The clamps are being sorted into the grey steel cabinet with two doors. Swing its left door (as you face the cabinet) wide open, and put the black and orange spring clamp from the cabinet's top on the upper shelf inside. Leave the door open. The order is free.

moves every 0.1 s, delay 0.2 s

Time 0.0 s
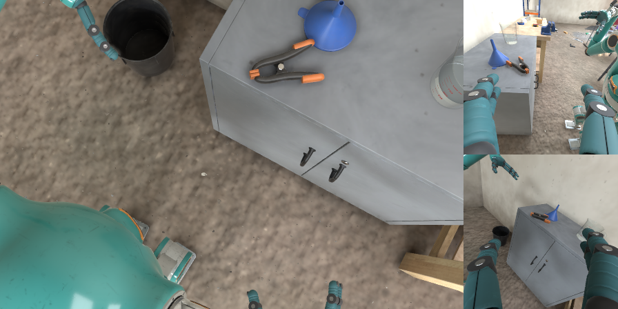C582 R525727221498528596590458514126t500425646i512574647m488574647e534785162 L453733346580538453450498413126t500575645i512426647m488426647e362761341

hold
R500503500e505503506 L500504500
R501511501e513509516 L500513501499500500500e500512501
R501518502499500501500e517514521 L501519501e500519502
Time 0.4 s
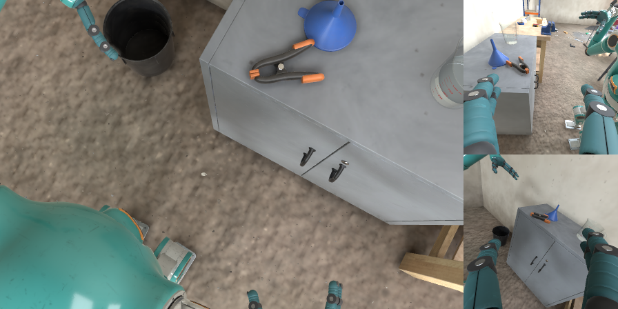C582 R525728221498528596590458514126t500425646i512574647m488574647e535786163 L453734346580538453450498413126t500575645i512426647m488426647e362762341

R500519501e518514521 L501519500500500500500e501521503
R499515499500500500500e517511520 L499514499e501517503
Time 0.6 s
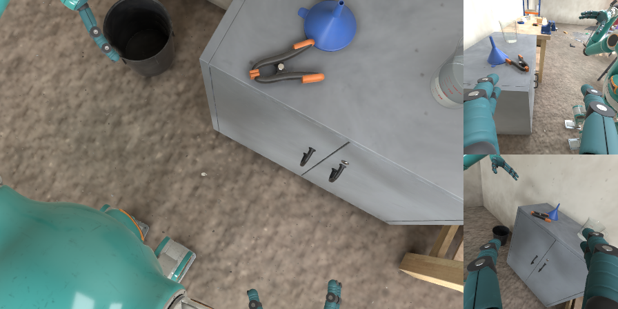C582 R526732222498529596590459514126t500425646i512574647m488574647e538789168 L453739346580538453450496413126t500575645i512426647m488426647e362766341

R499508498501500499500e516504520 Le500509502
Re511498515
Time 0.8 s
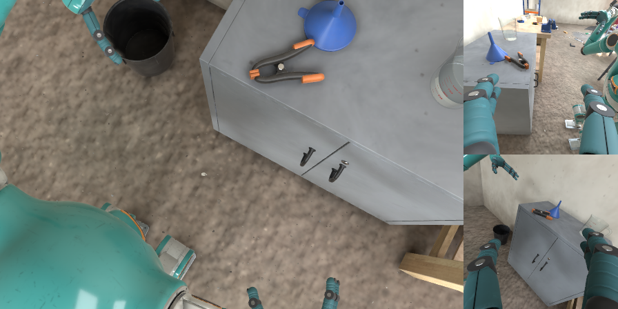C582 R525736222498529596590459514126t500425646i512574647m488574647e542792173 L453743346580538453450497413126t500575645i512426647m488426647e362770342

hold
hold
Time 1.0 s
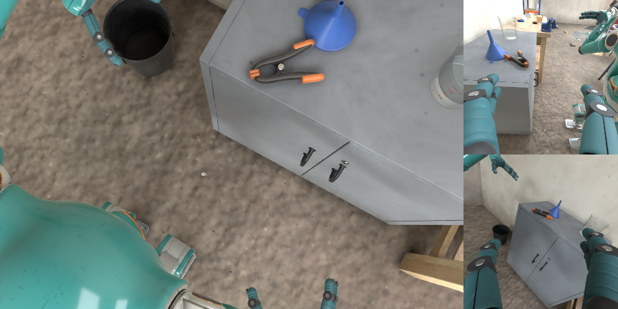C582 R525736221498528596590458514126t500425646i512574647m488574647e545791176 L453742346580538453450497413126t500575645i512426647m488426647e362771342

hold
hold
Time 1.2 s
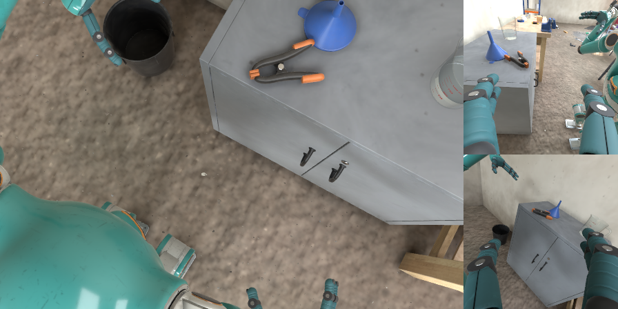C582 R525736221498528596590458514126t500425646i512574647m488574647e545791176 L453742346580538453450497413126t500575645i512426647m488426647e362771342

Le493494500
Le482484500
Le478478500
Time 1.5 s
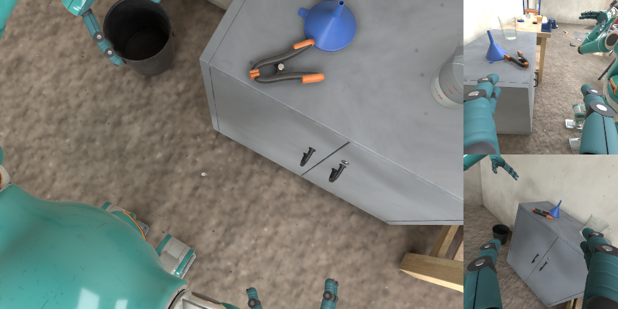C582 R525736221498528596590458514126t500425646i512574647m488574647e545791176 L453743346580538453450497413126t500575645i512426647m488426647e361770342

Le479476499
Le480475498
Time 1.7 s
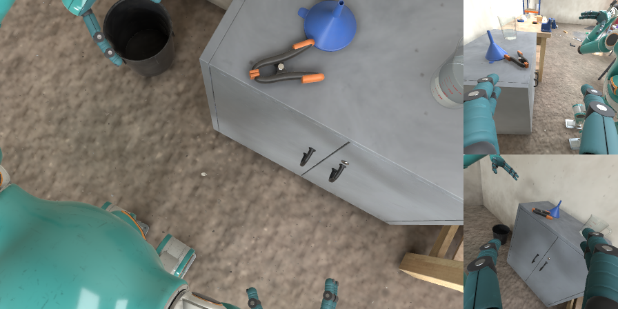C582 R525736221498528596590458514126t500425646i512574647m488574647e545791176 L453743346580538453450497413126t500575645i512426647m488426647e356765342

L499501501e481475497
Le484475497
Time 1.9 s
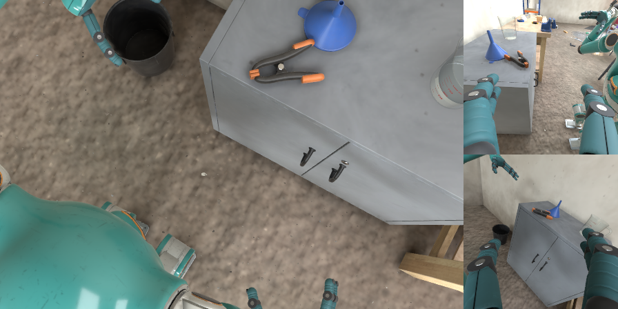C582 R525736221498528596590458514126t500425646i512574647m488574647e545791176 L453742346579538453450497413126t500575645i512426647m488426647e352759342

Le487474497
L500500501500499500500e488476496
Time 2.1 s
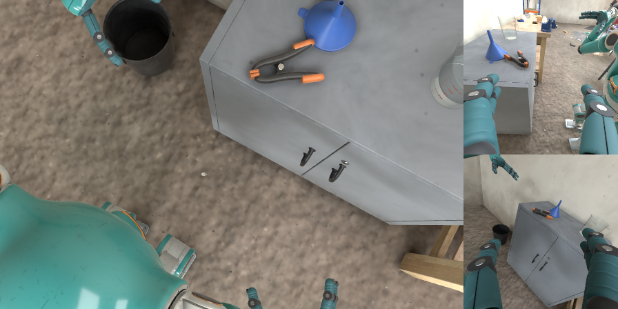C582 R525736221498528596590458514126t500425646i512574647m488574647e545791176 L453742346579538453450497413126t500575645i512426647m488426647e349753341

Le490476496
L500502499t500496500i500504500m500504500e492480496
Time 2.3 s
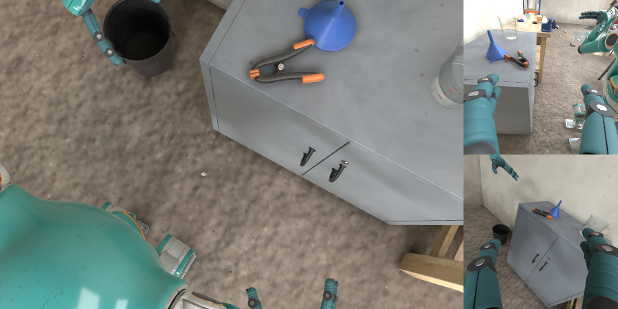C582 R525736221498528596590458514126t500425646i512574647m488574647e545791176 L453742346579538453450497413126t500575645i512426647m488426647e346748340

L503507493499499500500t500488500i500512500m500512500e494492497
L508513487497498500500t500488500i500512500m500512500e496502498
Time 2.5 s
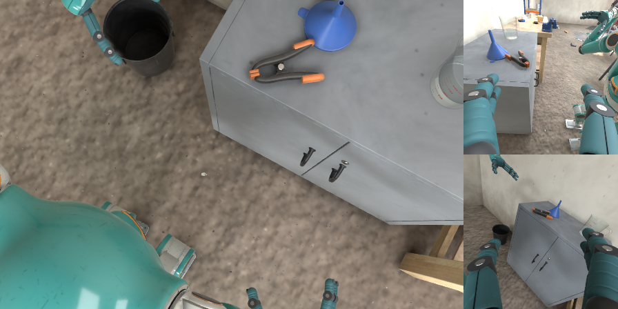C582 R525736221498528596590458514126t500425646i512574647m488574647e545791176 L453742346580538453450497413126t500575645i512426647m488426647e344743339

L512519480494498500500t500490500i500511500m500511500e496507498
L516524475493497499500t500493500i500511500m500511500e497508498
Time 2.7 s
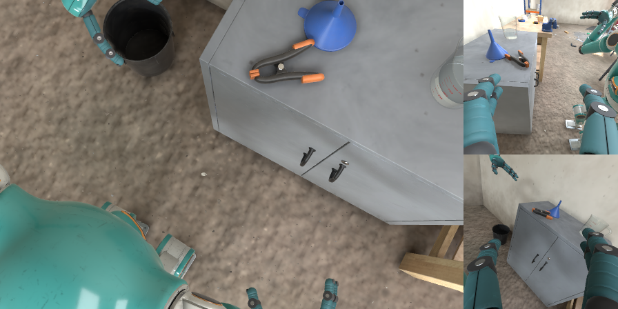C582 R525736221498528596590458514126t500425646i512574647m488574647e545792176 L455745344580538454451496413116t500567646i512434647m488434647e343743339

L519530470492496499500t500494500i500511500m500511500e499513499
L521533467491495499500t500495500i500511500m500511500
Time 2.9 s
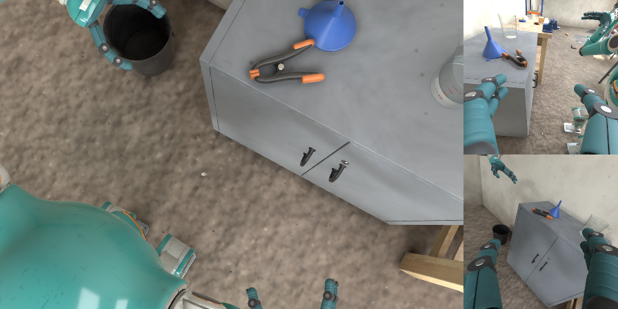C582 R525736221498528596590458514126t500425646i512574647m488574647e545791176 L458749339581535453453492412104t500561646i512440647m488440647e343745339

L522535467490494499500t500494500i500511500m500511500
L522534469491494499500t500493500i500511500m500511500
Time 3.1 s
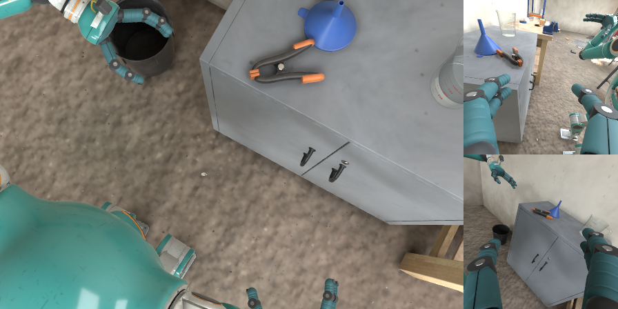C582 R525736221498528596590458514126t500425646i512574647m488574647e545791176 L462756332583532454456487411093t500558646i512447647m488447647e343749339

L523536470491493500500t500492500i500511500m500511500
L525537472491493500500t500491500i500512500m500512500
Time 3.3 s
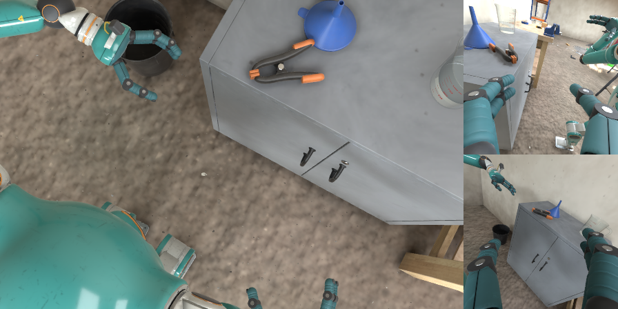C582 R525736221498528596590458514126t500425646i512574647m488574647e545791176 L467763325585528456460480411084t500555646i512454647m488454647e345754339

L527537475492492500500t500491500i500512500m500512500
L527537477493492501500t500491500i500512500m500512500
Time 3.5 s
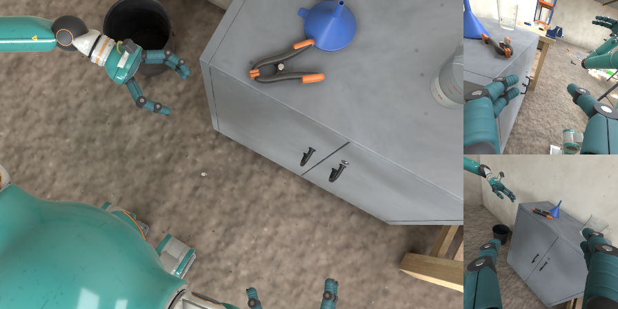C582 R525736221498528596590458514126t500425646i512574647m488574647e545791176 L473772318587525458465474410072t500550646i512460647m488460647e348758340

L526534480494492502500t500491500i500506500m500506500
L524530484495492503500t500489500i500506500m500506500e542474516
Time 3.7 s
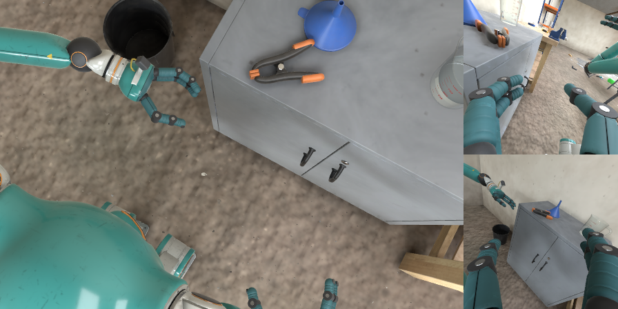C582 R525736221498528596590458514126t500425646i512574647m488574647e545791176 L479780313590522462470468410060t500544646i512467647m488467647e354760342

L524530485496491504500t500488500e548473515
L527535486496490505500t500497499i500503499m500503499e558483510
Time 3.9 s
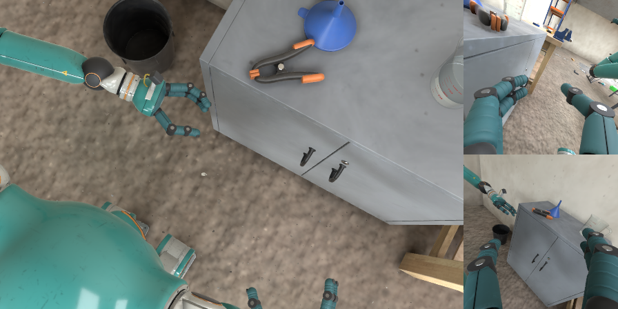C582 R525736221498528596590458514126t500425646i512574647m488574647e545791176 L485787308592522466476464410050t500539646i512472647m488472647e364755346

L531539485496489506500t500490497i500509497m500509497e564493505
L532539484497488508500t500497500i500501500m500501500e566502498
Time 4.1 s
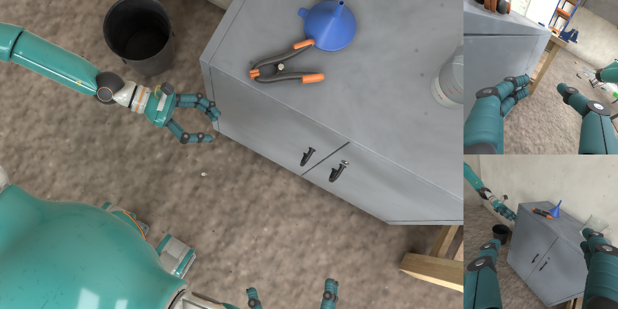C582 R525736221498528596590458514126t500425646i512574647m488574647e545791176 L491794304593523472483460410040t500532646i512474647m488474647e376752348

L532538485498487509500t500490498i500506499m500506499
L533537485498486509500t500500501i500496501m500496501
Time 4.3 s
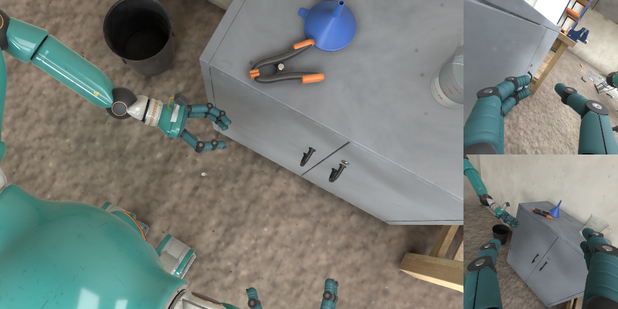C582 R525736221498528596590458514126t500425646i512574647m488574647e545791176 L498802301594526478492456411033t500528645i512478645m488478645e390753348

L535536485498486509500t500500501
L535536486497485509500t500502501i500496501m500496501
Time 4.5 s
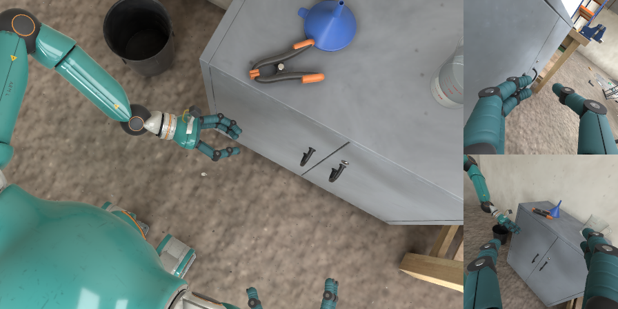C582 R525736221498528596590458514126t500425646i512574647m488574647e545791176 L506811298594532487504454411028t500525644i512479646m488479646e404755345

L534535487498485509500
L534534488498485510500
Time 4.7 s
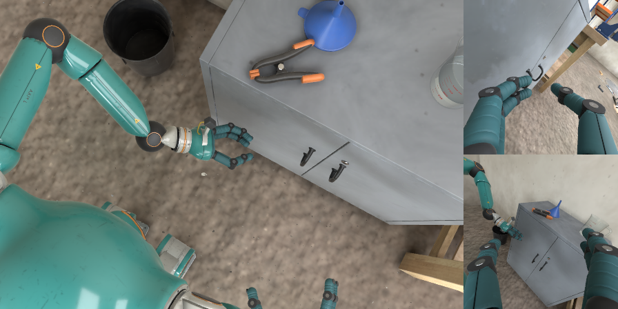C582 R525736221498528596590458514126t500425646i512574647m488574647e545791176 L514819294592538496516453413033t500526645i512476646m488476646e416759339

L532529491498486510500
L528525494499487508500
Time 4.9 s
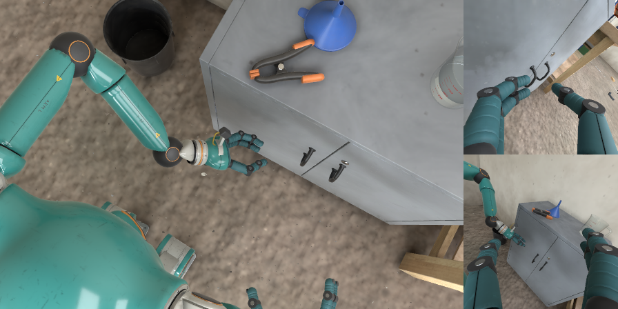C582 R525736221498528596590458514126t500425646i512574647m488574647e545791176 L521827292589545506529453417034t500526645i512475647m488475647e427763332

L524522497499489507500
L521518498499490507500
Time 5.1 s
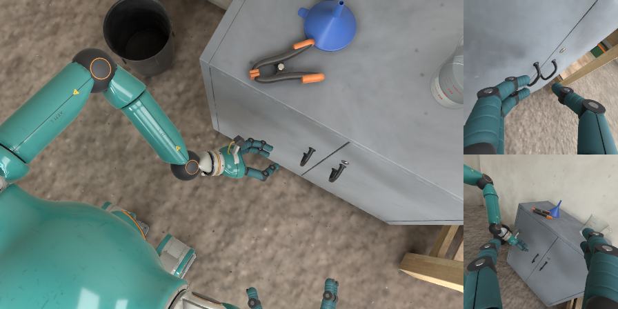C582 R525736221498528596590458514126t500425646i512574647m488574647e545791176 L528834290585551514541454421034t500526645i512475647m488475647e434765325

L517514499499491506500
L514511500499493504500
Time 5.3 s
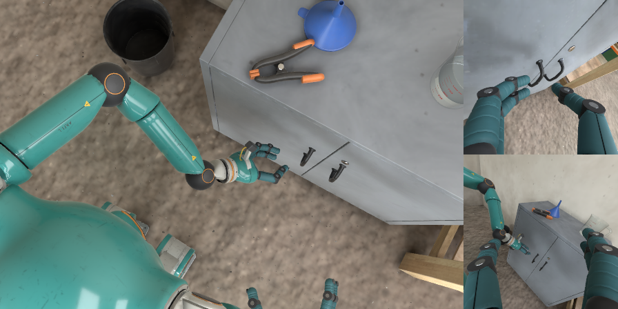C582 R525736221498528596590458514126t500425646i512574647m488574647e545791176 L533839290580556520550456425034t500526645i512475647m488475647e440767319

L509508500500495503500
L504504500
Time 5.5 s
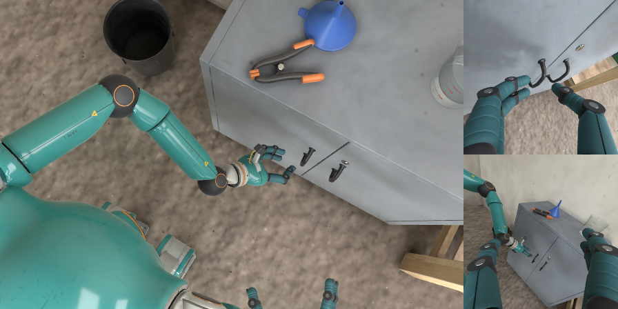C582 R525736221498528596590458514126t500425646i512574647m488574647e545791176 L537842290576559525556457429034t500526645i512475647m488475647e443769315

hold
hold
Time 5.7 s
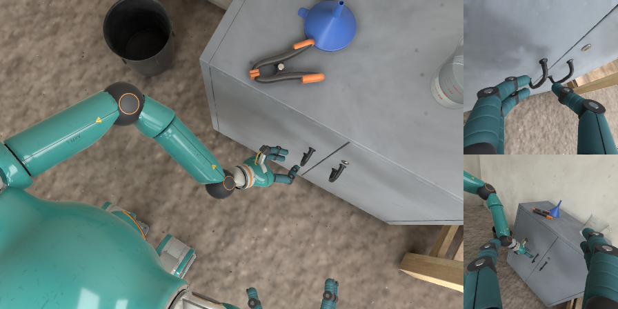C582 R525736221498528596590458514126t500425646i512574647m488574647e545791176 L538843289574561528559459431034t500526645i512475647m488475647e444769313

hold
hold
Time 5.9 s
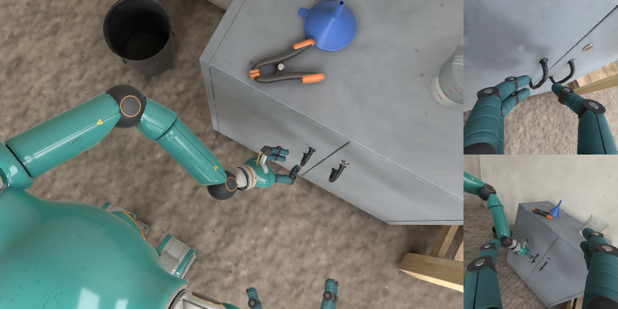C582 R525736221498528596590458514126t500425646i512574647m488574647e545791176 L538843290574561528559459431034t500526645i512475647m488475647e444769313

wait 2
L508504501t500498500i500501500m500501500
L515508502499500500500t500494499i500505499m500505499
L518510502t500498500i500502500m500502500
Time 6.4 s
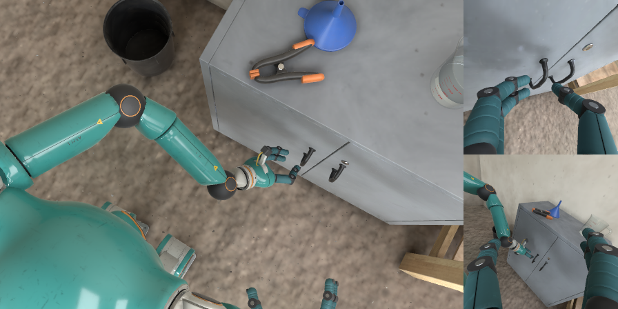C582 R525736221498528596590458514126t500425646i512574647m488574647e545791176 L539844290574561528559459431034t500526645i512475647m488475647e444770312

L518510503t500493498i500506499m500506499
L515510503t500502500i500499500m500499500
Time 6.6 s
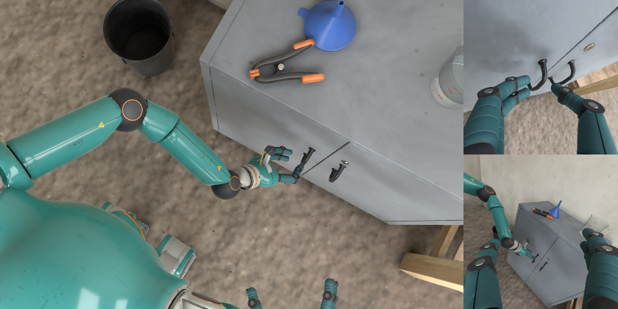C582 R525736221498528596590458514126t500425646i512574647m488574647e545791176 L543846290574561527559458431028t500523645i512477646m488477646e446772308

L513510504t500498500i500503500m500503500
L510508504t500498500i500502500m500502500
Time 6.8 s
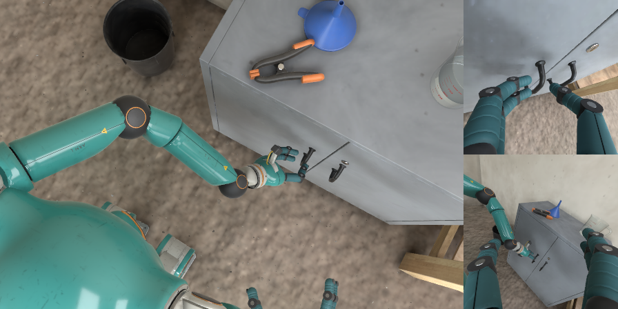C582 R525736221498528596590458514126t500425646i512574647m488574647e545791176 L547848291574561527559458431024t500521644i512479646m488479646e447773305

L507505503t500499501
L504503501t500495499i500504499m500504499
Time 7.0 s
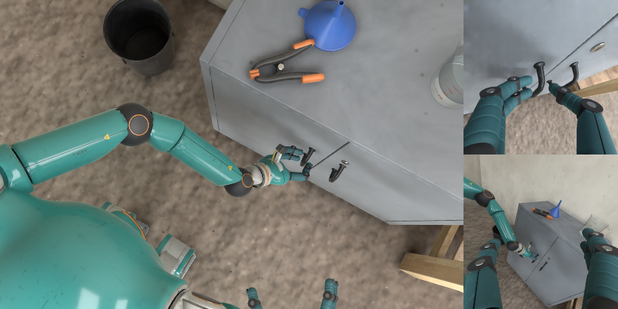C582 R525736221498528596590458514126t500425646i512574647m488574647e545791176 L549850292574561527559458431025t500521645i512479646m488479646e448775302

Lt500488496i500509497m500509497
Lt500498500i500501500m500501500
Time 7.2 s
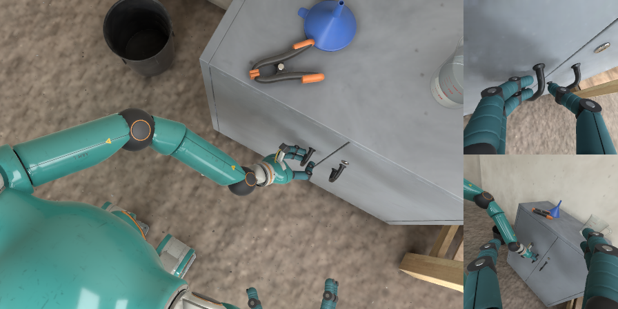C582 R525736221498528596590458514126t500425646i512574647m488574647e545791176 L551851292574561527559458431022t500520645i512481646m488481646e448776300

Lt500500501i500501501m500497501
Lt500500501i500499501m500500501
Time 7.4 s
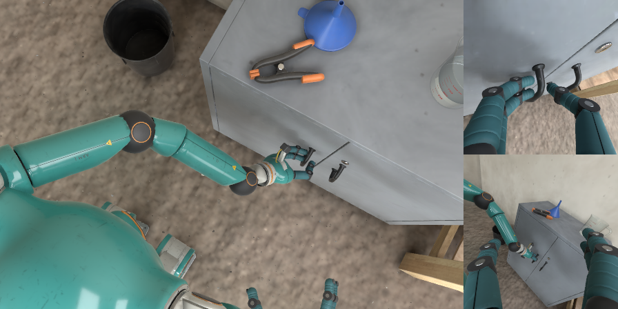C582 R525736221498528596590458514126t500425646i512574647m488574647e545791176 L551852292574561527559458431012t500514643i512485645m488484645e448776300

Lt500488495i500509497m500510497
Lt500478489i500517493m500519493
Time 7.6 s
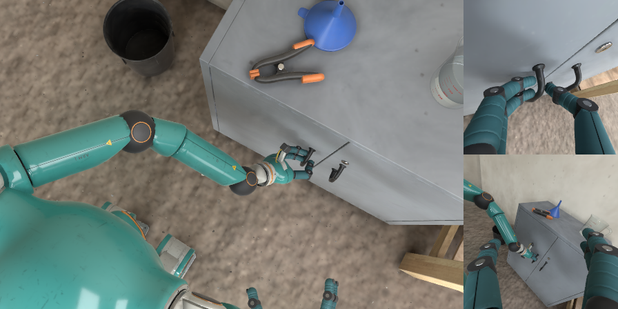C582 R525736221498528596590458514126t500425646i512574647m488574647e545791176 L551852292574561527559458431015t500516644i512484646m488482646e448776300

Lt500477487i500519492m500521491
hold
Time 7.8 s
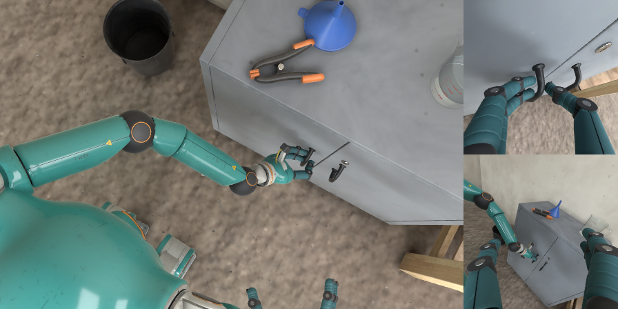C582 R525736221498528596590458514126t500425646i512574647m488574647e545791176 L551852292574561527559458431010t500512643i512487645m488485646e448776300

Lt500478488
Lm500519492
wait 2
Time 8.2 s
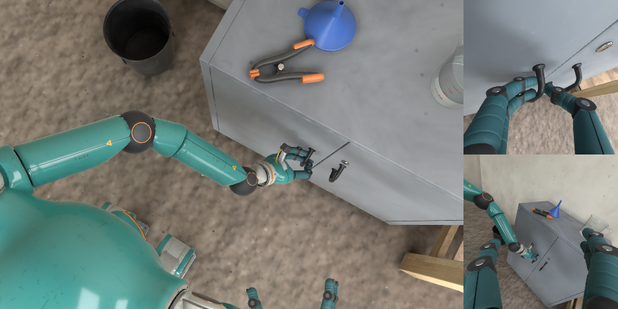C582 R525736221498528596590458514126t500425646i512574647m488574647e545791176 L551852292574561527560459431007t500512643i512488645m488486645e449776300

L496499495500502500500
L491499489500505500500
L485500483499507499500
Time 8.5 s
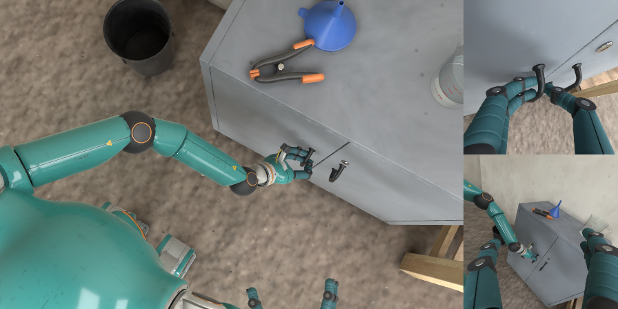C582 R525736221498528596590458514126t500425646i512574647m488574647e545791176 L550852291574561527559459430008t500512643i512488645m488486645e448776301

L480500479499509499500
L474500475499511500500
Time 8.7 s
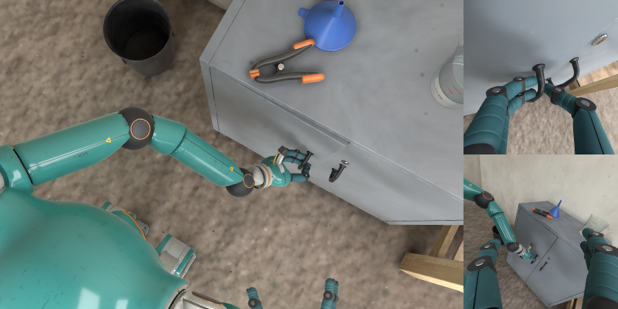C582 R526736221498528596590458514126t500425646i512574647m488574647e545791176 L547852288576561523555459427008t500512643i512488645m488486645e447775304

L470501474500513500500
L464501474500515500500
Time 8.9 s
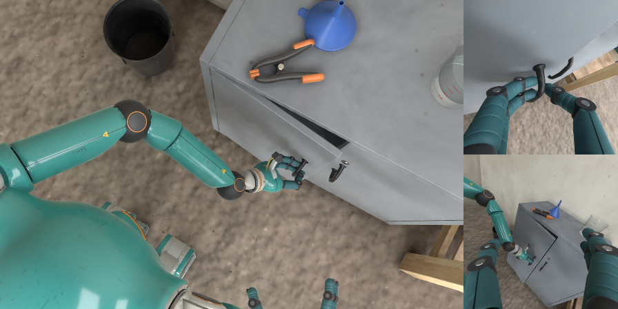C582 R525736221498528596590458514126t500425646i512574647m488574647e545791176 L542851282578561516549458423007t500512643i512488645m488486645e445774308

L460501474499515500500
L457501477499515501500
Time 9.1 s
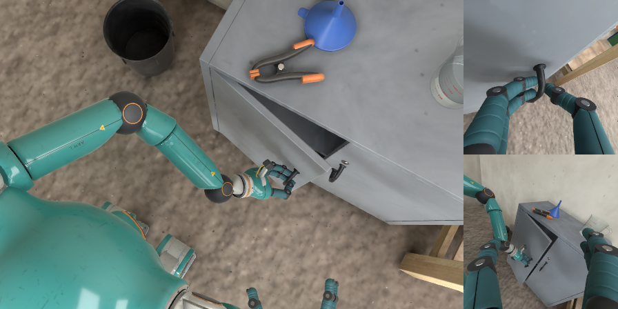C582 R525736221498528596590458514126t500425646i512574647m488574647e545791176 L535851275579561507539459418007t500512643i512489645m488486645e442773313

L455501480499516501500
L454502484499516500500
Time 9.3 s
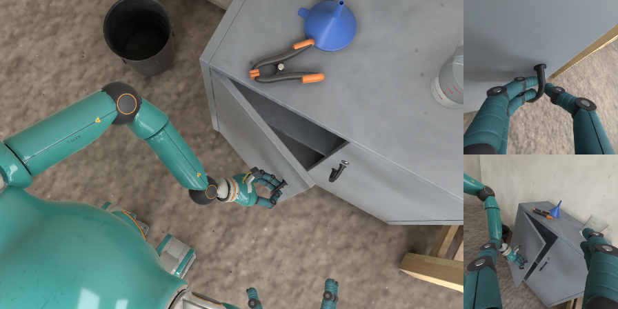C582 R525736221498528596590458514126t500425646i512574647m488574647e545791176 L525851269579561498529459414007t500512643i512489645m488486645e439772317

L454502487499515500500
L455502491499514501500
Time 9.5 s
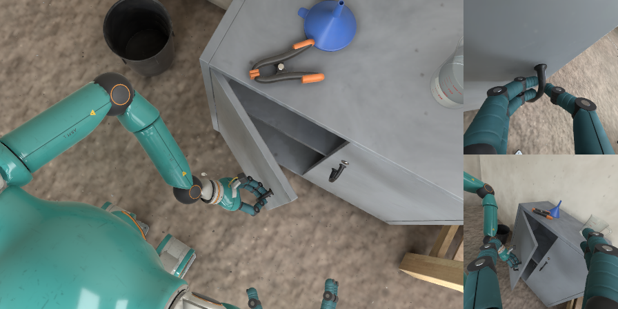C582 R525736221498528596590458514126t500425646i512574647m488574647e545791176 L515851265578561487518458411007t500512643i512489645m488486645e434772322

L457502494499513501500
L460502497499512500500
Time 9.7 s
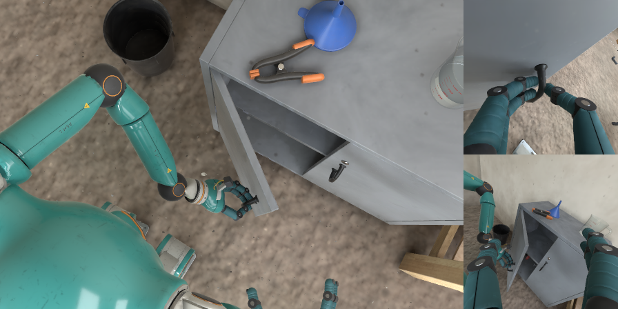C582 R525736221498528596590458514126t500425646i512574647m488574647e545791176 L505851262576561479508458409007t500512643i512489645m488486645e430771327

L464502499499511500500
L468502501500510501500i500514494m500520491
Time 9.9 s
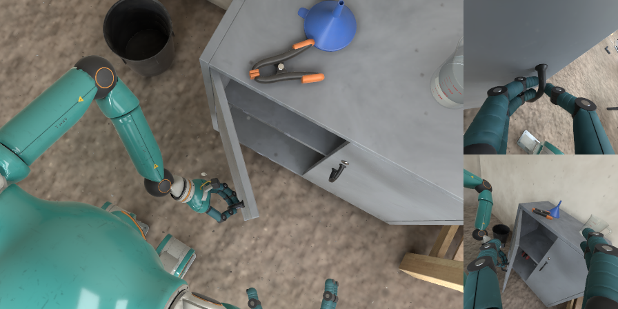C582 R525736221498528596590458514126t500425646i512574647m488574647e545791176 L497851261574561471499458409007t500512643i512490645m488486646e425770331

L472502502499508501500
L477502503499507501500
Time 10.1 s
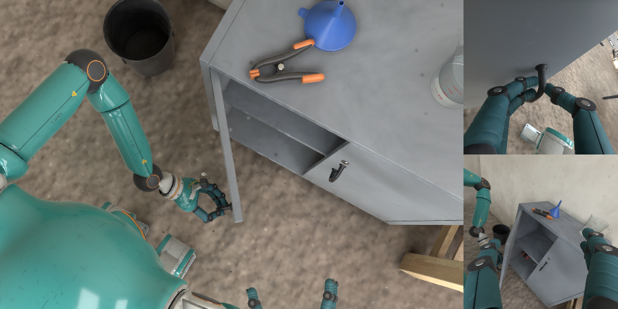C582 R525736221498528596590458514126t500425646i512574647m488574647e545791176 L489851260571561466491459409007t500512643i512490645m488486646e421769333

L480502503499506501500
L485502503499504500500
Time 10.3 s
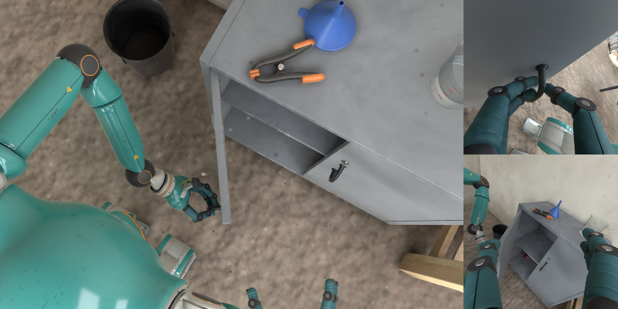C582 R525736221498528596590458514126t500425646i512574647m488574647e545791176 L484851260569561461486459410007t500512643i512490645m488485646e418769336

L488502503499503500500
L493501503
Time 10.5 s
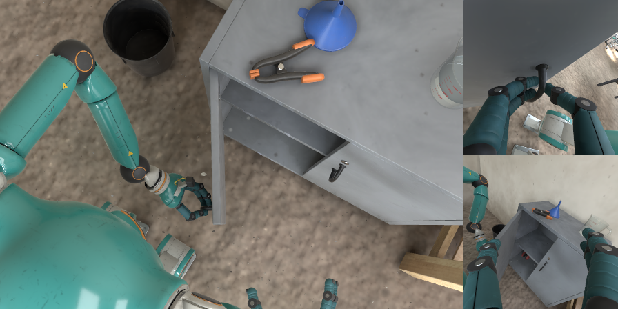C582 R525736221498528596590458514126t500425646i512574647m488574647e545791176 L481851261568561459483459411007t500512643i512490645m488485646e415768337

hold
hold
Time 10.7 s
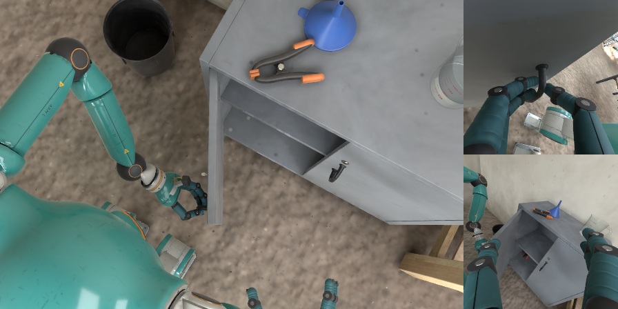C582 R525736221498528596590458514126t500425646i512574647m488574647e545791176 L479851261567561457481459411007t500512643i512490645m488485646e413768338

hold
L498502502499500501500
L496502502499501501500
L495501503
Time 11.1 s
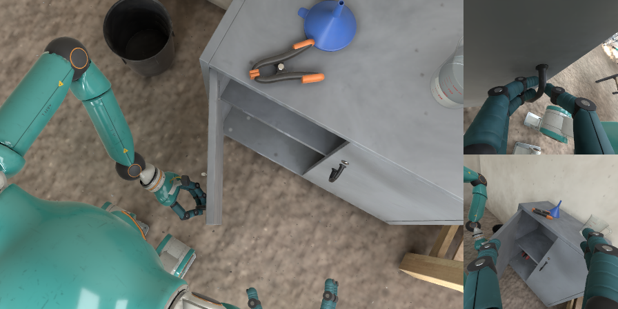C582 R525736221498528596590458514126t500425646i512574647m488574647e545791176 L479851261567561457481459411007t500512643i512490645m488485646e413768338

L494501503500501501500
L494502503
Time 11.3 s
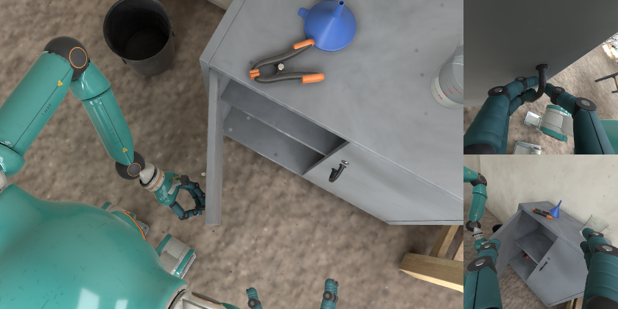C582 R525736221498528596590458514126t500425646i512574647m488574647e545791176 L478851261566561456480459411007t500512643i512490645m488485646e412768339

L495501503499501500500e490503503
L500500500500500500500
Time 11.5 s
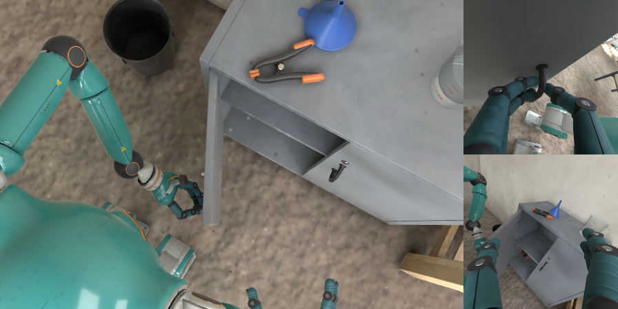C582 R525736221498528596590458514126t500425646i512574647m488574647e545791176 L476851261566561456478459411007t500512643i512490645m488485646e412767339

L501501501500500501500
L500501501
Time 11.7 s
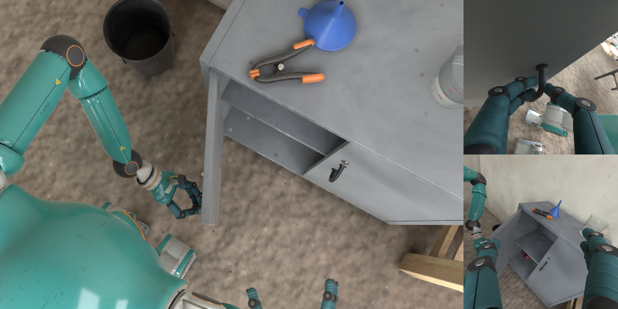C582 R525736221498528596590458514126t500425646i512574647m488574647e545791176 L476851261566561455477459412007t500512643i512490645m488485646e412768339

hold
hold
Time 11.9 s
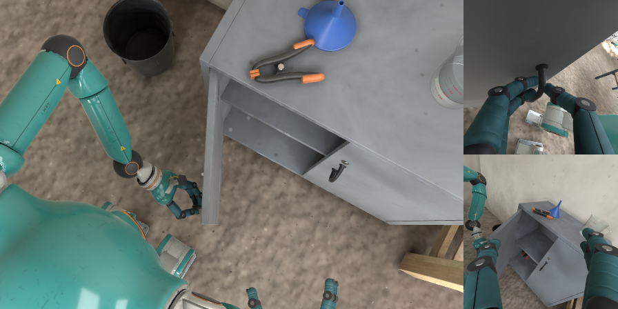C582 R525736221498528596590458514126t500425646i512574647m488574647e545791176 L476851261565561455477460411007t500512643i512490645m488485646e412767339

hold
L500501501t500480490i500513494m500519492
L500501502t500490496i500506498m500509497
L500501502498499501500t500501500i500499500m500499500
Lt500502500i500498500m500498500
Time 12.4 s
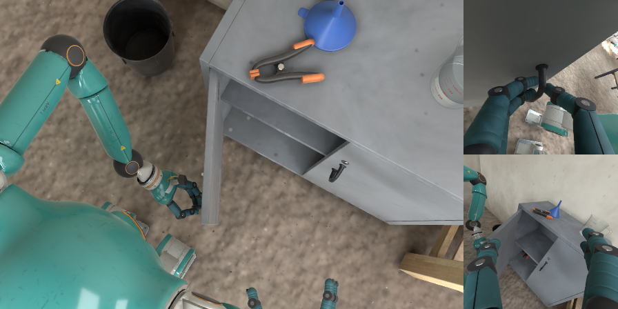C582 R525736221498528596590458514126t500425646i512574647m488574647e545791176 L476851261565561455477460411007t500512643i512490645m488485646e412767339

Lt500502500i500497500m500497500
L501501500500500500500t500502499i500495500m500496500
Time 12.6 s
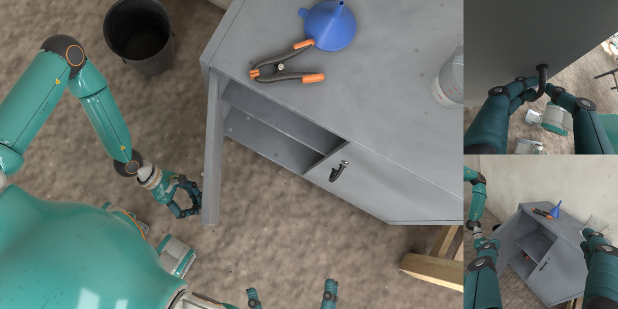C582 R525736221498528596590458514126t500425646i512574647m488574647e545791176 L476851262565561455478458412010t500514644i512489645m488484646e411768339

Lt500505500i500492501m500495500
L500500500t500507501i500492501
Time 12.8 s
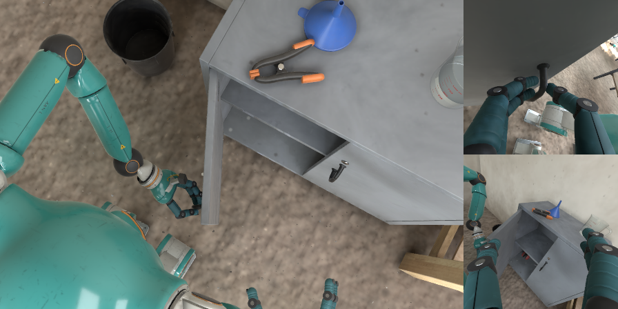C582 R525736221498528596590458514126t500425646i512574647m488574647e545791176 L476851262565561455478458412014t500516644i512488645m488483646e411768339

hold
Lt500503501m500499501
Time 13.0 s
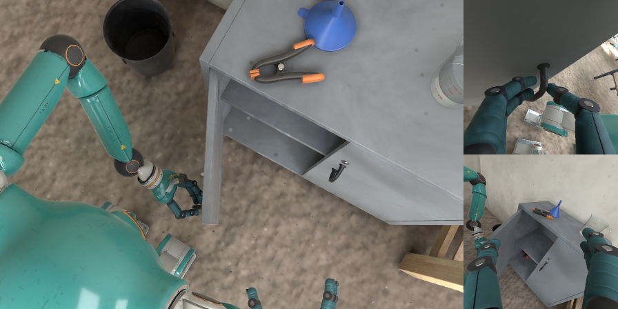C582 R525736221498528596590458514126t500425646i512574647m488574647e545791176 L476852262565561455478458412020t500519644i512483646m488480646e411768339

Lt500503501i500496501m500498501
L496496502t500504500i500495500m500496500
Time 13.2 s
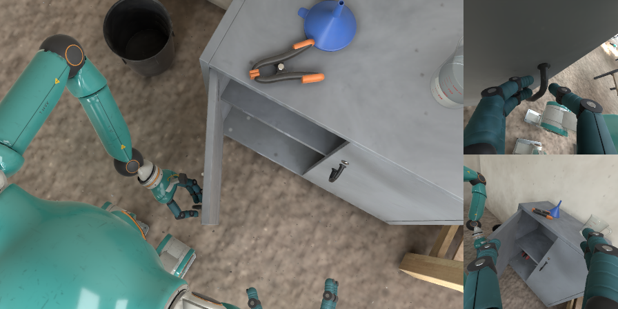C582 R525736221498528596590458514126t500425646i512574647m488574647e545791176 L476852262565561455478458412026t500523645i512480646m488479646e411768339

L491491506t500504500i500495500m500496500
L485487511i500497500
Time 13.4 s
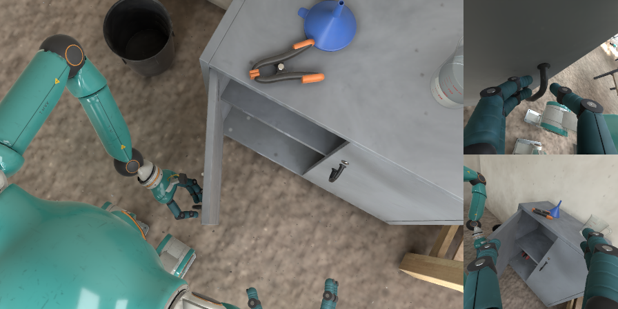C582 R525736221498528596590458514126t500425646i512574647m488574647e545791176 L476851262565561455478458412029t500524645i512478646m488478647e410767340

L479484514
L476483516
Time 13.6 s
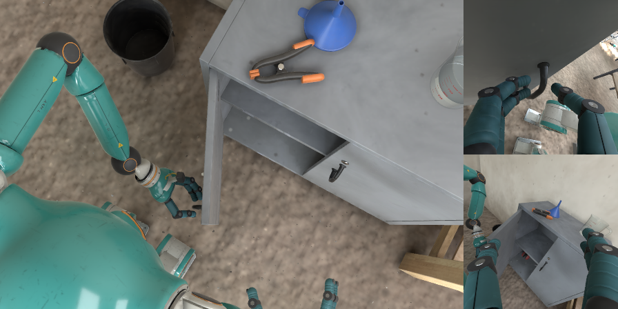C582 R525736221498528596590458514126t500425646i512574647m488574647e545791176 L474849264565561455478458412034t500526645i512475646m488475646e407764342

L477484517
L479487515
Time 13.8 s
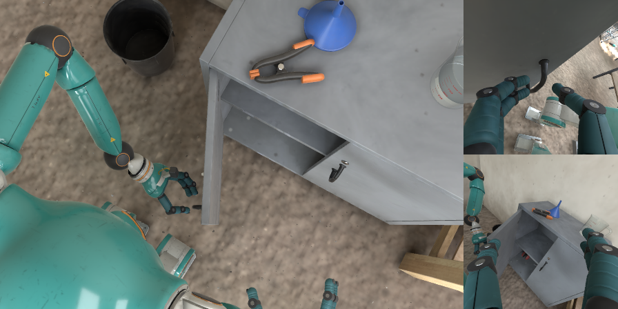C582 R525736221498528596590458514126t500425646i512574647m488574647e545791176 L468845267565561455478458412035t500527645i512474646m488474647e401760345

L482490512499500500500
L489493508
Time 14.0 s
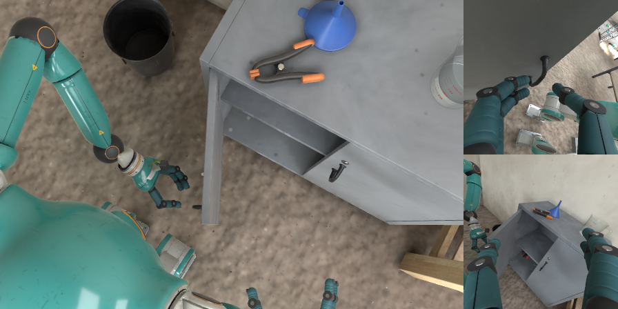C582 R525736221498528596590458514126t500425646i512574647m488574647e545791176 L464842271565561455478459412035t500527645i512474646m488474647e394757347

L496497503
hold
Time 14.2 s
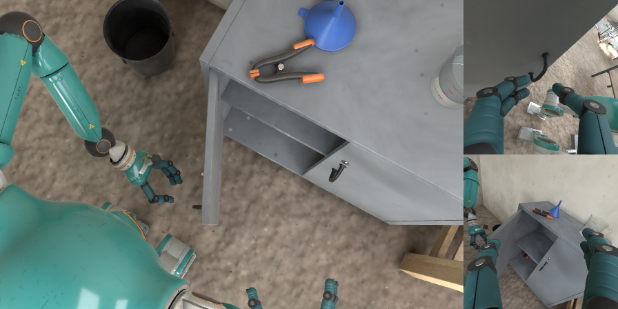C582 R525736221498528596590458514126t500425646i512574647m488574647e545791176 L460840274565561455478458412036t500527645i512474646m488474647e390755347

hold
R506503507498499502500t500501500i500499500m500499500e494505496
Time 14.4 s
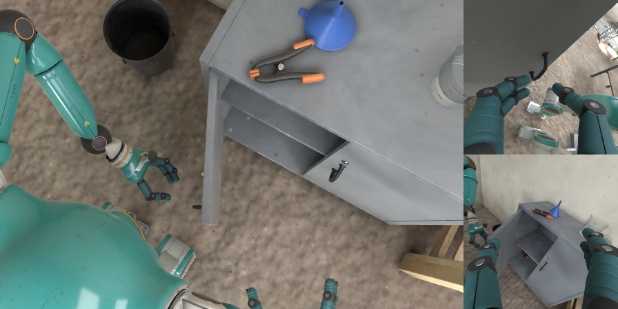C582 R525736221498528596590458514126t500425646i512574647m488574647e545791176 L459839274565561455478458412036t500527645i512474646m488474647e389755348

R513506516496499505500t500510500i500490500m500490500e489509490
R518509523495499507500t500512500i500488500m500488500e486508485
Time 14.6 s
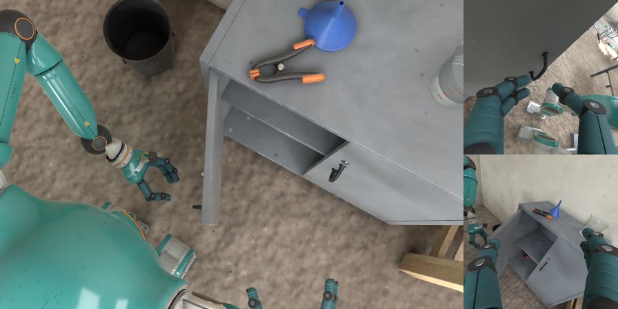C582 R526736222498528596590459514126t500425646i512574647m488574647e544792175 L459839274565561455478458412036t500527645i512474646m488474647e389755347

R521511528494500508500t500511499i500489499m500489499e486504479
R523514534493501509500t500508499i500490499m500490499e491498482
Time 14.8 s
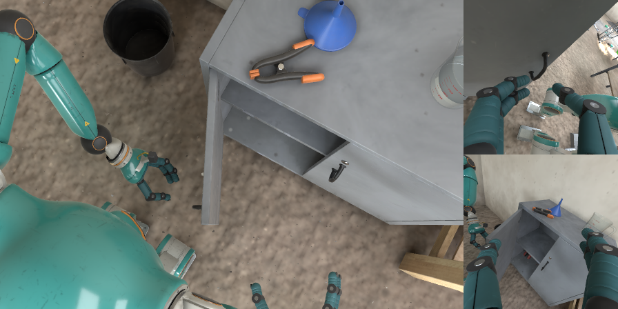C582 R529738226495532595592464517119t500431646i512567647m488567647e541794172 L460840274565561455478458412036t500527645i512474646m488474647e389755347

R524516540492503510500t500506500i500489500m500489500e501494493
R523516544492505510500t500506500i500488500m500488500e509490502
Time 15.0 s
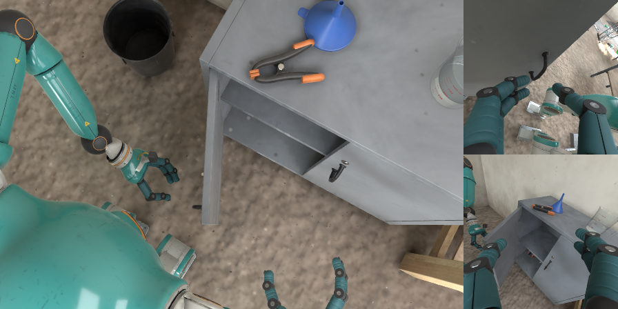C582 R534741233493536593594471518105t500438646i512560647m488560647e539793168 L460840274565561455478458412036t500527645i512474646m488474647e389755348

R521515546492507509500t500506500i500495500m500495500
R517514547492509509500t500507500i500495500m500495500
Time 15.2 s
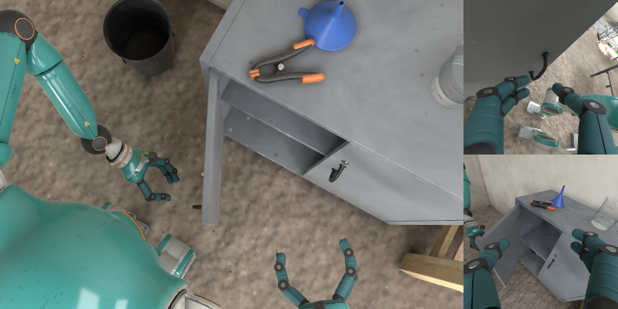C582 R539744242492541591596480518095t500442646i512554647m488554647e541791168 L460839274565561455478458412036t500527645i512474646m488474647e389755348

R514513548493511509500t500508500i500496500m500496500
R510512550493513508500t500500501
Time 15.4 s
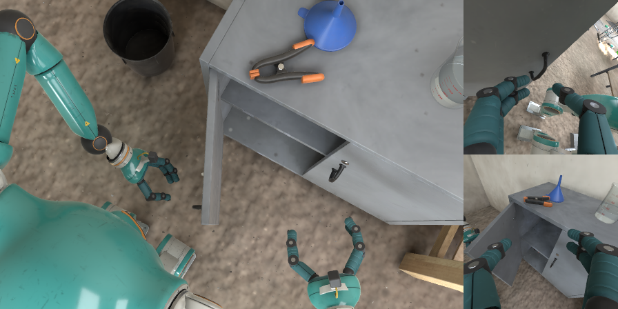C582 R544748252493547588598488514087t500445646i512550647m488550647e544787170 L460840274565561455478458412036t500527645i512474646m488474647e389755348

R505510551493514507500t500509501i500488500m500488500
R500508549493515506500t500503500i500499500m500499500
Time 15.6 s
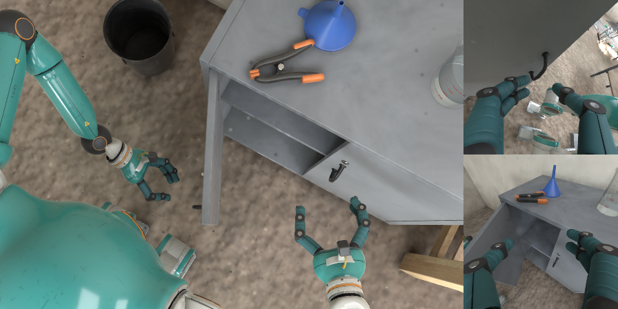C582 R547751263497551586600496506080t500450646i512547647m488547647e549781172 L460840274565561455478458412036t500527645i512474646m488474647e389755348

R496506547494516506500t500501499i500499500m500499500
R492503544495516505500t500499499i500505500m500505500e523448527
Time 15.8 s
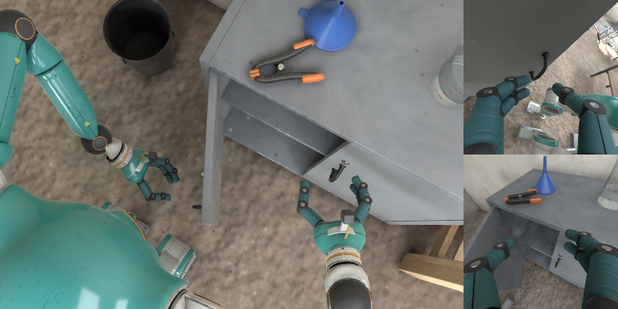C582 R548754274502557582600501496073t500452646i512542647m488542647e555772176 L460840274565561455478458412036t500527645i512474646m488474647e389755348

R490500540496515504500e518441529
R491499529497512503500t500501500
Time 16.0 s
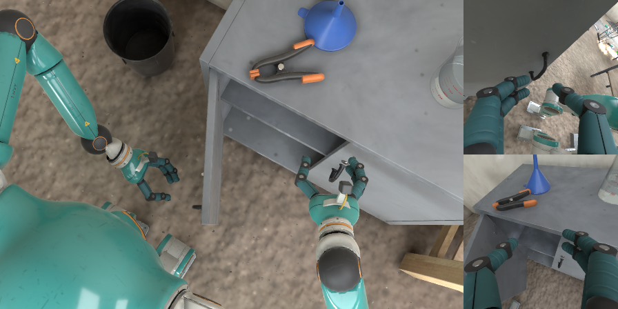C582 R547756284509561579599506484074t500452646i512543647m488543647e560760182 L460840274565561455478458412036t500527645i512474646m488474647e389755348

R494498516499507502500
R496498510500504501500
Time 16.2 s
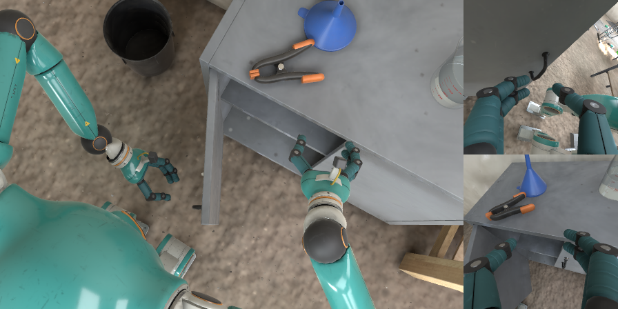C582 R545756292515564575596507474076t500452645i512545647m488545647e562747186 L460839274565561455478458412036t500527645i512474646m488474647e389755348

R496498509500503501500
R496498508499503501500
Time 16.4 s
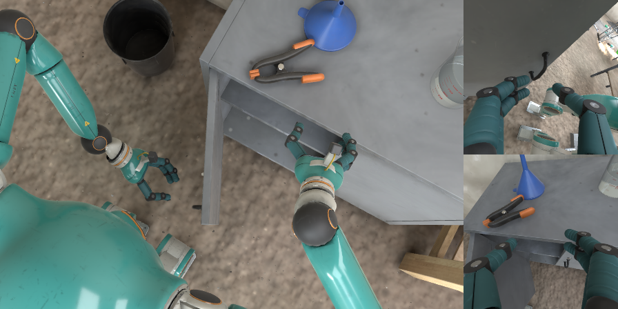C582 R544756295518565574595509470076t500453646i512546647m488546647e562741188 L459840274565561455478458412036t500527645i512474646m488474647e389755348

R496499508499503501500
R497499508499504501500e500483511
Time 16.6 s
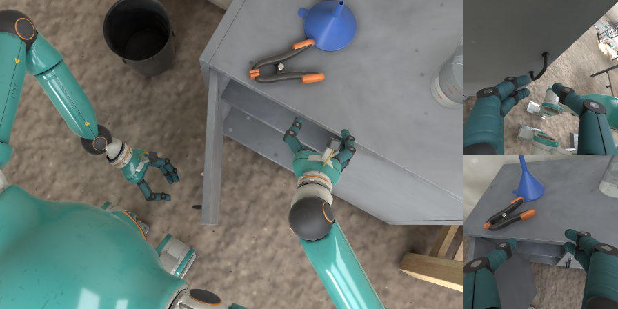C582 R543756297519566573594509467076t500453646i512546647m488546647e562734189 L460840274565561455478458412036t500527645i512474646m488474647e389755348

R497499508499504501500e502493516
R497499508499503501500e505506517
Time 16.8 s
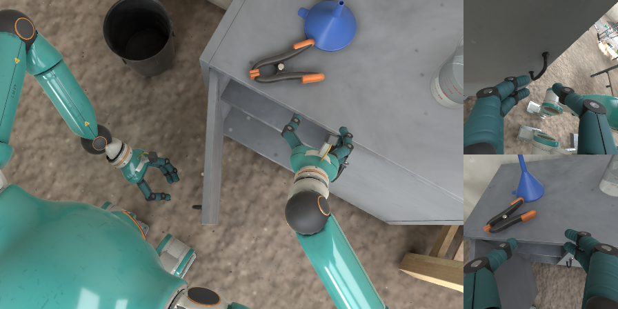C582 R542756298521567572593509465076t500453646i512546647m488546647e562730191 L459839274565561455478458412036t500527645i512474646m488474647e389755348

R496500509499504501500e507517525
R491499517498508502500e509528551
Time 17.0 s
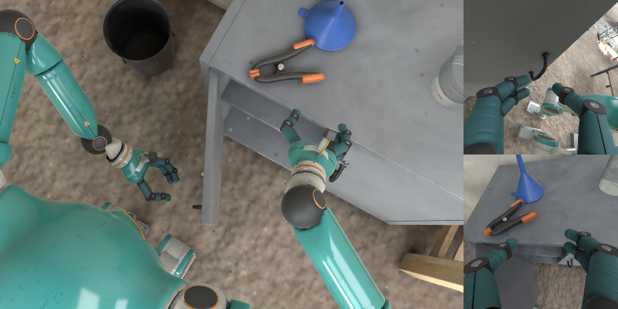C582 R542756300522568570592510462076t500453646i512546647m488546647e563731195 L460840274565561455478458412036t500527645i512474646m488474647e389755348

R484498527496511502500e505527573
R480496532495514502500e495512581
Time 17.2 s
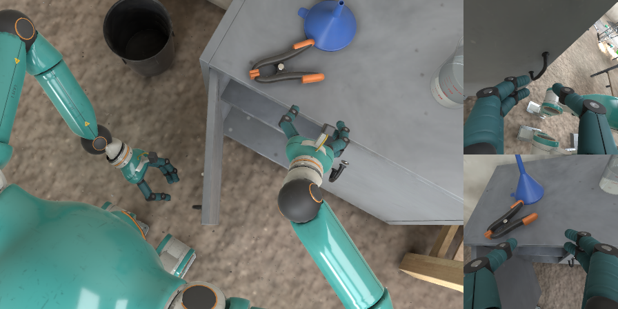C582 R541756302524569569590510458076t500453646i512546647m488546647e565737205 L459840274565561455478458412036t500527645i512474646m488474647e389755348

R478495532495516502500e486501578
R477495530495517502500e480490569
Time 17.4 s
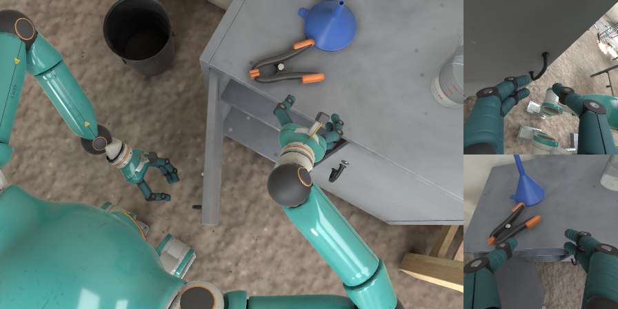C582 R537755309529572564586511449076t500453646i512546647m488546647e564740223 L460840274565561455478458412036t500527645i512474646m488474647e389755348

R477496529494517503500e476480559
R480497526494516503500e475476547
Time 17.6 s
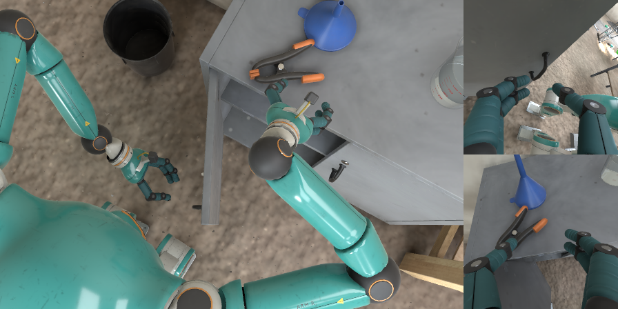C582 R532754316535575557578510439076t500453646i512546647m488546647e560738239 L460840274565561455478458412036t500527645i512474646m488474647e389755348

R482498523495516502500e475477539
R486500518495515502500e477481532
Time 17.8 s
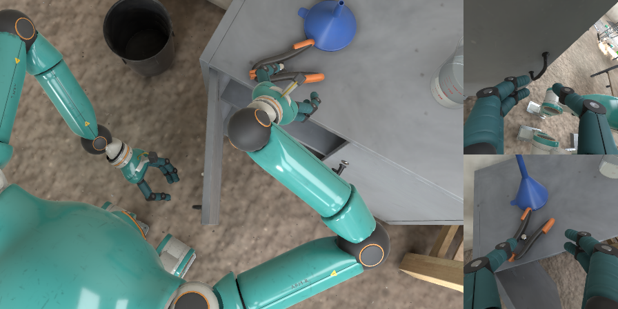C582 R528754322540578548569508428076t500453646i512546647m488546647e554733250 L460840274565561455478458412036t500527645i512474646m488474647e389755348

R490502514495513502500e480484523 Le499500500
R493504511496511502500e483486517
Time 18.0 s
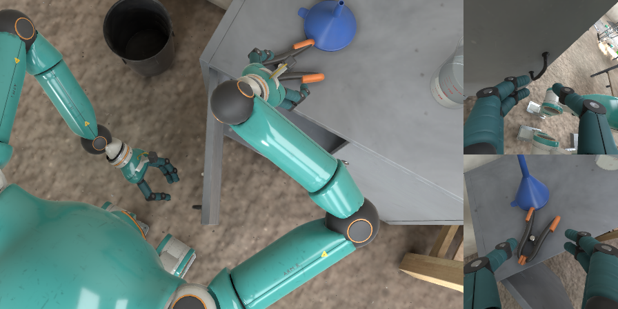C582 R524753327544581539560506420076t500453646i512546647m488546647e549728257 L460839274565561455478458412036t500527645i512474646m488474647e389755347

R496505508497510502500e486486512
R499504505497509501500e490490508
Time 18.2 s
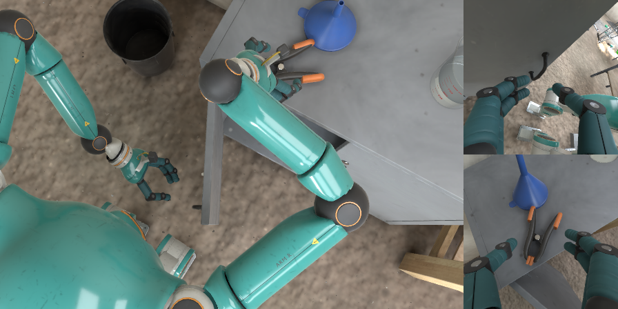C582 R522754329547583531552503414076t500453646i512546647m488546647e545725261 L460840274565561455478458412036t500527645i512474646m488474647e389755347

R501504503497507501500e493492505
R500505502498504501500e495496504
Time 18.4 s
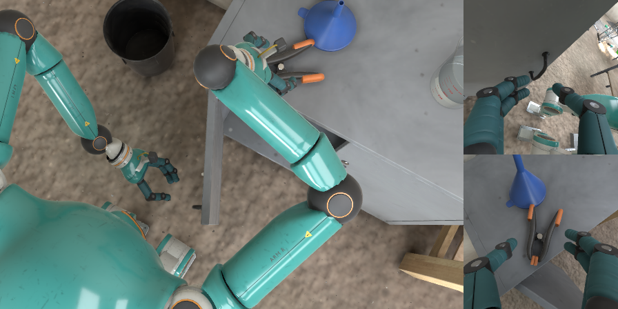C582 R522755331548584525545502411076t500453646i512546647m488546647e543723263 L459839274565561455478458412036t500527645i512474646m488474647e389755348

R500502501e498497501
Re500500500
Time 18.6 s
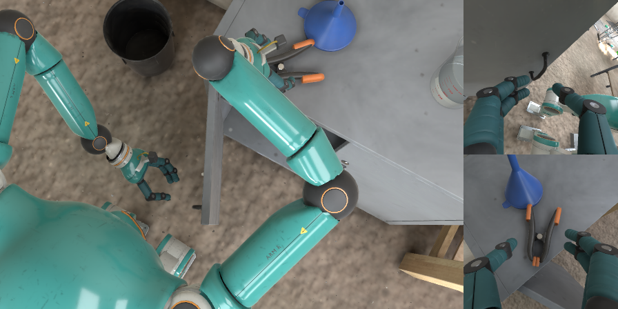C582 R522756331548585521540500408076t500453646i512546647m488546647e541722264 L460839274565561455478458412036t500527645i512474646m488474647e389755348

hold
hold
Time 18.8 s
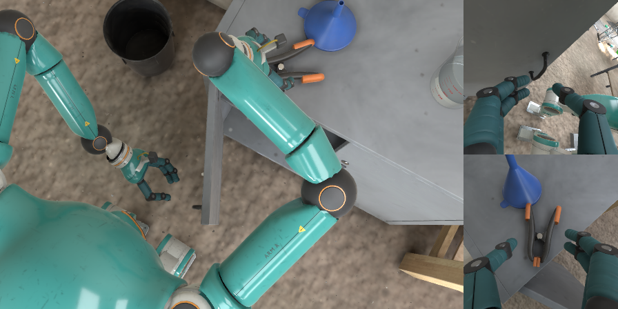C582 R522757332548585521540500408076t500453646i512546647m488546647e541721264 L460840274565561455478458412036t500527645i512474646m488474647e389755348

hold
hold
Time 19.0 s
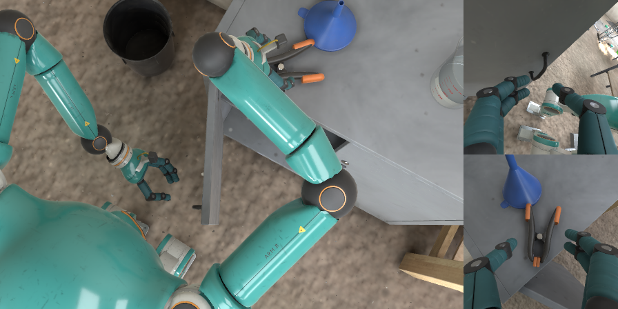C582 R522757331548585521540500408076t500453646i512546647m488546647e541722264 L460839274565561455478458412036t500527645i512474646m488474647e389755348

hold
R501509502t500502500i500498500m500498500e501500499
R502519504t500509500i500493500m500493500e502498497
R504522505t500503500i500497500m500497500e502498497
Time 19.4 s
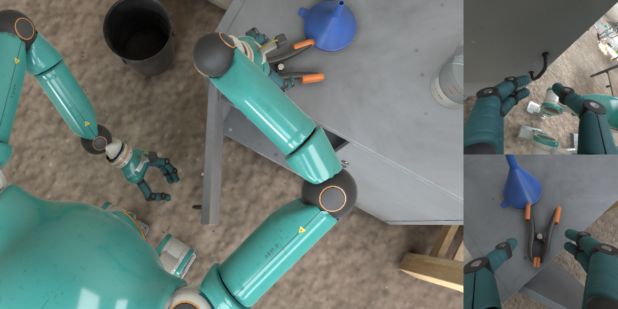C582 R522757332548585521540500408076t500453646i512546647m488546647e542722264 L460839274565561455478458412036t500527645i512474646m488474647e389755347

R505522505501499500500t500510499i500492500m500492500e502498497
R505519504t500497500i500502500m500502500e502500498
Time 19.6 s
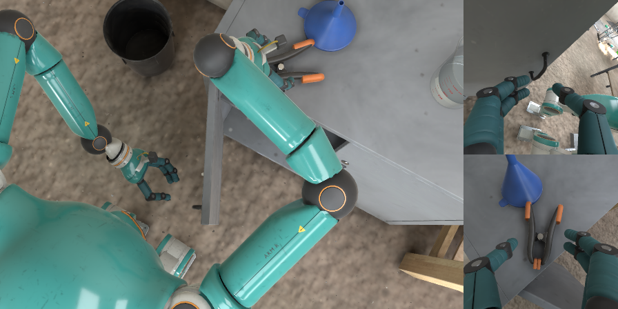C582 R523762333548585521540500408068t500457646i512543647m488543647e542721264 L460840274565561455478458412036t500527645i512474646m488474647e389755348

R504515502t500501500i500498500m500498500e503506499
R503512502e502506500
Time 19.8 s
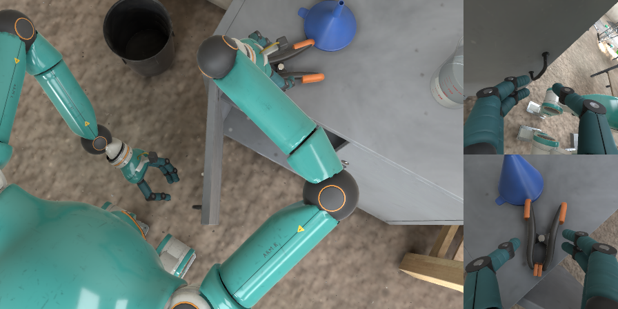C582 R524767334548585521540500409062t500461645i512540647m488540647e542721263 L460840274565561455478458412036t500527645i512474646m488474647e389755348

R503509502i500498500m500498500
hold
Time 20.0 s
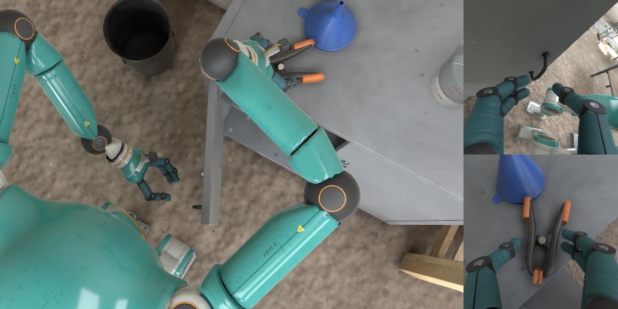C582 R525770334548585522541500409065t500459646i512541647m488541647e543723263 L460840274565561455478458412036t500527645i512474646m488474647e389755348

hold
Rt500504500i500500499m500496500
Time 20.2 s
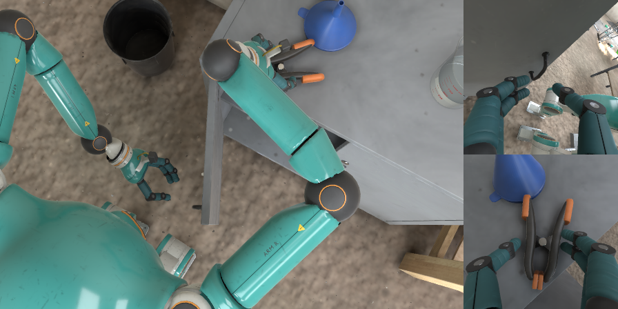C582 R525771334548585522541500409063t500459646i512540647m488540647e543723263 L460839274565561455478458412036t500527645i512474646m488474647e389755348

Rt500505500i500501500m500495500
Rt500505500i500501500m500495500
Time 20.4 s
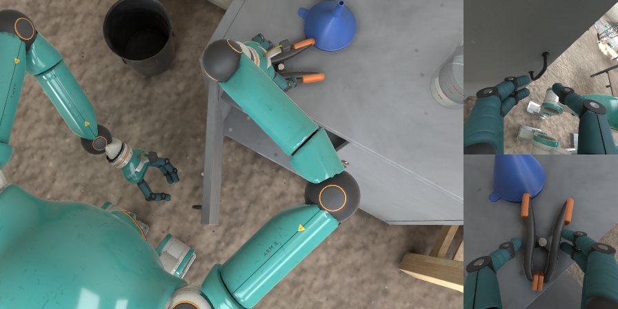C582 R525771334548585522541500409063t500460646i512540647m488539647e543723263 L460839274565561455478458412036t500527645i512474646m488474647e389755348

Rt500505500i500500501m500495500
Rt500505500m500499500
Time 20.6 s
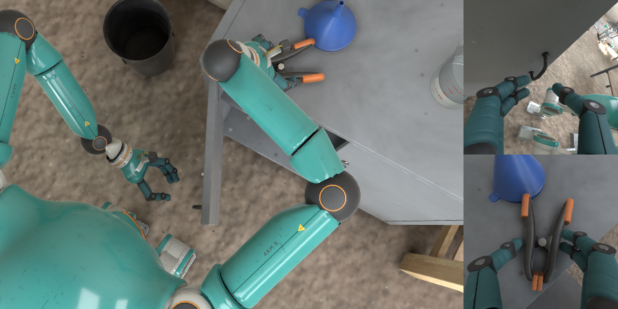C582 R525771334548585522541500409058t500463646i512540646m488536647e543723263 L460840274565561455478458412036t500527645i512474646m488474647e389755348

Rt500505499i500496500m500496499
Rt500516496i500487498m500486497
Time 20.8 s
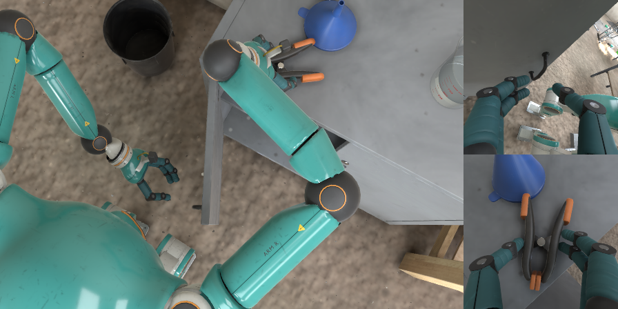C582 R525771334548585522541500409056t500465646i512540647m488535647e543723263 L460840274565561455478458412036t500527645i512474646m488474647e389755348

Rt500526492i500479496m500477495
Rt500528490i500478495m500475493
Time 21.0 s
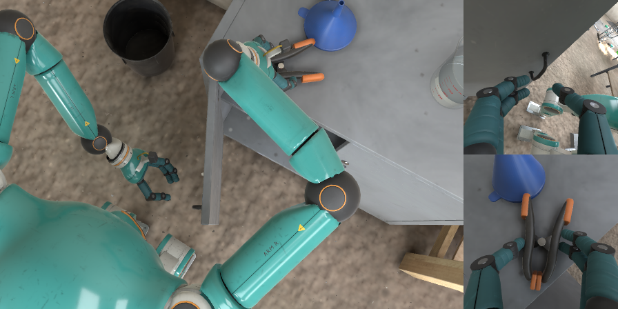C582 R525771334548585522541500409054t500466646i512539647m488536647e543723263 L460840274565561455478458412036t500527645i512474646m488474647e389755348

Rt500529490i500478495m500473493
R500501500
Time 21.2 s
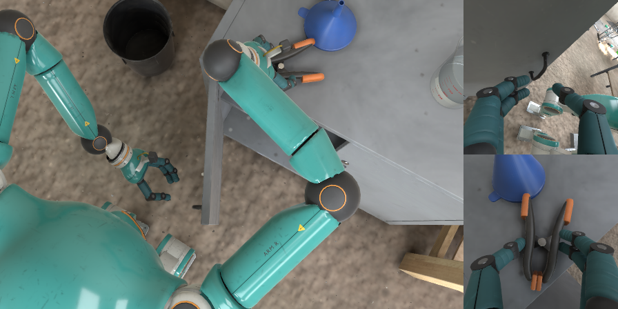C582 R525771334548585522541500409051t500468645i512536646m488535647e543723263 L460840274565561455478458412036t500527645i512474646m488474647e389755348

hold
hold
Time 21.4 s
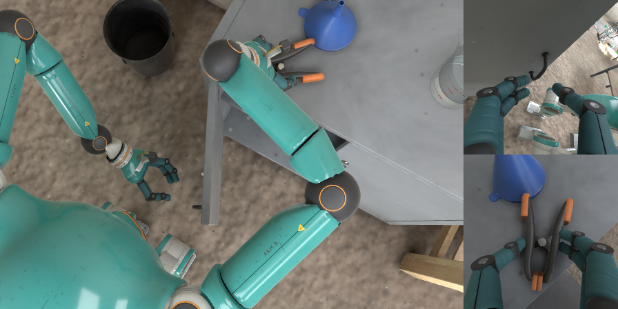C582 R525771334548585522540500409050t500468645i512536646m488535647e543723263 L460839274565561455478458412036t500527645i512474646m488474647e389755348

R500493500
R500485498
R497481491499498501500
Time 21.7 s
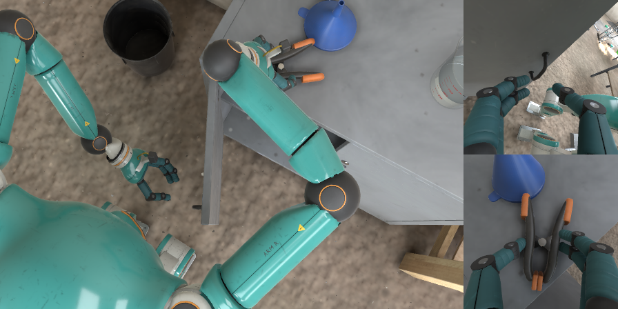C582 R525771334548585522541500409050t500468645i512536646m488535647e543723263 L460840274565561455478458412036t500527645i512474646m488474647e389755348

R494479481499496502500e507484485
R491479468498493504500e512479475
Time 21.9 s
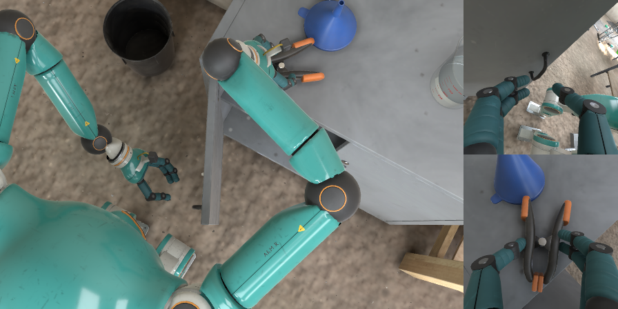C582 R525767333548585522541500409049t500468645i512535646m488535647e543721262 L460840274565561455478458412036t500527645i512474646m488474647e389755348

R488482457497491505500e516483469
R487486451496490506500e518489466
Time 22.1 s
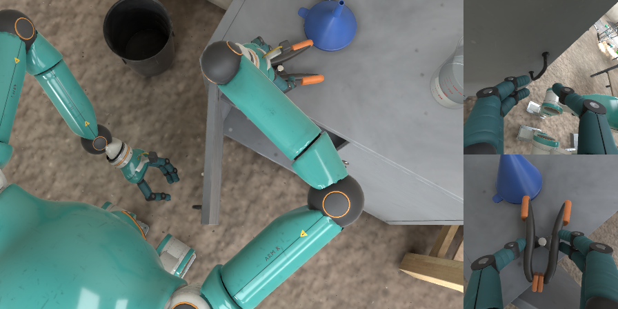C582 R523763328545586523545500411049t500468645i512535646m488535647e546716256 L460839274565561455478458412036t500527645i512474646m488474647e389755347

R488489449495490507500e518493464
R489495448495489507500e517496462
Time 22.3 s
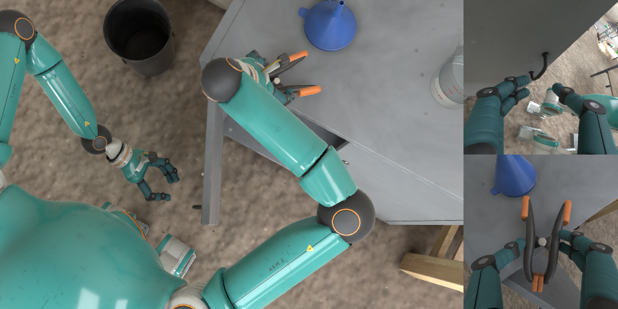C582 R520759318540588524551500414049t500468645i512535646m488535647e550713249 L460839274565561455478458412036t500527645i512474646m488474647e389755347

R489502449495488507500e516500462
R491514453495488507500e515505463
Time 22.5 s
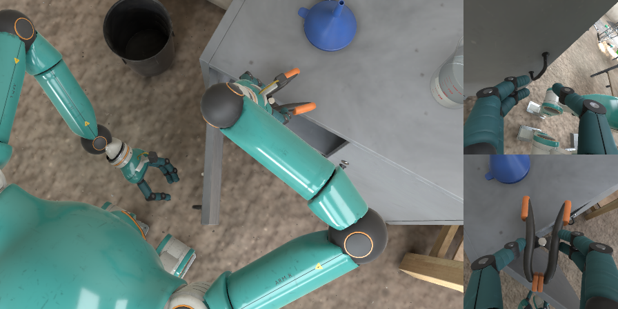C582 R517757306533591524558500419049t500468645i512535646m488535647e554712240 L460840274565561455478458412036t500527645i512474646m488474647e389755348

R495529459495489505500e514511466
R499542472496490503500
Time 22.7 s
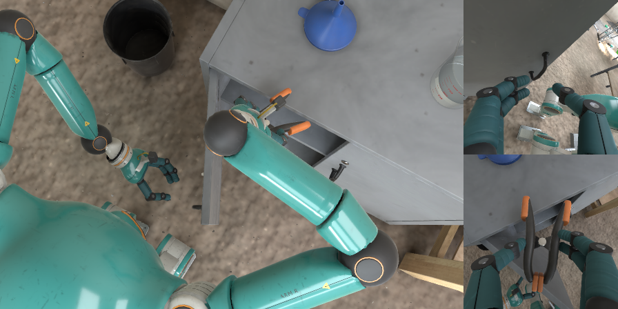C582 R515758295527593525566501425049t500468645i512535646m488535647e557713232 L460839274565561455478458412036t500527645i512474646m488474647e389755347

R502550486498492502500
R504554497500494501500 L500500501
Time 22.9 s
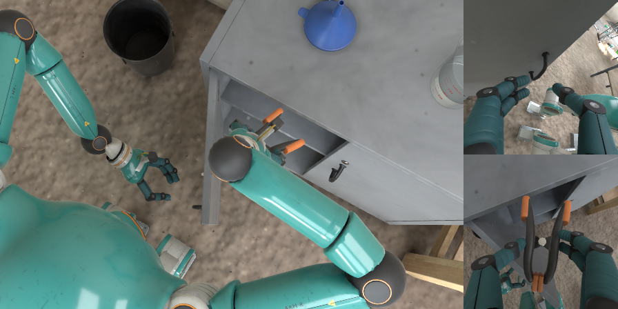C582 R514766287522595524572501430049t500468645i512535646m488535647e560717226 L460840274565561455478458412036t500527645i512474646m488474647e389755348

R506553505501495499500i500480496m500472492
R507553510502495498500
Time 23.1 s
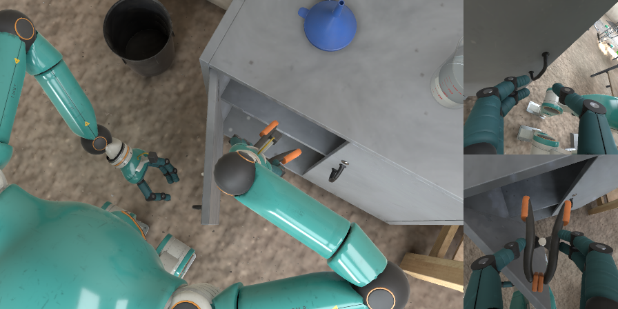C582 R514778285520595524575501434049t500469645i512535646m488535647e561722224 L459840274565561455478458412036t500527645i512474646m488474647e389755348

R508552514503496498500
R509550518503496498500
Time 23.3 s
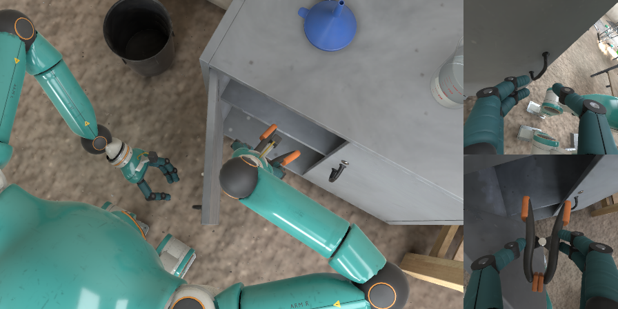C582 R516790286520595526578501437049t500468645i512535646m488535647e563729226 L459840274565561455478458412036t500527645i512474646m488474647e389755348

R509549521503496498500
R509548524504497498500e499528512
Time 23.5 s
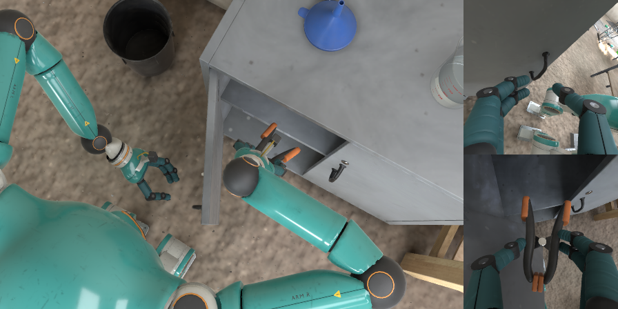C582 R518801290520594528580501439049t500468645i512535646m488535647e563735228 L460840274565561455478458412036t500527645i512474646m488474647e389755348

R510547526504496498500e497525513
R511545529504496498500
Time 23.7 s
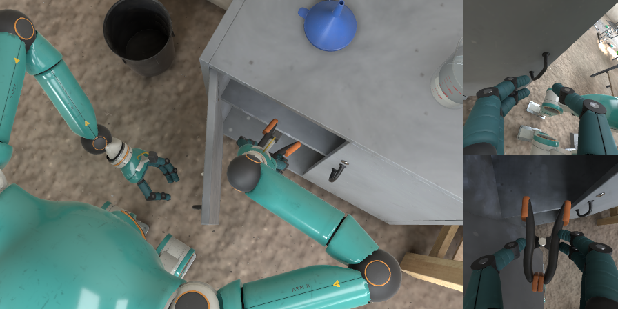C582 R520812295520593531581501442049t500468645i512535646m488535647e563742230 L459840274565561455478458412036t500527645i512474646m488474647e389755348

R511544531504496498500
R511542533504496498500
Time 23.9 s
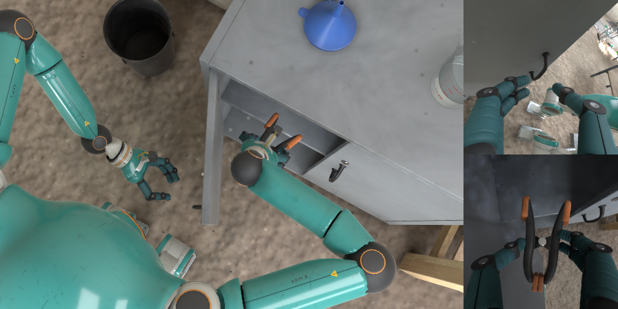C582 R522823300521592534583502444049t500468645i512535646m488535647e562748234 L460840274565561455478458412036t500527645i512474646m488474647e389755347

R512540535504496497500
R513538537503496497500e487523522
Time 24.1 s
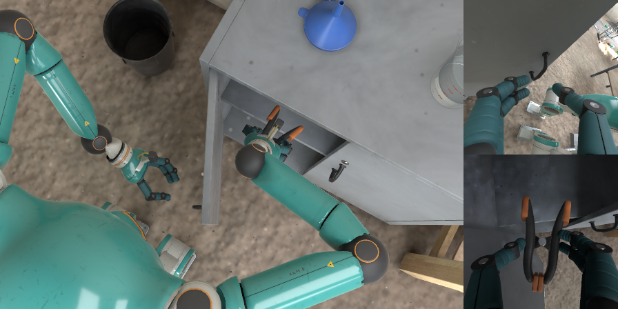C582 R524832307521591537585502447049t500468645i512535646m488535647e560754237 L460840274565561455478458412036t500527645i512474646m488474647e389755347

R513537538503496498500e486521522
R513535539503496498500e484522521
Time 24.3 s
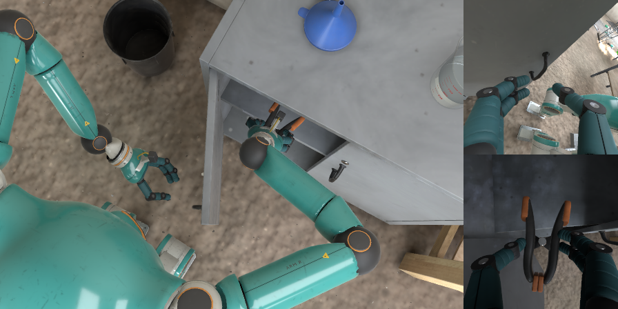C582 R527841315521589539586502450049t500468645i512535646m488535647e557759242 L460840274565561455478458412036t500527645i512474646m488474647e389755347

R513534538503496498500e482523521
R513530536503497498500e481520520
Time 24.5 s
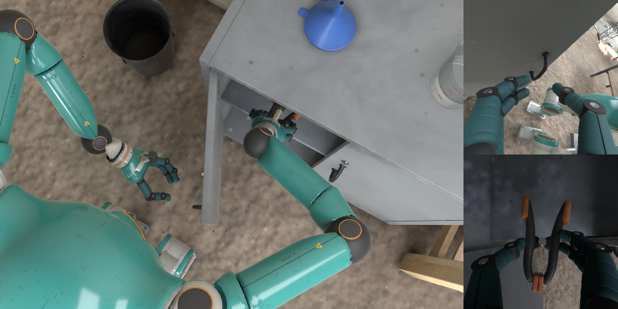C582 R530850323521588542588501452049t500468645i512535646m488535647e554764246 L459840274565561455478458412036t500527645i512474646m488474647e389755348

R512527534503497498500e480519520
R511522531
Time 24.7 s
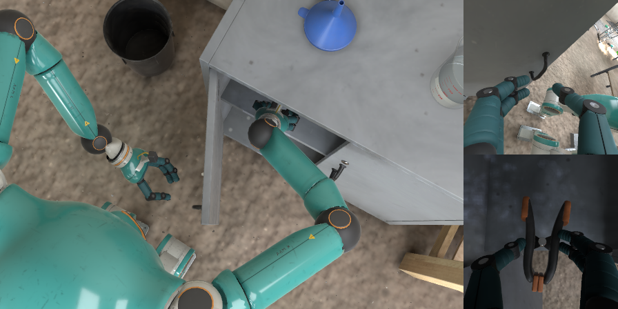C582 R533857332521587544589501455049t500468645i512535646m488535647e550769251 L460840274565561455478458412036t500527645i512474646m488474647e389755348

R510519526502498499500
R509515523502498499500
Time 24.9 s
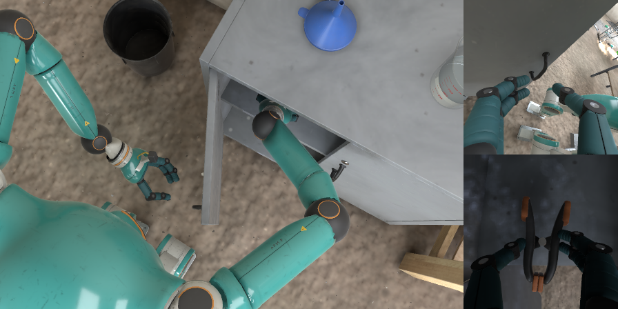C582 R535863339521586546590501457049t500468645i512535646m488535647e545773255 L460840274565561455478458412036t500527645i512474646m488474647e389755348

R507513518
R506510514501499499500
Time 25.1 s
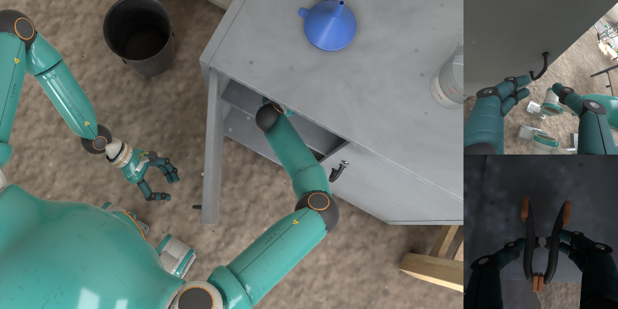C582 R537868344521586547591501459049t500468645i512535646m488535647e541776258 L460840274565561455478458412036t500527645i512474646m488474647e389755348

R504507510
R502503505
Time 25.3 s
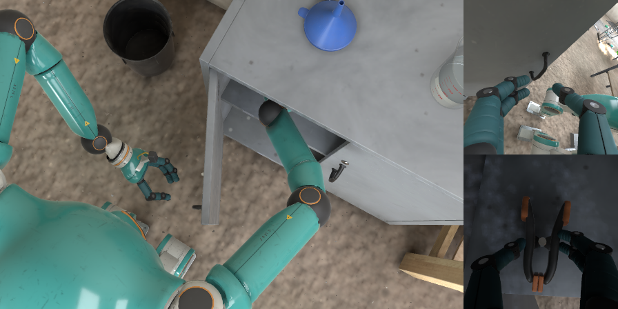C582 R539870348521585548591501459049t500468645i512535646m488535647e538778260 L460840274565561455478458412036t500527645i512474646m488474647e389755348

R501500502
hold
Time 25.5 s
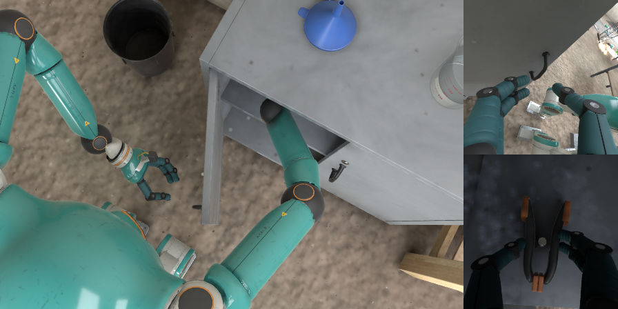C582 R539872349521585548592500460049t500468645i512535646m488535647e537779261 L460840274565561455478458412036t500527645i512474646m488474647e389755348

hold
R500501500
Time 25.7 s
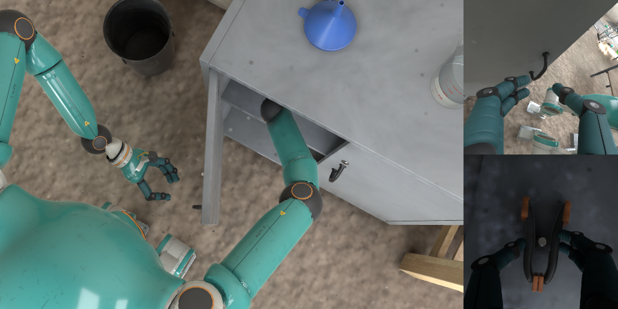C582 R540872350521585548591500460049t500468645i512535646m488535647e537779261 L460840274565561455478458412036t500527645i512474646m488474647e389755348

R500503500
R499504500
R499505500
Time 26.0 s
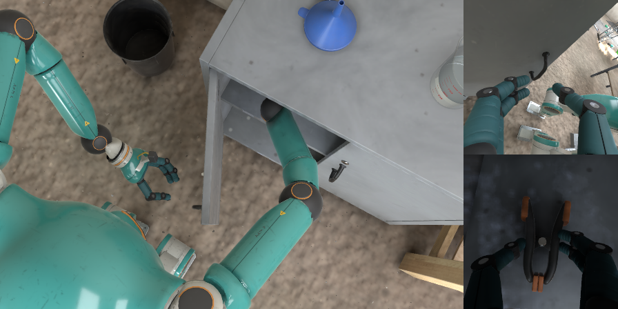C582 R540872350521585548591500460049t500468645i512535646m488535647e536779262 L460840274565561455478458412036t500527645i512474646m488474647e389755348

R500505500
R501505500
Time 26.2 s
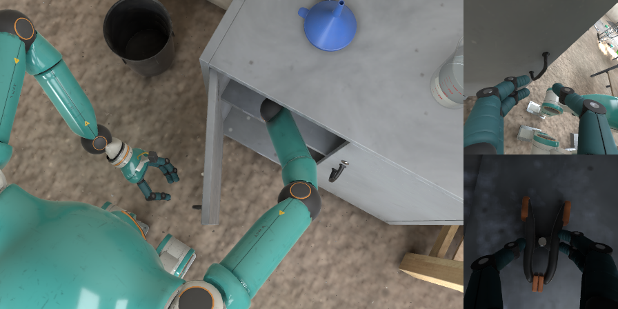C582 R539873350521585548591500460049t500468645i512535646m488535647e536780262 L460840274565561455478458412036t500527645i512474646m488474647e389755348

R500504500
R500500500
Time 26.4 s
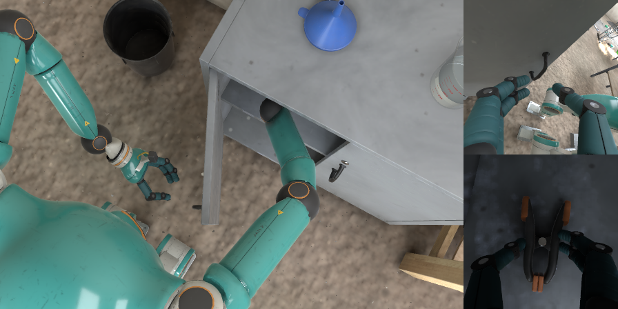C582 R540874350521585548591500459049t500468645i512535646m488535647e535781262 L459840274565561455478458412036t500527645i512474646m488474647e389755348

hold
hold
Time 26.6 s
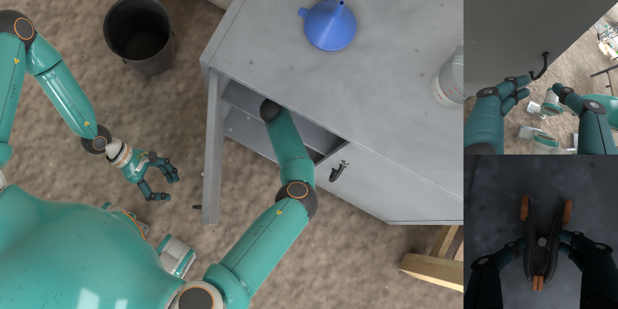C582 R539875350522585548591500459049t500468645i512535646m488535647e535781262 L459840274565561455478458412036t500527645i512474646m488474647e389755348

hold
hold
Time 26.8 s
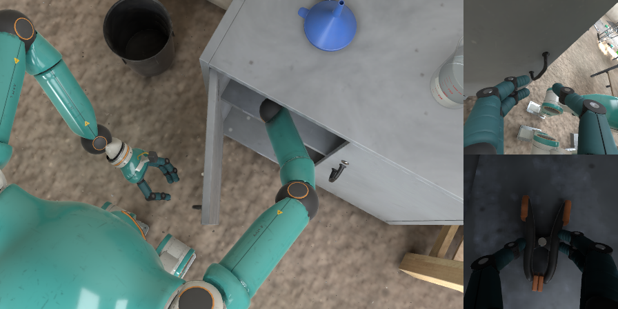C582 R540875350522585548591500459049t500468645i512535646m488535647e535781262 L459840274565561455478458412036t500527645i512474646m488474647e389755348

hold
Rt500526492i500482497m500474493
Rt500512497i500492499m500488498
Rt500499500i500501500m500501500
Rt500498500i500502500m500502500
Rt500497500i500503500m500503500
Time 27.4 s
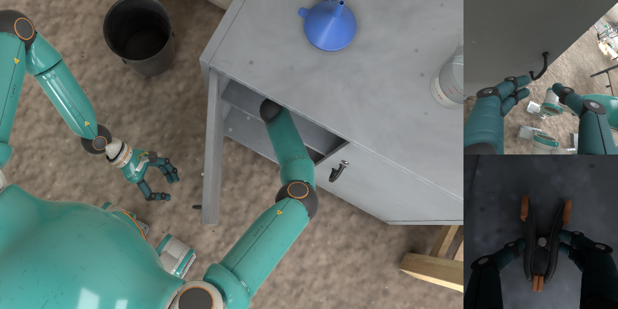C582 R540875350522585548591500459050t500468645i512535646m488536647e535781262 L459840274565561455478458412036t500527645i512474646m488474647e389755348

Rt500497500i500504500m500503500
Ri500502500m500503500
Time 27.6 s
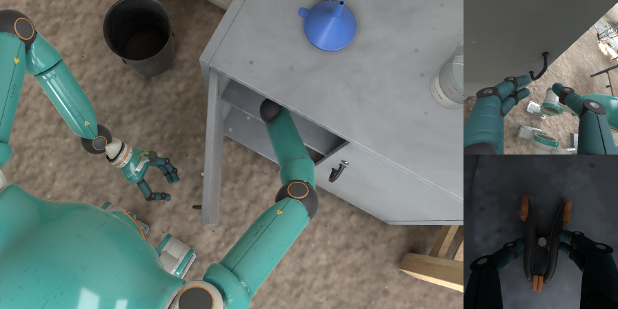C582 R540875350521585548591500459054t500466645i512536646m488537647e535781262 L460840274565561455478458412036t500527645i512474646m488474647e389755348

Rt500496500m500501500
hold
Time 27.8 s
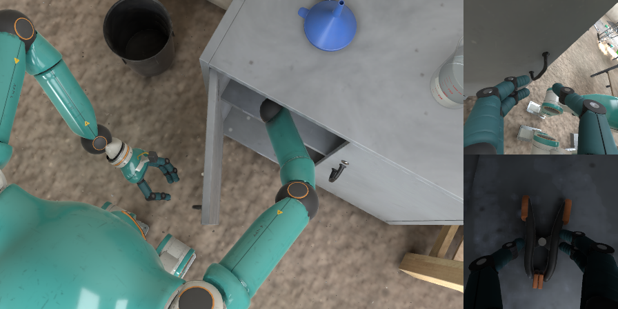C582 R540875350521585548591500460057t500464645i512538646m488539647e535780262 L459840274565561455478458412036t500527645i512474646m488474647e389755348

R499494498t500489501i500509501m500508500
R498486495t500487501i500512501m500511500
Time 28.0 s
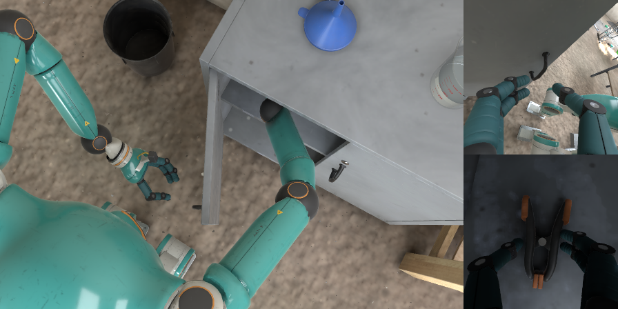C582 R540875350521585548591500460060t500462645i512538646m488539647e535780262 L460840274565561455478458412036t500527645i512474646m488474647e389755348

R497479490i500510500
R494474485
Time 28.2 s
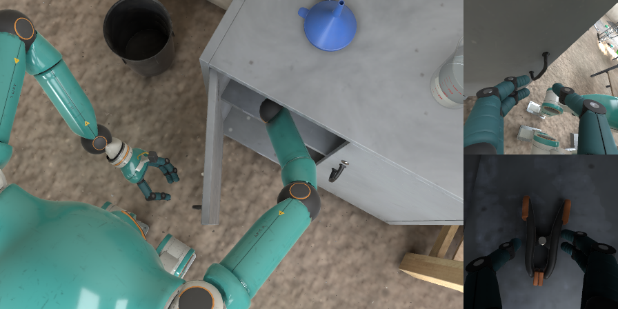C582 R539872349521585548591500460073t500454646i512545647m488545647e538778261 L460840274565561455478458412036t500527645i512474646m488474647e389755348

R492474475500498500500
R491476463
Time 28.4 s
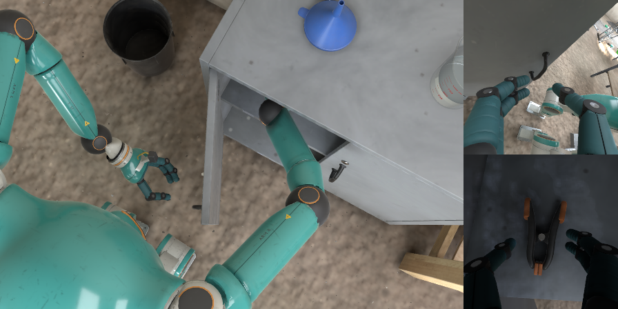C582 R538866345521585548591500460082t500450646i512549647m488550647e543775258 L460840274565561455478458412036t500527645i512474646m488474647e389755348

R490480455500498501500
R490482451500498501500
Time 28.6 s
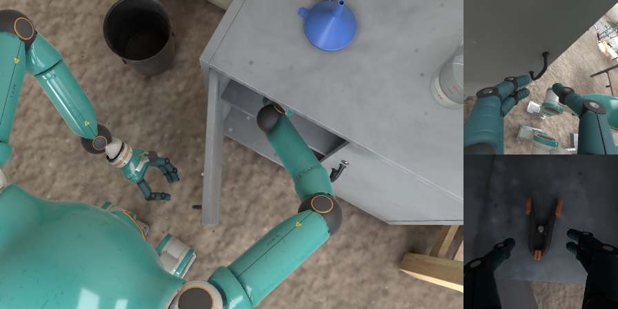C582 R536860337521585549592500461083t500449646i512550647m488550647e549771251 L459840274565561455478458412036t500527645i512474646m488474647e389755348

R490485452500498500500e521486466
R490486454e517487469
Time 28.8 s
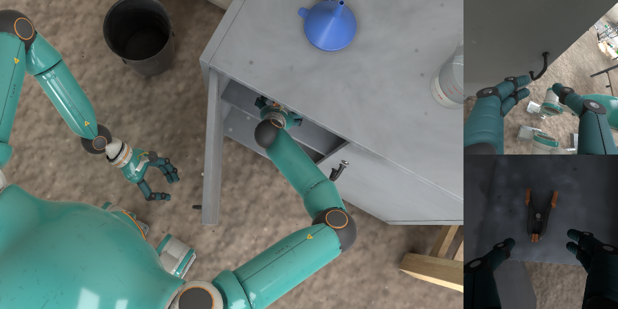C582 R533856327519585549593500463084t500449646i512550647m488550647e555768243 L459840274565561455478458412036t500527645i512474646m488474647e389755348

R491487457500499500500e513489472
R492488462e511490474
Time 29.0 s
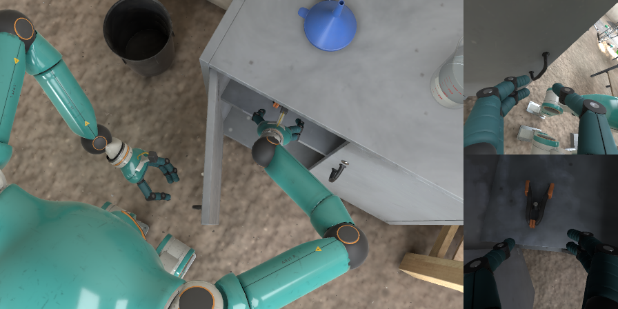C582 R531853316519585550593500464084t500449646i512550647m488550647e558765236 L459840274565561455478458412036t500527645i512474646m488474647e389755348

R493490467e509490478
R494491473500499500500
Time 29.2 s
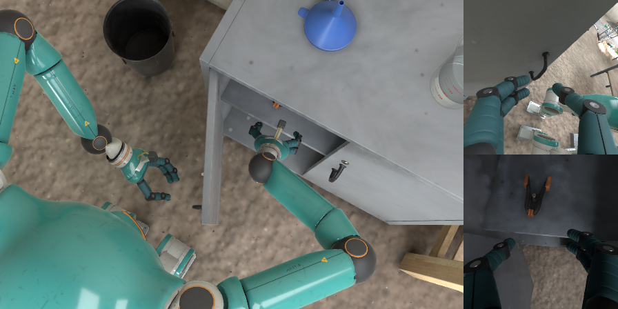C582 R529850308519584550593500464084t500449646i512550647m488550647e561763230 L460840274565561455478458412036t500527645i512474646m488474647e389755348

R495493478
R496494482
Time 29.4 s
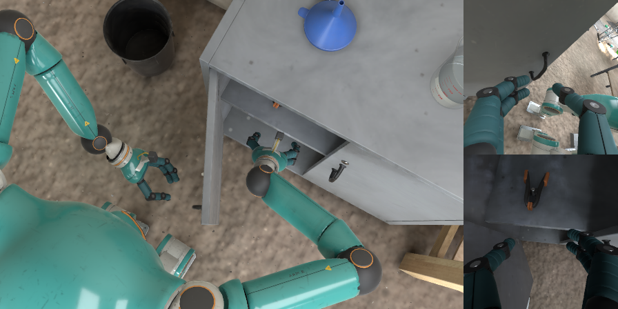C582 R528847301519584550594500465084t500449646i512550647m488550647e562761226 L459840274565561455478458412036t500527645i512474646m488474647e389755348

R497496489
hold
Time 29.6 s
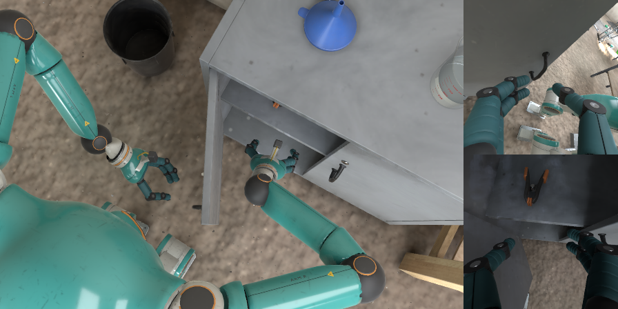C582 R526846297518584550594500465084t500449646i512550647m488550647e563760223 L460840274565561455478458412036t500527645i512474646m488474647e389755348

hold
R500500500
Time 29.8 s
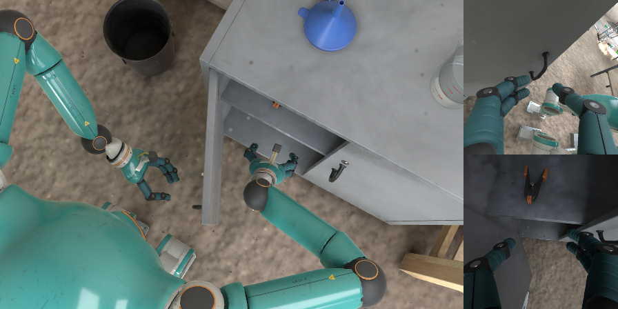C582 R526846296519584550594500465084t500449646i512550647m488550647e563760222 L459840274565561455478458412036t500527645i512474646m488474647e389755348

hold
hold
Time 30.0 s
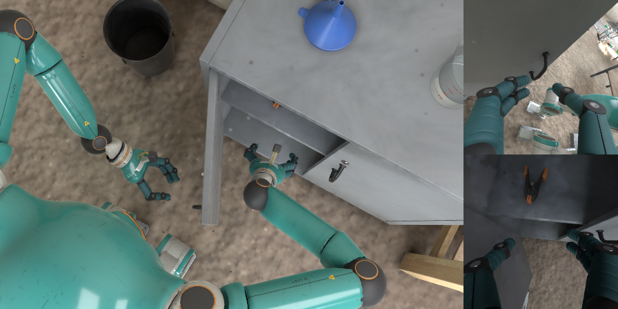C582 R526846296519584550594500465084t500449646i512550647m488550647e563760222 L460840274565561455478458412036t500527645i512474646m488474647e389755348

hold
hold
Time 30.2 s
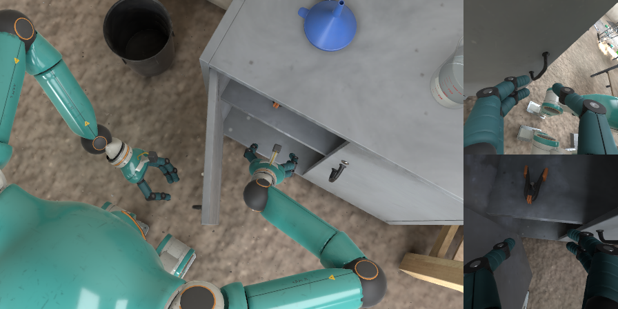C582 R526846296519584550594500465084t500449646i512550647m488550647e563760222 L459840274565561455478458412036t500527645i512474646m488474647e389755348

hold
hold
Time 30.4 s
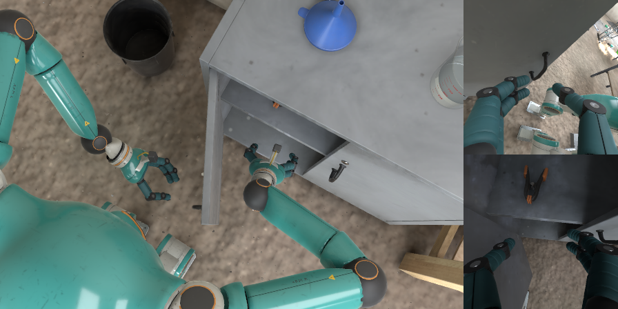C582 R526846296519584550594500465084t500449646i512550647m488550647e563760222 L460840274565561455478458412036t500527645i512474646m488474647e389755348

hold
hold
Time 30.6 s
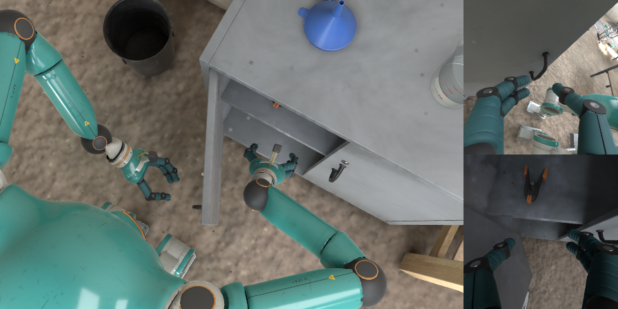C582 R526846296519584550594500465084t500449646i512550647m488550647e563760222 L460840274565561455478458412036t500527645i512474646m488474647e389755348

done
